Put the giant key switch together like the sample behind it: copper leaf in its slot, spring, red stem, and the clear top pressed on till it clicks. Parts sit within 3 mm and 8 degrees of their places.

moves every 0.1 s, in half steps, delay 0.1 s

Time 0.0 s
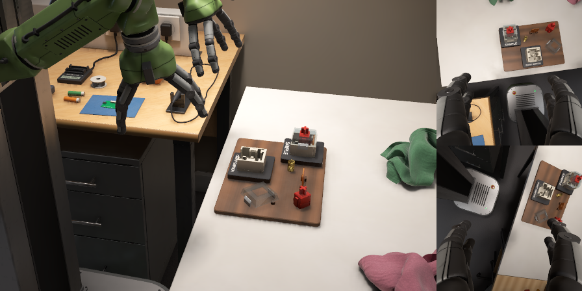C531 R474622484514597521598484513126t518426647i518574647m482574647r482426647e397595478 L500622551534593488465501406126t518574647i518426647m482426647r482574647e418606580

hold
R500506500 L500506500
R500518500e500518500 L500520500e500518500
R500536500e500536500 L500536500e498534501
R500548500e498548501 L500548500e497544500
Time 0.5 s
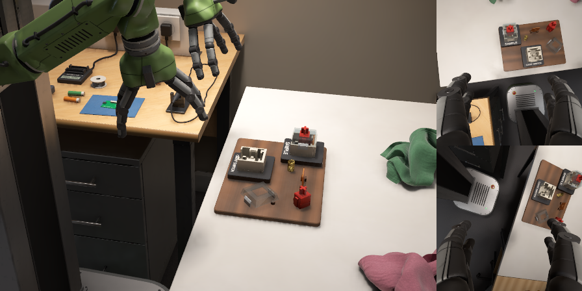C531 R474626484514597521598484513126t518426647i518574647m482574647r482426647e397599478 L500626551534593488465501406126t518574647i518426647m482426647r482574647e418609580

R500550500e498550501 L500550500e497548500
R500548500e500548500 L500548500e500548500
R500540500e500542500 L498538501e503544500
R498524501e500528500 L498524501e504534499
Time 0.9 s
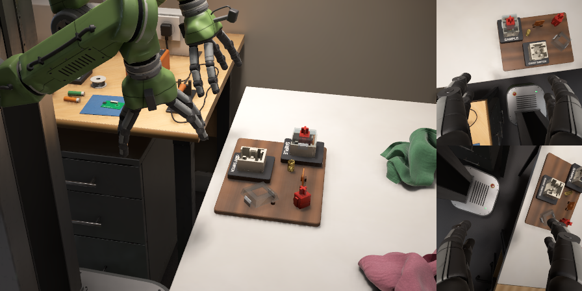C531 R474636484514597521598484513126t518426647i518574647m482574647r482426647e397609478 L500636551534593488465501406126t518574647i518426647m482426647r482574647e418619580

hold
hold
hold
hold
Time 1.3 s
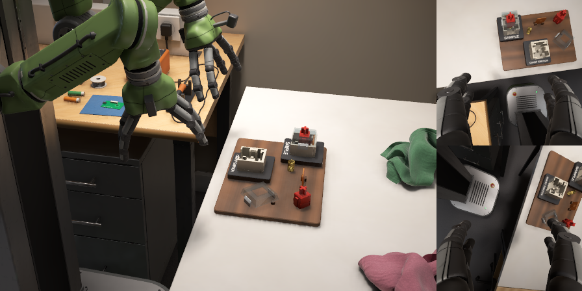C531 R474637484514597521598484513126t518426647i518574647m482574647r482426647e397610478 L500637551534593488465501406126t518574647i518426647m482426647r482574647e418621580

hold
hold
Le510512497
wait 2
R506500501499494498500t500506500i500494500m500494500r500506500
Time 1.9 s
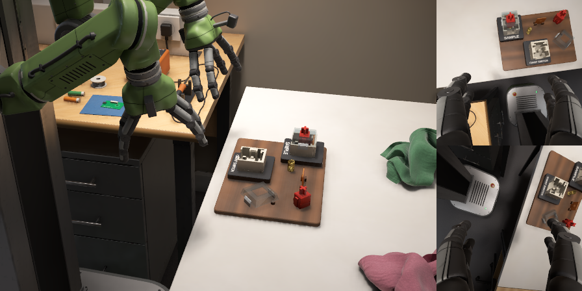C531 R474637484513597521598484513126t518426647i518574647m482574647r482426647e397611478 L500637551534593488465501406126t518574647i518426647m482426647r482574647e419622580

R511502504496484495500t500512500i500489500m500489500r500511500 L501500504500498500500
R520504509492468491500t500511500i500489500m500489500r500511500 L502500509500496500500
R529506513489452486500t500509499i500490499m500490499r500510499 L503500513500494500500
R536508515485436482500t500506500i500489500m500489500r500511500 L504500515500492500500
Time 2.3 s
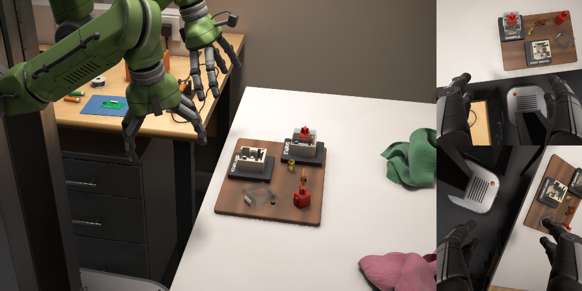C531 R477638486514597519594480529108t518438647i518562647m482562647r482438647e400611477 L501637552535593489467501406126t518574647i518426647m482426647r482574647e419622579

R541508515481420477500t500505500i500489500m500489500r500511500 L506500516500492500500
R543508514478410477500t500505500i500488500m500488500r500512500e521498493 L504500517500492500500
R543508511475408476500t500507500i500489500m500489500r500511500e519494495 L504500520500492500500
R543508508474408478500t500508500i500489500m500489500r500511500e519494498 L505500522500490500500
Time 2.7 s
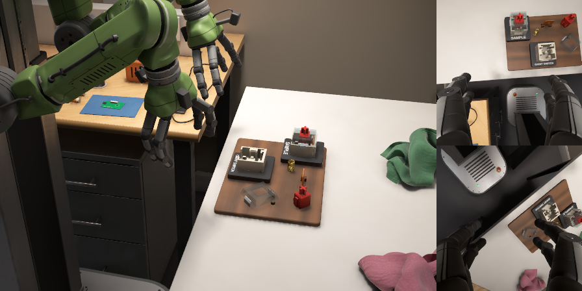C531 R485640488519597516565476572089t518445647i518550647m482550647r482450647e403612476 L502637555535593490472500404126t518574647i518426647m482426647r482574647e419622578

R542510507472406479500t500508500i500488500m500488500r500512500e512496498 L505500522500488500500e511518491
R545508504469404479500t500509500i500488500m500488500r500512500e521494501 L504500523500488500500e511518491
R545506504468404480500t500509500i500495500m500495500r500505500e524496501 L503500526502488499500e506508492
R548502505466406481500t500509500i500495500m500495500r500505500 L503498526502488499500e498498494
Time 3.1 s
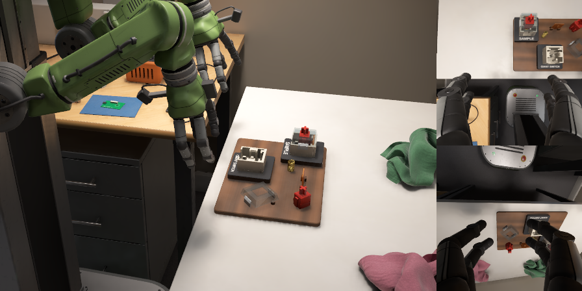C531 R495642489525596510493492599062t518456647i518535647m482535647r482465647e409610475 L503637561536593493480500402126t518574647i518426647m482426647r482574647e419624576

R548504505465406482500t500511500 L503500526500488500500e501500492
R551502505463406484500t500505499i500490498m500490498r500510498 L502500527500488500500e501500492
R552502506463406487500t500520495i500469490m500469490r500531490 L502500527500488500500e504504492
R555500509461406488500t500502500i500498500m500498500r500502500 L500498526500488500500e504504492
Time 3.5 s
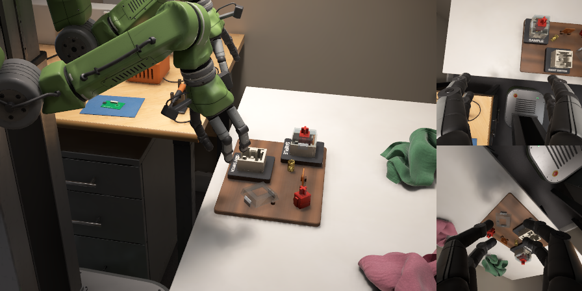C531 R506643490531595504432519571044t518467646i518527646m482527646r482473646e416608476 L504637566536593496489500401126t518574647i518426647m482426647r482574647e419624574

R556498511460406486500i500510502m500510502r500490502 L500500526501488502500
R558496514459406488500t500493502 L500500526501488502500
R558500517457408489500 L499500524500490500500
R559500521455408493500 L498500523502490499500
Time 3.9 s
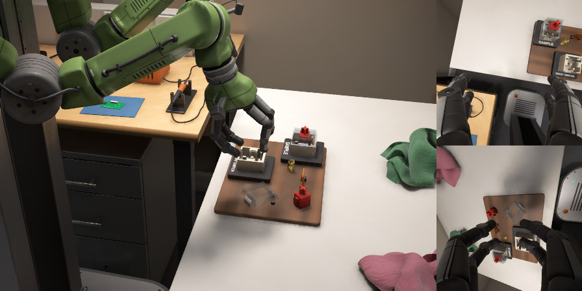C531 R518642492536593500407536506044t518469646i518529646m482529646r482471646e424606478 L504637572536593499497500400126t518574647i518426647m482426647r482574647e420625572

R559502524455410493500 L498500523502490499500
R559504527454412494500 L498498523500490500500
R558510530454412494500 L497498518500492500500e496494493
R554512531455418496500 L497500515500492500500e493492495
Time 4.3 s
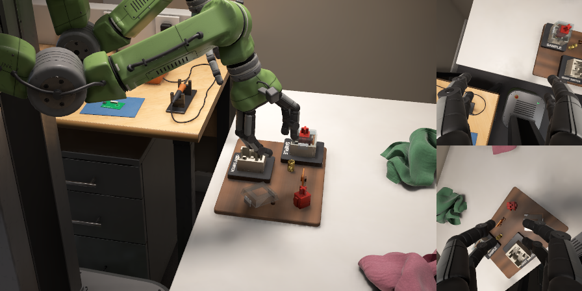C531 R531643497541591495426530439046t518469646i518531646m482531646r482469646e434604481 L504637576536593502504500400126t518574647i518426647m482426647r482574647e419624571

R550518529458426496500 L496500514500492500500
R542522525462436498500 L497500513500494500500
R535526523469446500500 L498498510
R528526518479464499500 L498498504500498500500
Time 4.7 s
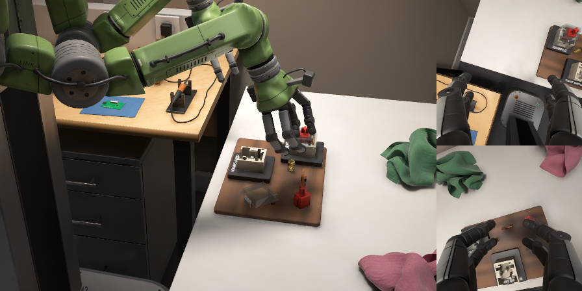C531 R540647502545589491463510408046t518469646i518531646m482531646r482469646e440603484 L504638579536593503508500400126t518574647i518426647m482426647r482574647e419624570

R524528514490482498500
R516524507 L497500500
R505516503
R499506498500500500500
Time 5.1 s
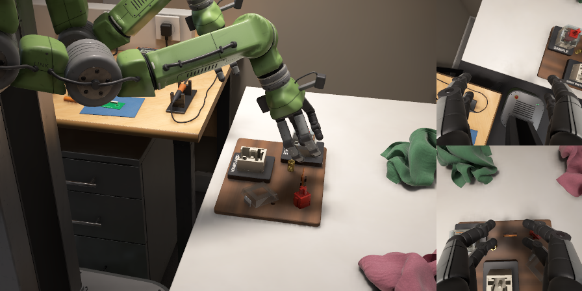C531 R546653506547588490480500402046t518469646i518531646m482531646r482469646e444604486 L504638580536593504509500400126t518574647i518426647m482426647r482574647e419624570

hold
hold
R497500500
hold
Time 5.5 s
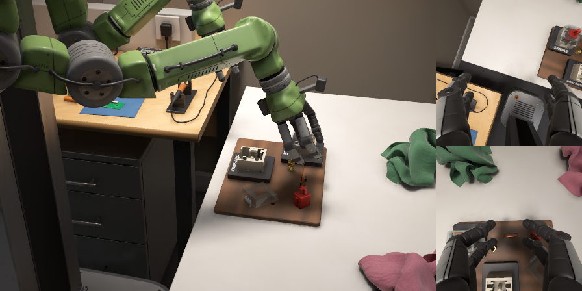C531 R546653505547588490480500402046t518469646i518531646m482531646r482469646e444604486 L504638580536593504509500400126t518574647i518426647m482426647r482574647e419624570

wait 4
R497496500 L497498500
R496496498 L496496498
hold
hold
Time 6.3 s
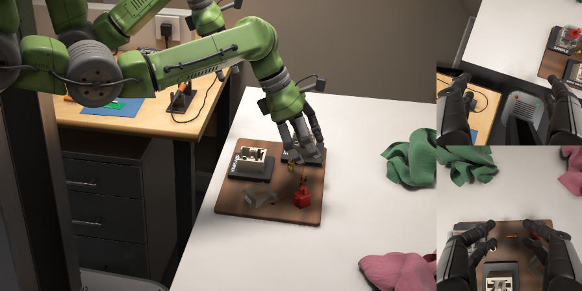C531 R546653505547588490480500402046t518469646i518531646m482531646r482469646e444604486 L504637580536593504509500400126t518574647i518426647m482426647r482574647e419623570

R497502500
R502512499
R505524496
R508534494500498497500
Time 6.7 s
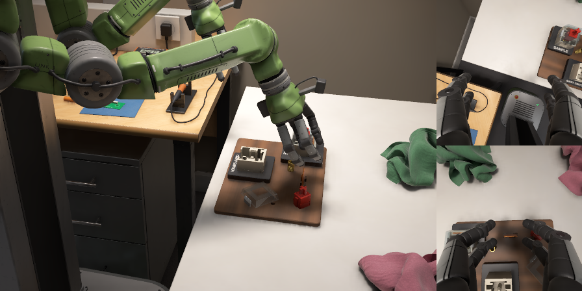C531 R547656505547588490480500402046t518469646i518531646m482531646r482469646e444605486 L503637580536593504509500400126t518574647i518426647m482426647r482574647e419623570

R506540495
R502538496 L497500500
R499532498
R497522500
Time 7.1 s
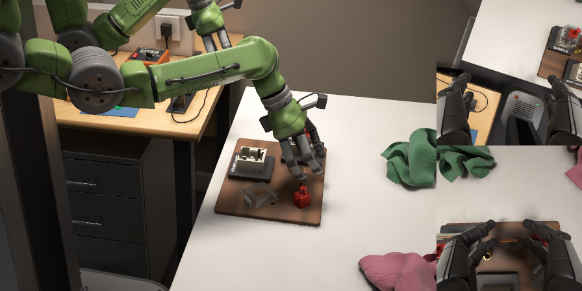C531 R548664504548587490480500402046t518469646i518531646m482531646r482469646e445607486 L504637580536593504509500400126t518574647i518426647m482426647r482574647e419623570

R496510501
R496504501
hold
hold
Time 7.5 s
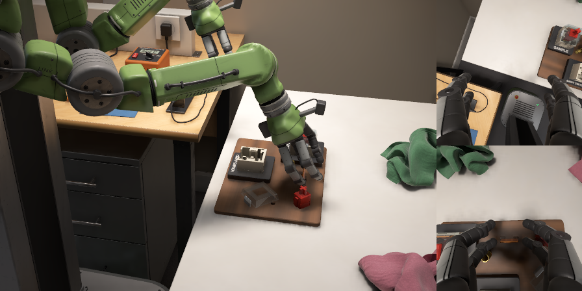C531 R547665505548587491480500402046t518469646i518531646m482531646r482469646e444608486 L503637580536593504509500400126t518574647i518426647m482426647r482574647e419623570

R499498498
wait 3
Rt500505500i500496500m500496500r500504500
hold
Rt500505500i500496500m500496500r500504500
Rt500504500i500496500m500496500r500504500
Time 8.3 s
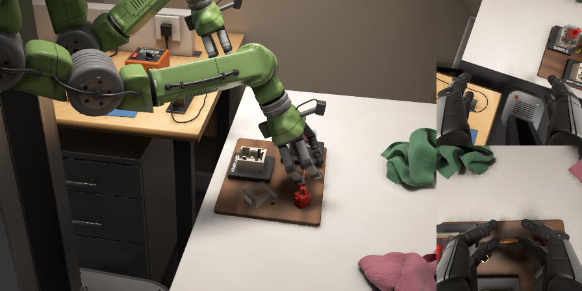C531 R548665504548587491480500402037t518474646i518527646m482527646r482473646e444608486 L503637580536593504509500400126t518574647i518426647m482426647r482574647e419623570

Ri500496500m500496500r500504500
Rt500501500i500499500m500499500r500501500
Rt500504499i500494499m500494499r500506499
Rt500508498i500489497m500489497r500511497
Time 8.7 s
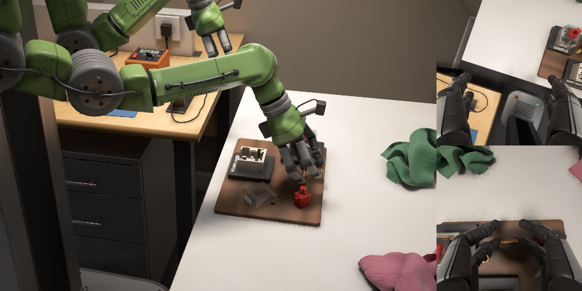C531 R548665504548587491480500402030t518477646i518524646m482524646r482476646e444608486 L503637580536593504509500400126t518574647i518426647m482426647r482574647e419623570

Rt500509497i500488496m500487496r500513496
Rt500497501i500503501m500500501r500501500
R497490500i500507503m500500501r500500501
R497472500
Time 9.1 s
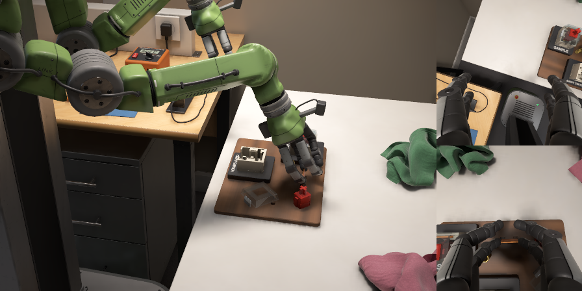C531 R548665504548587491480500402020t518481645i518518645m482524647r482477646e444608486 L503637580536593504509500400126t518574647i518426647m482426647r482574647e419623570

R496456501501500502500m500498500
R493444504500500503500r500502500
R482446507500500503500m500498500
R470456514501500504500r500503500
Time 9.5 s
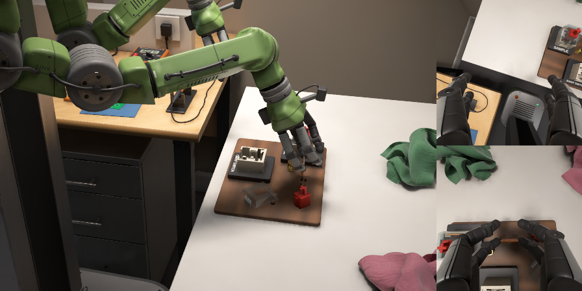C531 R547656505547588491480500402028t518478646i518522647m482524647r482476647e444606486 L504637580536593504509500400126t518574647i518426647m482426647r482574647e419623570

R452472524502500506500m500497499
R437486531501500507500
R432496533499500506500r500503499
R437498531501500504500m500497499
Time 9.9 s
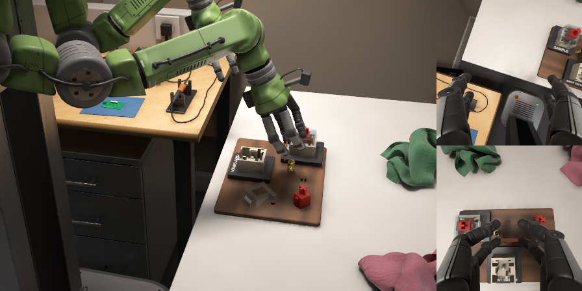C531 R536651510544589492481500402029t518478646i518522647m482524647r482476648e439604486 L503637580536593504509500400126t518574647i518426647m482426647r482574647e419623570

R451500525501500504500
R466504518
R479506509r500504498
R490508503m500496499
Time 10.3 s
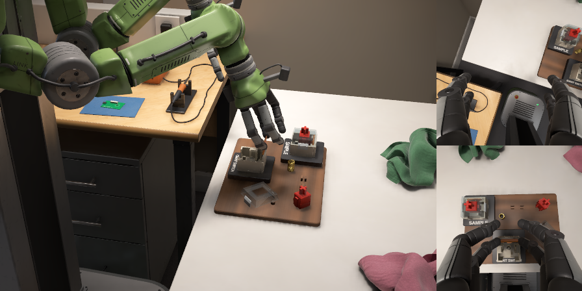C531 R527652515542590492481500402029t518478646i518522647m482524647r482476647e433605485 L503637580536593504509500400126t518574647i518426647m482426647r482574647e419623570

R496506501
R498504501
hold
hold
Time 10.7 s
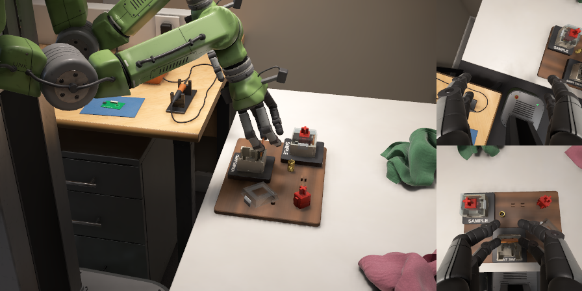C531 R527653516542590492481500402029t518478646i518522647m482524647r482477646e433605485 L503637580536593504509500400126t518574647i518426647m482426647r482574647e419623570

hold
Rm500495499
Rr500504500
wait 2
Rr500505499
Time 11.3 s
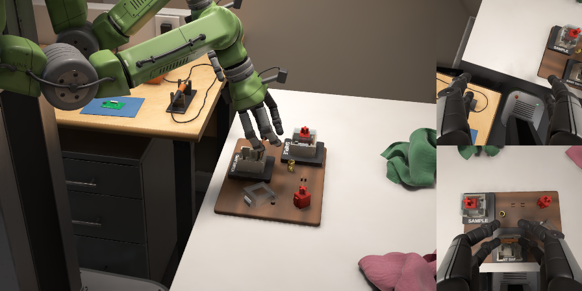C531 R527653516542590492481500402029t518478646i518522647m482523647r482476647e433605485 L503637580536593504509500400126t518574647i518426647m482426647r482574647e419623570

hold
Rm500495498
R497502500501502502500r500506498
R497504500
R499506498m500495499
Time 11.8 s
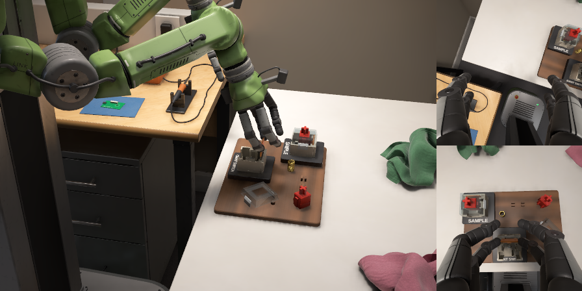C531 R527654516541591492480500402029t518478646i518522647m482523646r482477647e433605485 L503637580536593504509500400126t518574647i518426647m482426647r482574647e419623570

R499508498
R499510498
R498510501
R500508500
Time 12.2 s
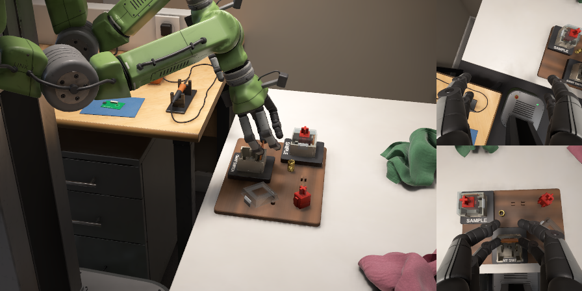C531 R527656516541591492480500402029t518478646i518522647m482523647r482477647e433606485 L503637580536593504509500400126t518574647i518426647m482426647r482574647e419623570

R499508498m500494499
R499508498
R497510500
R497510500
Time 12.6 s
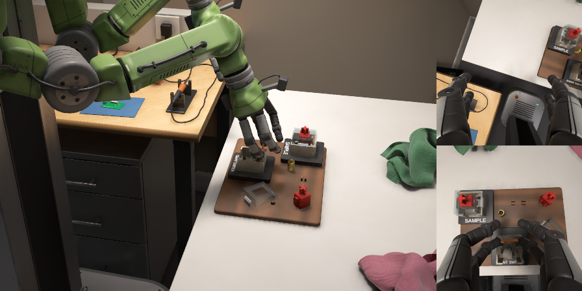C531 R527658516541591492480500402029t518478646i518522647m482523647r482477647e433607485 L503637580536593504509500400126t518574647i518426647m482426647r482574647e419623570

Rm500494498r500506498
R499502498
hold
hold
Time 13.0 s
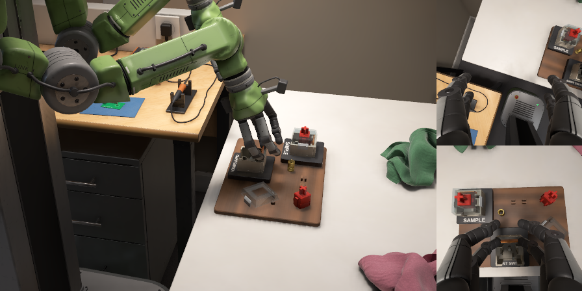C531 R527659516541591492480500402029t518478646i518522647m482523646r482476646e433607485 L503637580536593504509500400126t518574647i518426647m482426647r482574647e419623570

Rr500507499
R497498500t500494500i500506500m500500499r500501499
R497496500t500488500i500512500m500508499r500493499
R500490500t500489500i500511500m500511499r500491499
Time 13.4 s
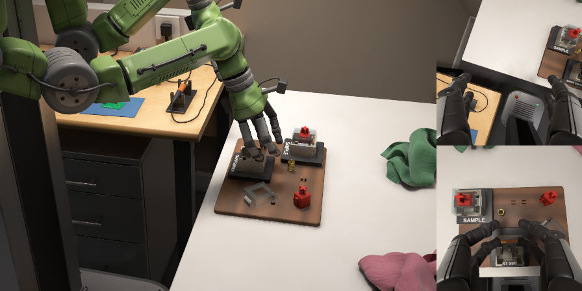C531 R527659516541591492480500402035t518474646i518525647m482524646r482476646e433607485 L503637580536593504509500400126t518574647i518426647m482426647r482574647e419623570

R504484499m500510500r500490500
R510482500503510503500m500506501
R516486497506526508500m500503501
R523492496509546511500i500501500
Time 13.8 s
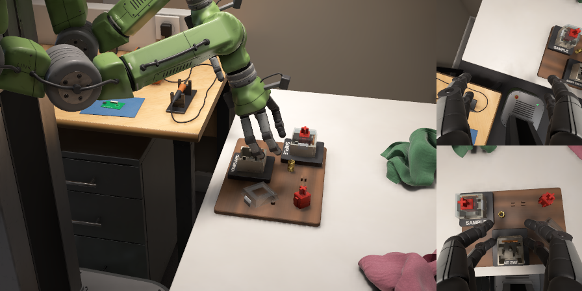C531 R529656515538592491472502404053t518465646i518534647m482535646r482466646e436605486 L503637580536593504509500400126t518574647i518426647m482426647r482574647e419623570

R526496494510564512500r500499501
R527496495507574512500
R525498495505580512500
R522500498502582509500
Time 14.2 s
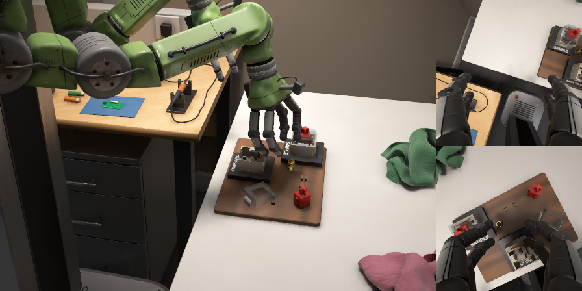C531 R534656514522595480429502430053t518465646i518535647m482535647r482465647e450601493 L503637580536593504509500400126t518574647i518426647m482426647r482574647e419623570

R519500498499582506500
R517502499495580504500
R516504500491578502500
R514508501489572499500
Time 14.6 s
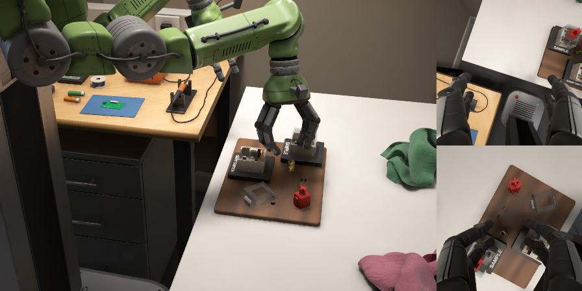C531 R537656514506595471404498474053t518465646i518535647m482535647r482465647e462597498 L503637580536593504509500400126t518574647i518426647m482426647r482574647e418623570

R510512502489562499500
R504516502490548498500
R500518500492534496500
R497516500495520497500
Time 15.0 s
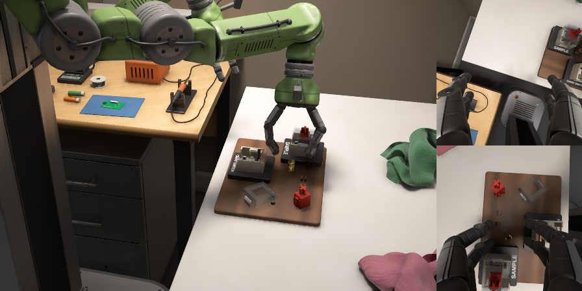C531 R539660514492592462402499517053t518465646i518535647m482535647r482465647e474592504 L504637580536593504509500400126t518574647i518426647m482426647r482574647e418623570

R497510500
R497506500
hold
hold
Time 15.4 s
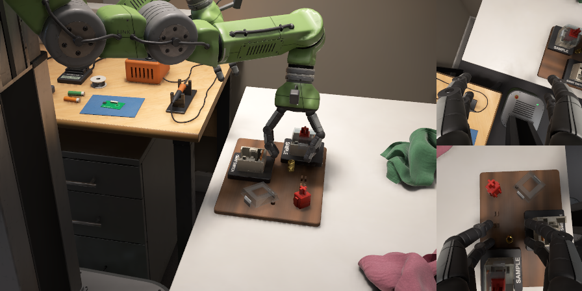C531 R539662514492592462402500521053t518465646i518535647m482535647r482465647e475592505 L503637580536593504509500400126t518574647i518426647m482426647r482574647e418623570

hold
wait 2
R497508500t500505500i500494500m500494500r500506500
R498518501t500511500i500489500m500489500r500512500
R498522501t500512500i500488500m500488500r500513500
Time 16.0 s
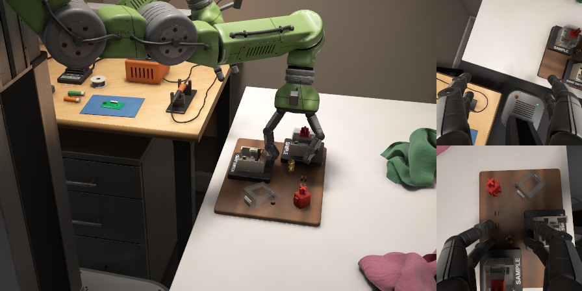C531 R539664514492592462402500520043t518470647i518530647m482530647r482470647e475593505 L503637580536593504509500400126t518574647i518426647m482426647r482574647e418623570

R500520500t500512500i500488500m500488500r500513500
R499514498t500512500i500488500m500488500r500513500
R499508498t500502500i500497499m500497499r500504499
R497504500t500505498i500491497m500492497r500509497
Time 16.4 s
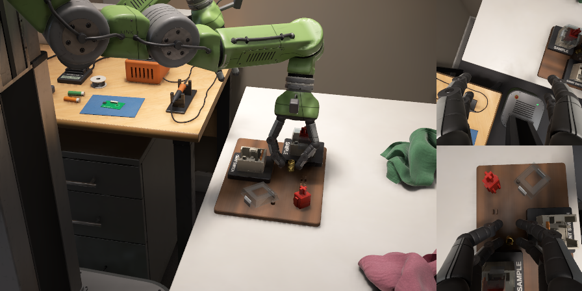C531 R539667514492592462402500520017t518484647i518517647m482517647r482484647e476594505 L504637580536593504509500400126t518574647i518426647m482426647r482574647e418623570

Rt500503500i500496500m500496500r500503500
Rt500503500i500497500m500497500r500503500
R499494498t500504499i500495499m500494499r500507498
R497482497t500506497i500490496m500489496r500512495
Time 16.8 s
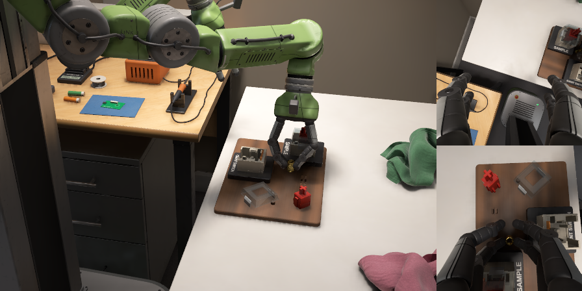C531 R539667515492592462402500520009t518487646i518512646m482514646r482487646e476594505 L503637580536593504509500400126t518574647i518426647m482426647r482574647e418623570

R497468497500496500500i500491496
R496456498500478500500t500505498i500493497m500488495r500512495
R496452498500456500500
R489456499500438500500
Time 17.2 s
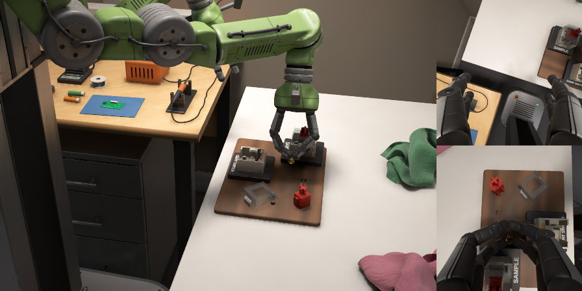C531 R539661514496592462401500510000t518492643i518505643m482513646r482488646e474593504 L504637580536593504509500400126t518574647i518426647m482426647r482574647e418623570

R482464500500428500500t500497502i500505502m500497499r500503499
R475474498500424500500
R470484499500424500500i500504502
R469492500497424500500t500502499i500498499m500492497r500508497
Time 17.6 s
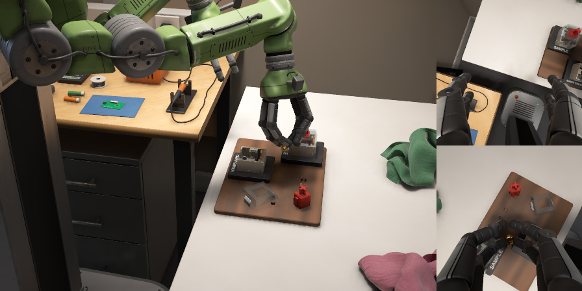C531 R536654515516592465408500460003t518490645i518509644m482514646r482488646e460597500 L503637580536593504509500400126t518574647i518426647m482426647r482574647e418623570

R467496501497424500500t500505497i500492497m500488495r500513495
R466498502500424500500t500505498
R464500504500426500500i500495498
R464500504500434500500t500500501i500501500m500492497r500507497
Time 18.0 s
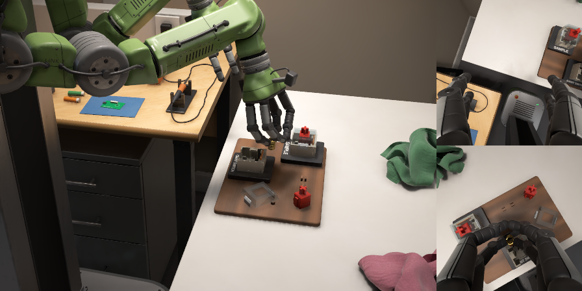C531 R530653516532592478443500418000t518492644i518505643m482513646r482489646e445602492 L504637580536593504509500400126t518574647i518426647m482426647r482574647e419623570

R466500502500444500500t500495503i500508504m500499501r500498501
R468500503500458500500
R473500502500472500500
R482504500500486500500m500498500
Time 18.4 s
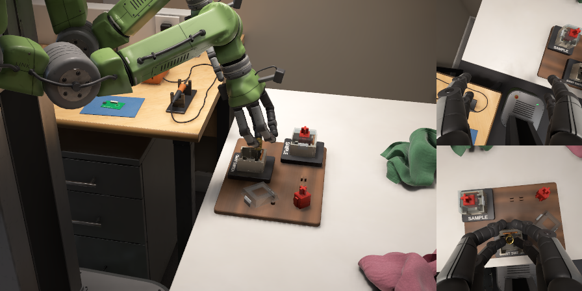C531 R523653517538592492478500403008t518488647i518512647m482514647r482486647e432605485 L503637580536593504509500400126t518574647i518426647m482426647r482574647e419623570

R492506499m500498500
Rr500501500
Rm500498500
hold
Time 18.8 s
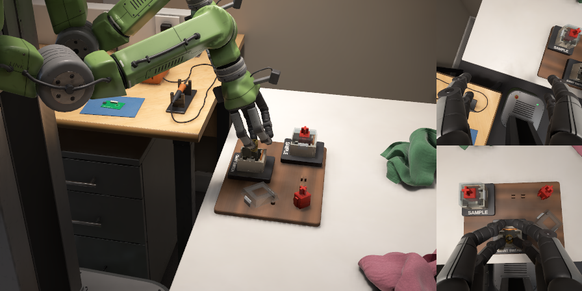C531 R522654517538592492480500402009t518488647i518513647m482514647r482486647e431606484 L503637580536593504509500400126t518574647i518426647m482426647r482574647e419623570

R497500500m500498499r500502500
hold
Rm500498499
Rm500498499r500503499
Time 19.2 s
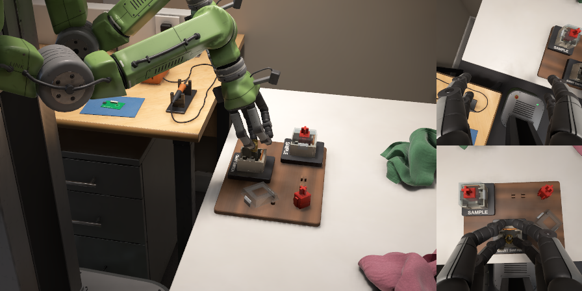C531 R522654517538592492480500402009t518488647i518513647m482513647r482486648e431606484 L503637580536593504509500400126t518574647i518426647m482426647r482574647e419623570

hold
hold
R496502498502500499500
R490504498r500503499
R492506499502500499500m500497499r500504498
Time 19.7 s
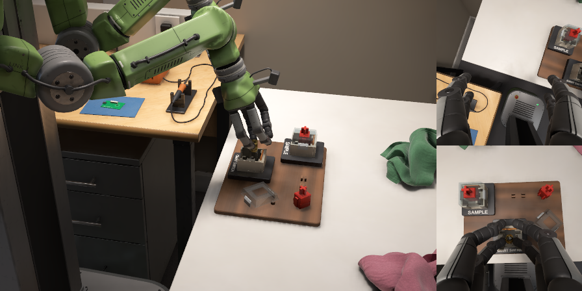C531 R521655517539592493480501402009t518488647i518513647m482513647r482486647e430606484 L503637580536593504509500400126t518574647i518426647m482426647r482574647e419623570

R497508500
R499510498
R499510498
R497510500
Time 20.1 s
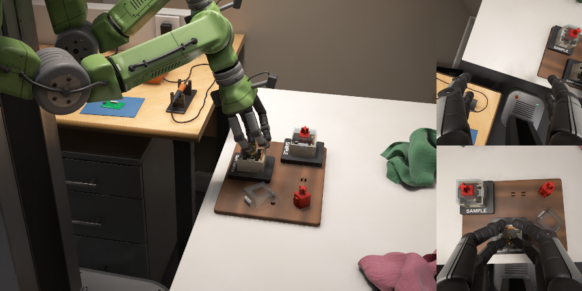C531 R521657517539592493480501402009t518488647i518513647m482513647r482487647e429607483 L503637580536593504509500400126t518574647i518426647m482426647r482574647e419623570

R497510500
R499510498
R500508500
hold
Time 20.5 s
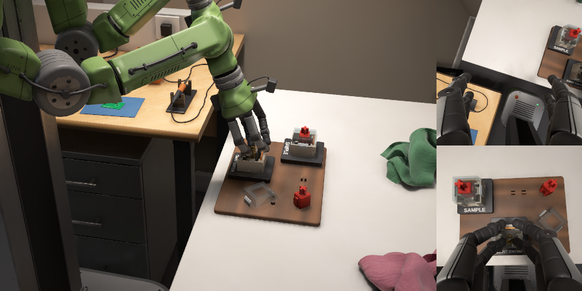C531 R521659517539592493480501402009t518488647i518513647m482513647r482487647e429607483 L503637580536593504509500400126t518574647i518426647m482426647r482574647e419623570

hold
hold
Rt500495500i500505500m500502499r500498499
R499494498t500489500i500511500m500509499r500491499
R501486494500498500500t500485500i500515500m500517499r500483499
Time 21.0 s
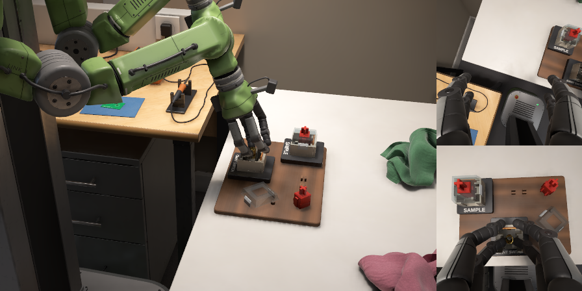C531 R521659517539592493480501402014t518485647i518515647m482514646r482486646e429608483 L503637580536593504509500400126t518574647i518426647m482426647r482574647e419623570

R507480489498496501500t500483500i500517500m500520500r500480500
R521482475497488505500t500487500i500514500m500515501r500485501
R536488462493478514500
R547496450491466523500
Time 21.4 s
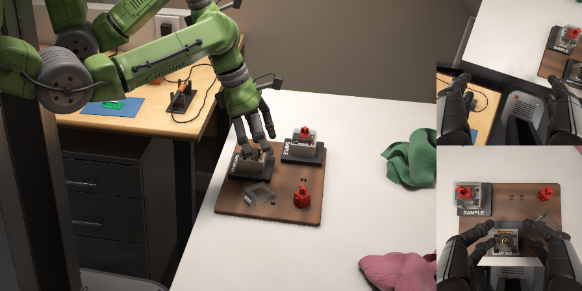C531 R525656512535593494488498401053t518465647i518534647m482535647r482465646e433605484 L503637580536593504509500400126t518574647i518426647m482426647r482574647e419623570

R555500444489456527500
R557500443493450529500
R553502445495448528500
R549500446496452527500
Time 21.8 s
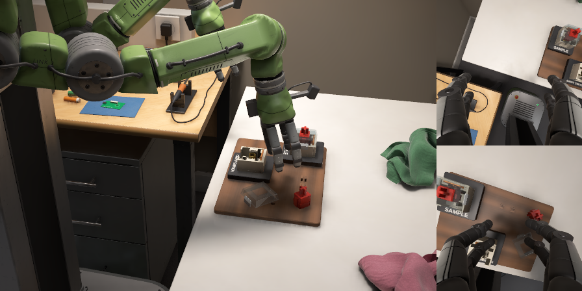C531 R536656501517599498523494403055t518464647i518536647m482536647r482465647e450598484 L504637580536593504509500400126t518574647i518426647m482426647r482574647e419623570

R544502450496456524500
R537500457500464518500
R532502463500472513500
R524504472501482507500
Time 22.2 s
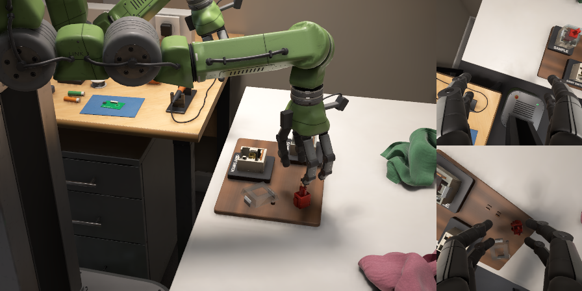C531 R544657492502600500548499412055t518464647i518536647m482536647r482465647e466591482 L504637580536593504509500400126t518574647i518426647m482426647r482574647e418623570

R517506483501490504500e529502494
R506508492
R499506496
hold
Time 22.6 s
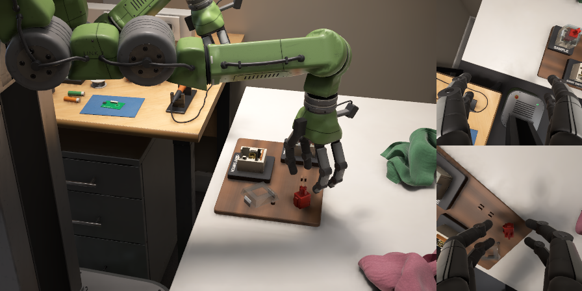C531 R546659489500600500552500415055t518464647i518536647m482536647r482465647e469591481 L504637580536593504509500400126t518574647i518426647m482426647r482574647e419624570

R496500498
hold
hold
hold
R497510500t500506500i500494500m500494500r500506500
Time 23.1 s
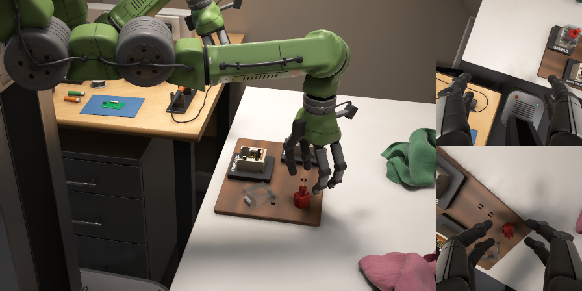C531 R546659489500600500552500414055t518464647i518536647m482536647r482465647e469592481 L503637580536593504509500400126t518574647i518426647m482426647r482574647e419624570

R496520501t500512500i500489500m500488500r500511500
R496524501t500513500i500488500m500488500r500512500
R497522500t500513500i500487500m500487500r500512500
R497516500500500500500t500512500i500487500m500487500r500512500
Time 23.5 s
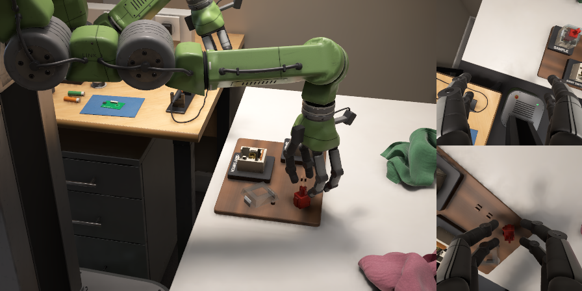C531 R546664489500600500552500414029t518478647i518523647m482523647r482477647e469594482 L503637580536593504509500400126t518574647i518426647m482426647r482574647e419624570

R497510500t500506500i500494500m500494500r500505500
Rt500504500i500494500m500495500r500506500
Rt500504498i500495498m500495498r500504498
Rt500507497i500490496m500490496r500509497
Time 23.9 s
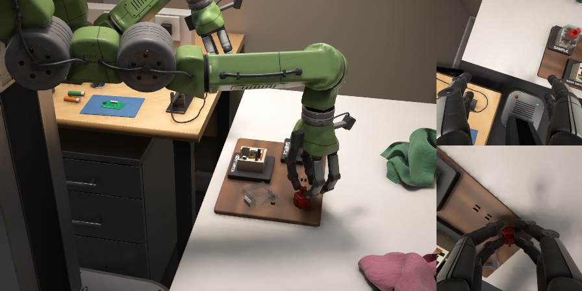C531 R545665489500600500552500414014t518486647i518516647m482516647r482484647e469594482 L503637580536593504509500400126t518574647i518426647m482426647r482574647e419624570

R499496498t500499500i500499500m500499500r500502500
R499482498t500497501r500502501
R497466500500504500500
R497454500500520500500m500498500r500503500
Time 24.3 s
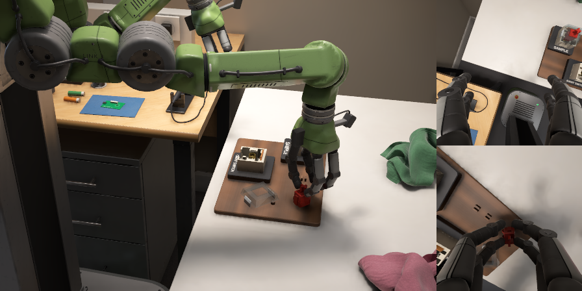C531 R546663489500600500552500414010t518487646i518512646m482515647r482485647e469594481 L503637580536593504509500400126t518574647i518426647m482426647r482574647e419624570

R496450498500540500500
R491452505500558500500m500497499
R483460511500568500500r500503499
R476472518500572500500
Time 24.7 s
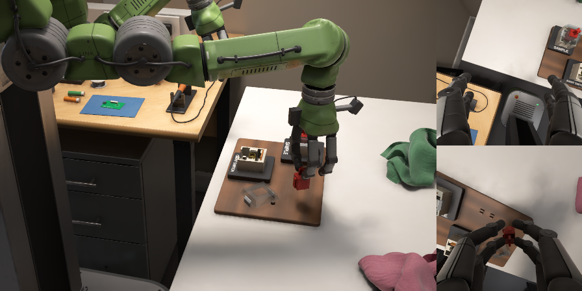C531 R544653490501600500516500401011t518486646i518513647m482515647r482485647e467591482 L503637580536593504509500400126t518574647i518426647m482426647r482574647e419624570

R473484520500574503500
R471494521500576503500m500497498r500503498
R468498521500576500500m500496498
R467500522500574500500r500503498
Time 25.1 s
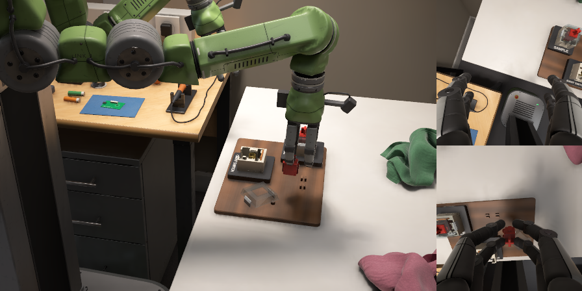C531 R539651494500600500470500405011t518486646i518513647m482515647r482486647e464593483 L503637580536593504509500400126t518574647i518426647m482426647r482574647e419624570

R467498522500574500500r500504499
R465498521500576500500m500496499r500504499
R462500523500576500500
R462500526501576502500
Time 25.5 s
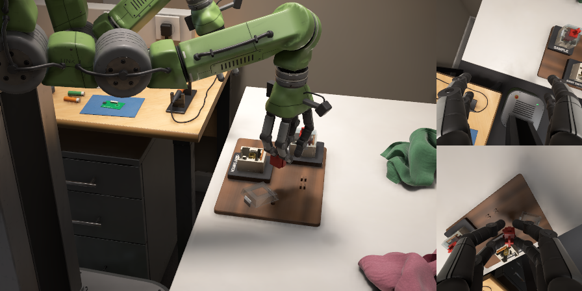C531 R533650499500600500425500434011t518486646i518513647m482515647r482486647e458598484 L503637580536593504509500400126t518574647i518426647m482426647r482574647e419624570

R462500529501574502500m500495499
R460500530500574500500
R459500532500570500500r500505499
R461500532501562502500
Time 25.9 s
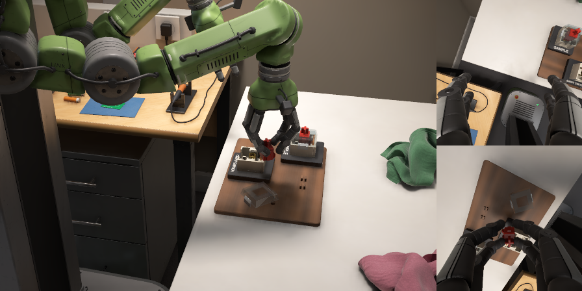C531 R525651505501600500402501481011t518486646i518513647m482514647r482485647e452603485 L503637580536593504509500400126t518574647i518426647m482426647r482574647e419624570

R464498532501554502500
R469498528500540500500m500495498r500505498
R475500523500528500500
R486502514
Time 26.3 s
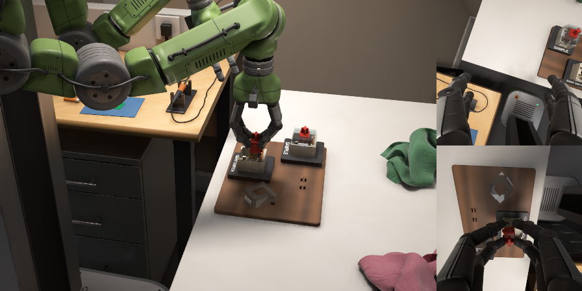C531 R518651512501600500402501517011t518486646i518513647m482514647r482486647e447606487 L503637580536593504509500400126t518574647i518426647m482426647r482574647e419624570

R495504507r500505498
R500502503500500500500
Rr500506498
Rm500494498
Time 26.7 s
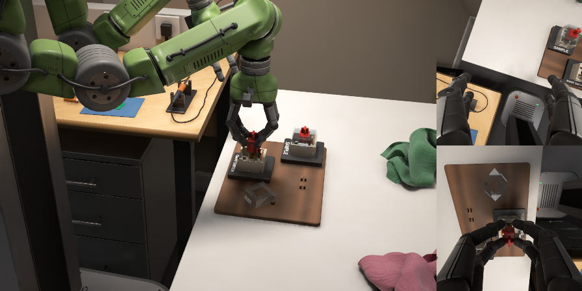C531 R517651513500600500402500519011t518486646i518513647m482514647r482486647e447607487 L503637580536593504509500400126t518574647i518426647m482426647r482574647e419624570

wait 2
R497500500
R496502501496500498500
R496506501
R497508500497500500500m500494497
R497508500
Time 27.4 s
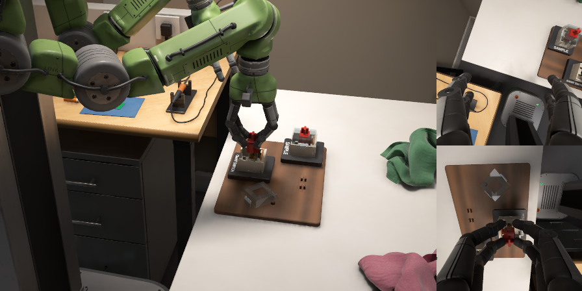C531 R517652513501600498402501519011t518486646i518513647m482514647r482486647e447607488 L503637580536593504509500400126t518574647i518426647m482426647r482574647e419624570

R497508500
R497510500m500494498r500507497
R499510498
R499510498
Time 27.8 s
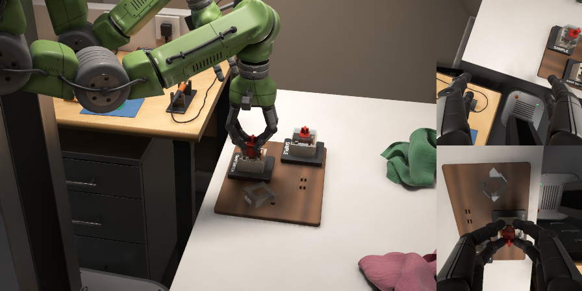C531 R517654513500600498402501519011t518486646i518513647m482514646r482486647e446608488 L503637580536593504509500400126t518574647i518426647m482426647r482574647e419624570

R497510500m500493498
R497510500
R498508501
R500506500r500506498
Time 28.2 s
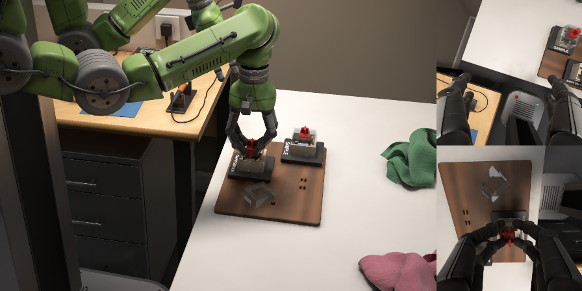C531 R517657513500600498402501519011t518486646i518513647m482514647r482486646e446609488 L503637580536593504509500400126t518574647i518426647m482426647r482574647e419624570

Rm500492498
hold
R497498500
hold
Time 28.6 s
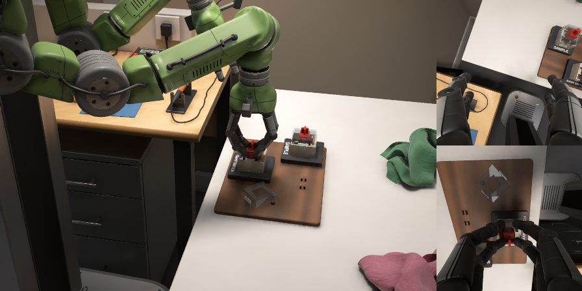C531 R517657513500600498402501519011t518486646i518513647m482514647r482486646e446609488 L503637580536593504509500400126t518574647i518426647m482426647r482574647e419624570

Rt500494500i500506500m500499497r500500498
R497496500t500489500i500512500m500506498r500493499
R497490497t500485500i500516500m500514498r500485499
R498484494t500483500i500518500m500522500r500478500
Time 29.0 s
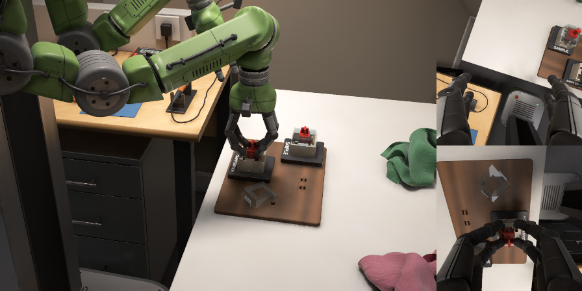C531 R517657513500600498402501519026t518478646i518521647m482517645r482482645e446609488 L503637580536593504509500400126t518574647i518426647m482426647r482574647e419624570

R500480482496494498500t500483500i500519500m500523501r500478501
R503482463491484495500t500483500i500519500m500521501r500480501
R505488449484472493500t500483500i500519500m500519501r500482501
R508492441477462491500t500487500i500514500m500514501r500487500e481488490
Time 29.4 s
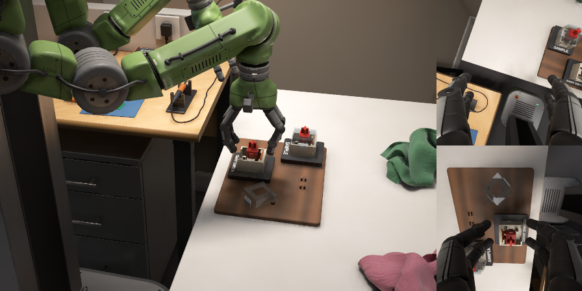C531 R518654508503600494401504512071t518456647i518543647m482543646r482457647e445608486 L504637580536593504509500400126t518574647i518426647m482426647r482574647e419624570

R510494437470454491500m500508500
R510494437468452493500
R507500442468454496500
R506508451471460496500r500499500
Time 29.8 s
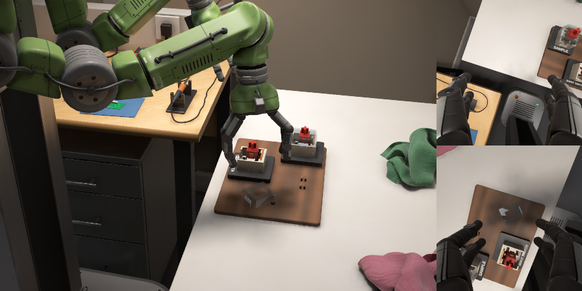C531 R520653497512597478402508483091t518446647i518554647m482553647r482447647e441606485 L503637580536593504509500400126t518574647i518426647m482426647r482574647e419623570

R506518464475466498500
R505528475479472499500
R503534487482478500500
R501536494486486499500
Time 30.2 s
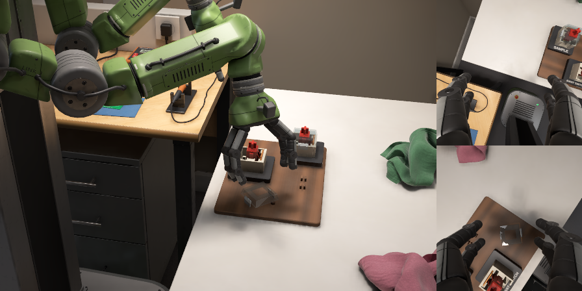C531 R522657488521591464411503455092t518446647i518554647m482554647r482446647e437609484 L503637580536593504509500400126t518574647i518426647m482426647r482574647e419623570

R500528500492492499500
R497518503
R497508503
hold
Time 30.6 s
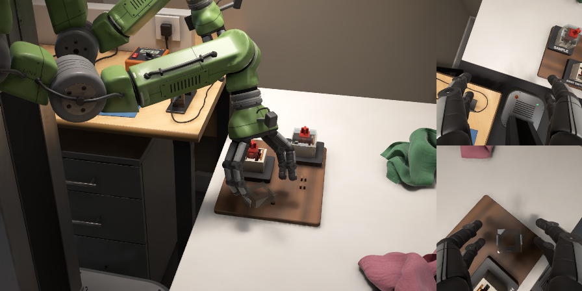C531 R522662488523589460413500450092t518446647i518554647m482554647r482446647e436611484 L503637580536593504509500400126t518574647i518426647m482426647r482574647e419623570

hold
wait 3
R499510498t500506500i500496500m500494500r500506500
R500520500500498500500t500512500i500490500m500489500r500511500
R500524500t500511500i500489500m500488500r500512500
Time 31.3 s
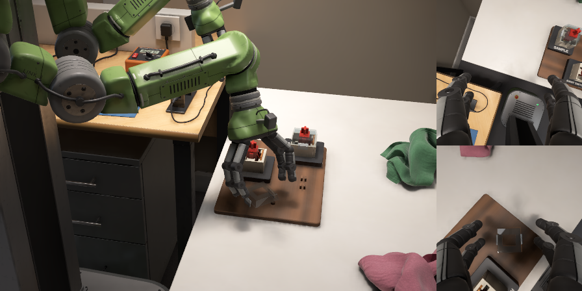C531 R522664487523589461413500451086t518449647i518552647m482551647r482449647e436611484 L503637580536593504509500400126t518574647i518426647m482426647r482574647e419623570

R500522500t500507500i500489500m500488500r500512500
R500516500t500504500i500489500m500488500r500512500
R499508498t500503500i500488500m500488500r500512500
R497502500t500506500i500490500m500495500r500505500
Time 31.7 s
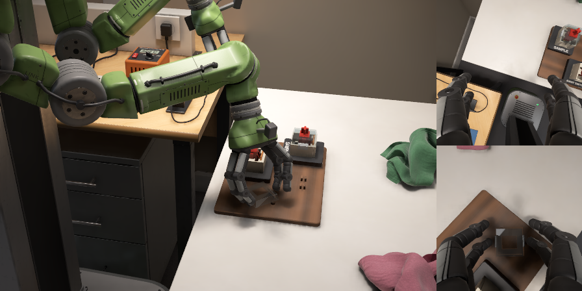C531 R523668488523589461413500450065t518459647i518540647m482538647r482462647e437612484 L503637580536593504509500400126t518574647i518426647m482426647r482574647e419623570

Rt500510500i500495500m500499500r500501500
R497500500t500502500i500496499m500495499r500505499
Rt500508498i500484496m500481496r500519496
Rt500517494i500471489m500467489r500533489
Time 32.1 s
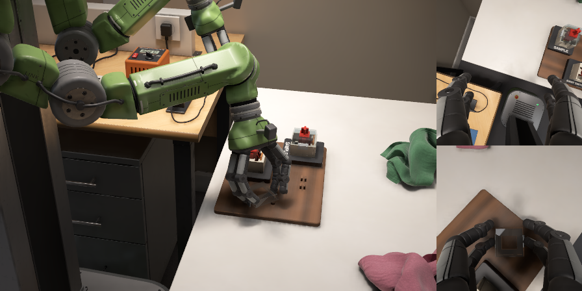C531 R523668488523589461414500450048t518466647i518530646m482533646r482466647e436613484 L503637580536593504509500400126t518574647i518426647m482426647r482574647e419623570

R497498500t500525492i500465485m500459483r500542483
R497486500t500514496i500481492m500464486r500537486
R499470498500498500500t500488505i500524509m500499501r500502501
R500448500500488500500t500483506
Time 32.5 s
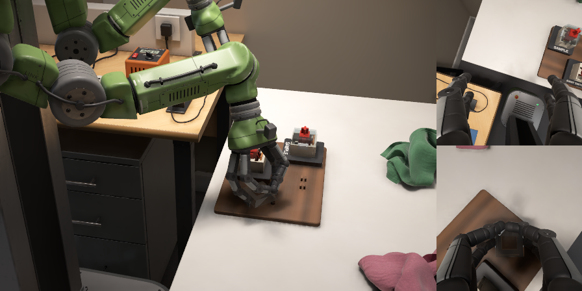C531 R522666488523589461414500450000t518486641i518500636m482531646r482469646e436612484 L503637580536593504509500400126t518574647i518426647m482426647r482574647e419623570

R500436503500478500500i500525508m500498500r500503500
R499432508500468500500m500496500
R500438516500462500500m500495499r500505499
R497454531500460500500r500506499
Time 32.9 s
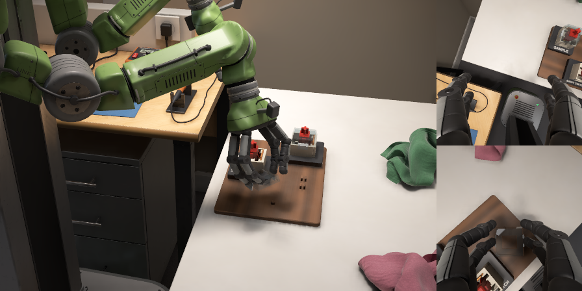C531 R523655488528589465422500438041t518471646i518528646m482533647r482468647e434609483 L503637580536593504509500400126t518574647i518426647m482426647r482574647e419623570

R494470546500458500500i500501500m500494499
R494484562500454500500m500493499
R493492570500450500500r500507498
R492498572500452500500
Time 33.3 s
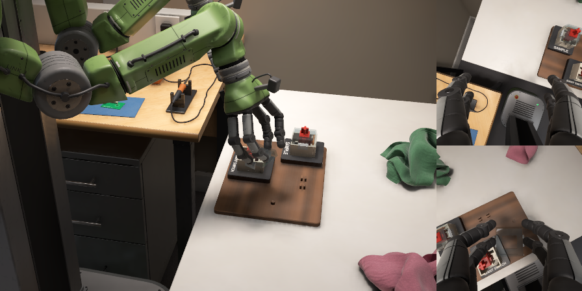C531 R523648500539589476448500415043t518470646i518529647m482532647r482468647e430608482 L503637580536593504509500400126t518574647i518426647m482426647r482574647e419623570

R492500569500456500500m500492498r500508498
R493506560500464500500
R495512551503472500500m500491498r500509498
R497524531503482500500m500491498
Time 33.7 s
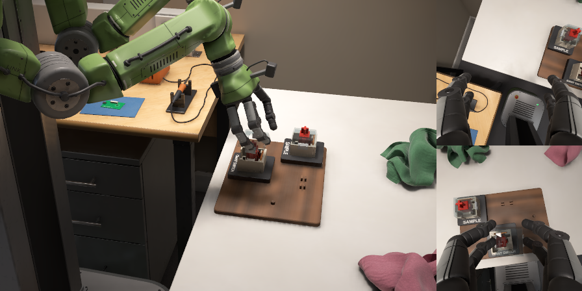C531 R522649514544589488475499403043t518470646i518529647m482532647r482468647e429609483 L503637580536593504509500400126t518574647i518426647m482426647r482574647e419623570

R497530513
R497524503500496500500m500490498r500510498
R497514500
Rm500489498r500511498
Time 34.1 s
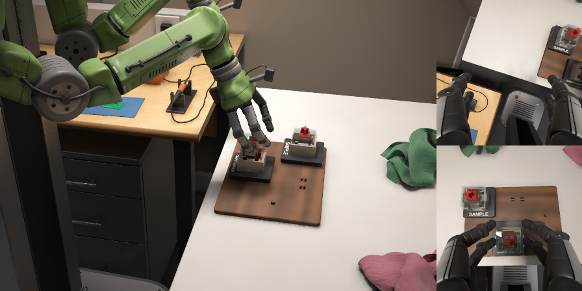C531 R521654517544589491481500402043t518470646i518529647m482532647r482468647e428610483 L503637580536593504509500400126t518574647i518426647m482426647r482574647e419623570

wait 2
R499500498m500488497r500512498
hold
Rm500487497
Rr500513497
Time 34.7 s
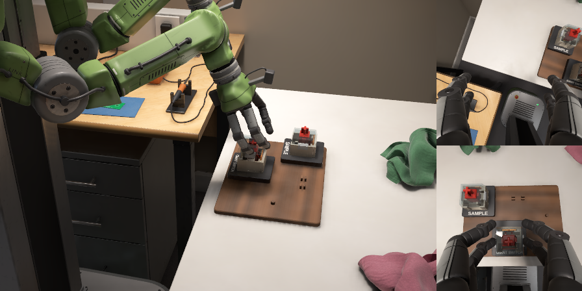C531 R521655517544589491481500402043t518470646i518529647m482531647r482468647e428610483 L503637580536593504509500400126t518574647i518426647m482426647r482574647e419623570

Rm500487497
Rr500514497
R498500501501502502500m500486497
R501504502r500515497
R501506502
R500508500m500485497
R499510498r500515497
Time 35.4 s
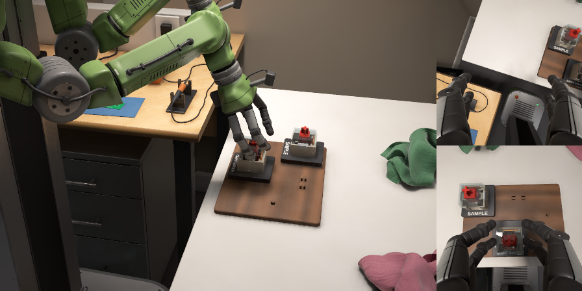C531 R522656517543590492480500402043t518470646i518529647m482531647r482469647e429611483 L503637580536593504509500400126t518574647i518426647m482426647r482574647e419623570

R499512498r500516497
R497510500m500484497
R498510501
R498510501r500517496
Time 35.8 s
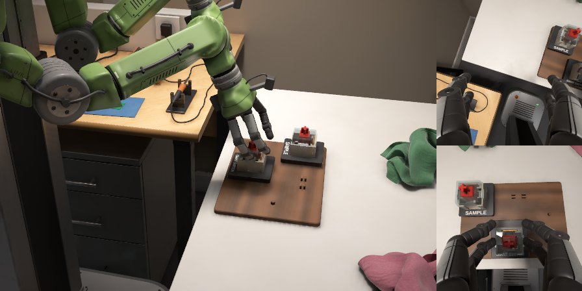C531 R522658517544590492480500402043t518470646i518529647m482531647r482469647e429611483 L503637580536593504509500400126t518574647i518426647m482426647r482574647e419623570

R499510498m500483496
R499510498
R499516498m500482496r500517496
R499520498
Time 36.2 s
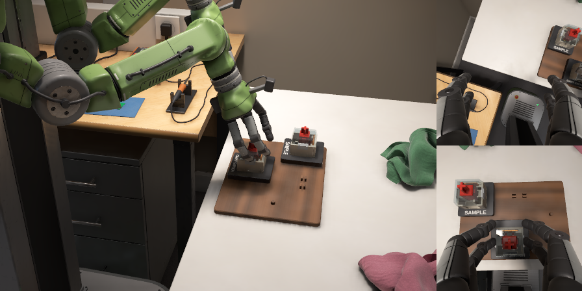C531 R522659517544589492480501402043t518470646i518529647m482532647r482469647e429612483 L503637580536593504509500400126t518574647i518426647m482426647r482574647e419623570

R499522498m500481496r500517496
R497526497r500517496
R497528497m500480496
R497530497m500479496
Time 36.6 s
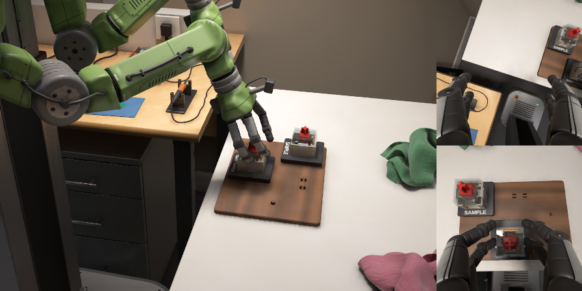C531 R522660517544589492480501402043t518470646i518529647m482533646r482470646e429612483 L503637580536593504509500400126t518574647i518426647m482426647r482574647e418623570

Rm500478496
R497528497m500477496r500517497
hold
R497526497m500476495
R497518497m500475495
R497510497
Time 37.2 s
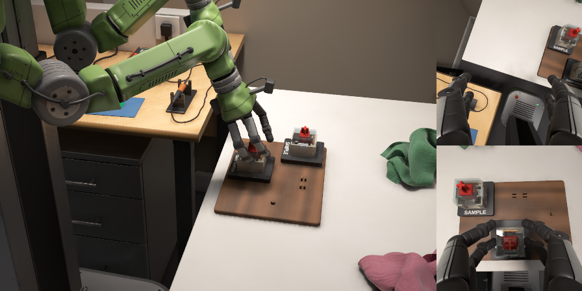C531 R522660517544589492480501402043t518470646i518529647m482532646r482470646e429612483 L503637580536593504509500400126t518574647i518426647m482426647r482574647e419623570

R499506498m500475495r500518497
R499500498m500475495
R499498498m500475495
R499496498
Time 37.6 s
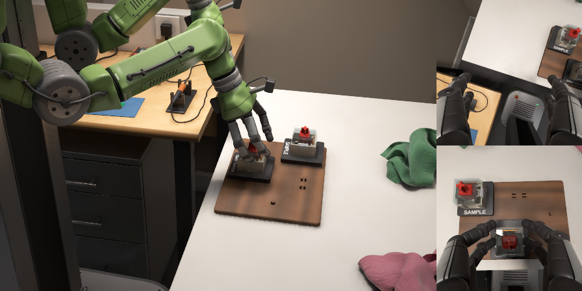C531 R522659517543590492480500402043t518470646i518529647m482531647r482469647e429612483 L503637580536593504509500400126t518574647i518426647m482426647r482574647e419623570

Rm500475494r500520496
hold
Rm500476493r500521495
Rr500522494
Rt500497500i500503500m500479493r500519495
R500502503t500492500i500509500m500485495r500513496
R500506503t500487500i500514500m500492496r500506497
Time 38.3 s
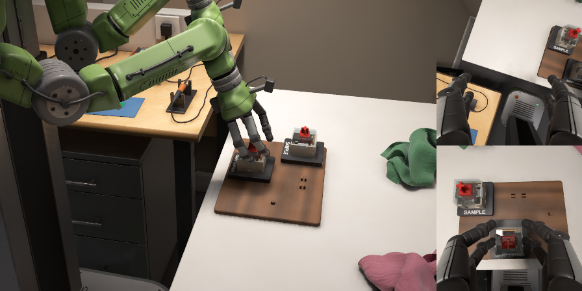C531 R521659517543590492480500402044t518470646i518530647m482530648r482468648e428612483 L503637580536593504509500400126t518574647i518426647m482426647r482574647e419623570

Rt500487500i500513500m500496497r500501498
R499500498m500498498r500499499
R499484498m500500499r500496499
R497466500m500503500r500495500
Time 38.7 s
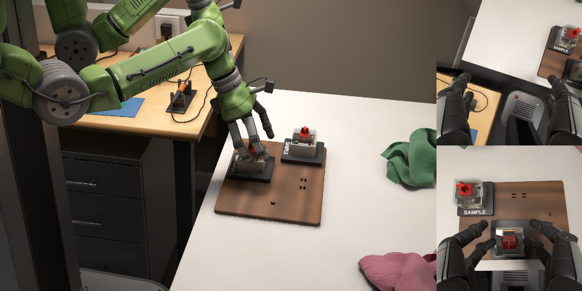C531 R522659517544590492480500402072t518455646i518544647m482532645r482467646e429612483 L503637580536593504509500400126t518574647i518426647m482426647r482574647e419623570

R497448500m500506500r500492500
R493440498m500511501r500491501
R488436495m500511501r500492501
R480438491
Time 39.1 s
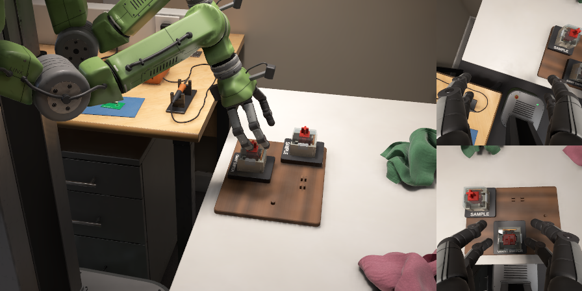C531 R521649517544590492480501402074t518454646i518545647m482540646r482458646e429608483 L503637580536593504509500400126t518574647i518426647m482426647r482574647e419623570

R470444486
R463450484
R462458485
R466466487e481500490
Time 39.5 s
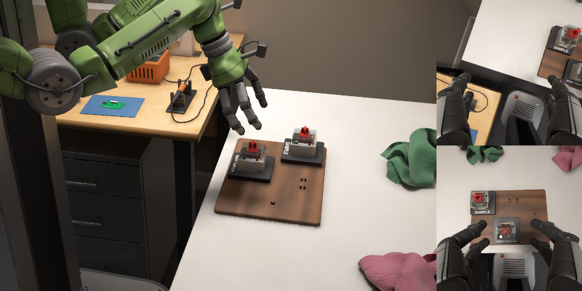C531 R515637514544589492480501402074t518454646i518545647m482545646r482455647e424605481 L503637580536593504509500400126t518574647i518426647m482426647r482574647e419623570

R473476489e489506493
R482486491e495506497
R492492496
hold
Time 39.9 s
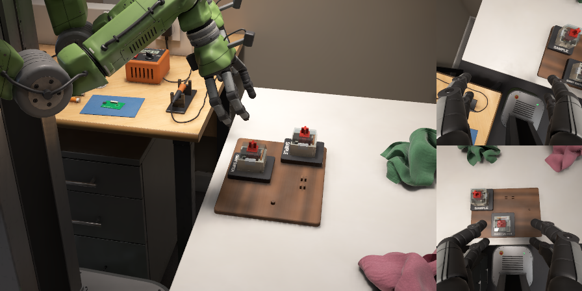C531 R510633512544590492480501402074t518454646i518545647m482545646r482455647e422606480 L503637580536593504509500400126t518574647i518426647m482426647r482574647e419624570

hold
hold
hold
hold
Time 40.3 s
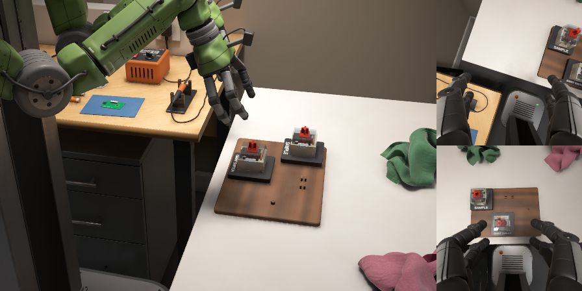C531 R510633512544590492480500402074t518454646i518545647m482545646r482455647e422606480 L503637580536593504509500400126t518574647i518426647m482426647r482574647e419624570

hold
hold
hold
hold
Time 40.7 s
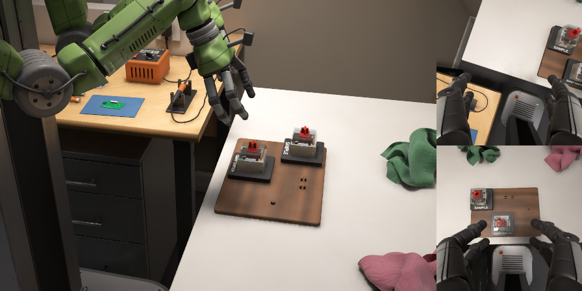C531 R510633512544590492480500402074t518454646i518545647m482545646r482455647e422606480 L503637580536593504509500400126t518574647i518426647m482426647r482574647e419624570

hold
hold
hold
hold
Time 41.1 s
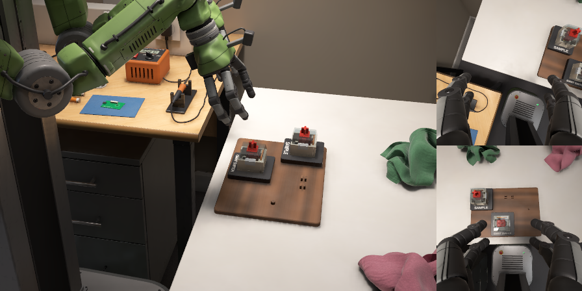C531 R510633512544590492480500402074t518454646i518545647m482545646r482455647e422606480 L503637580536593504509500400126t518574647i518426647m482426647r482574647e419624570

done
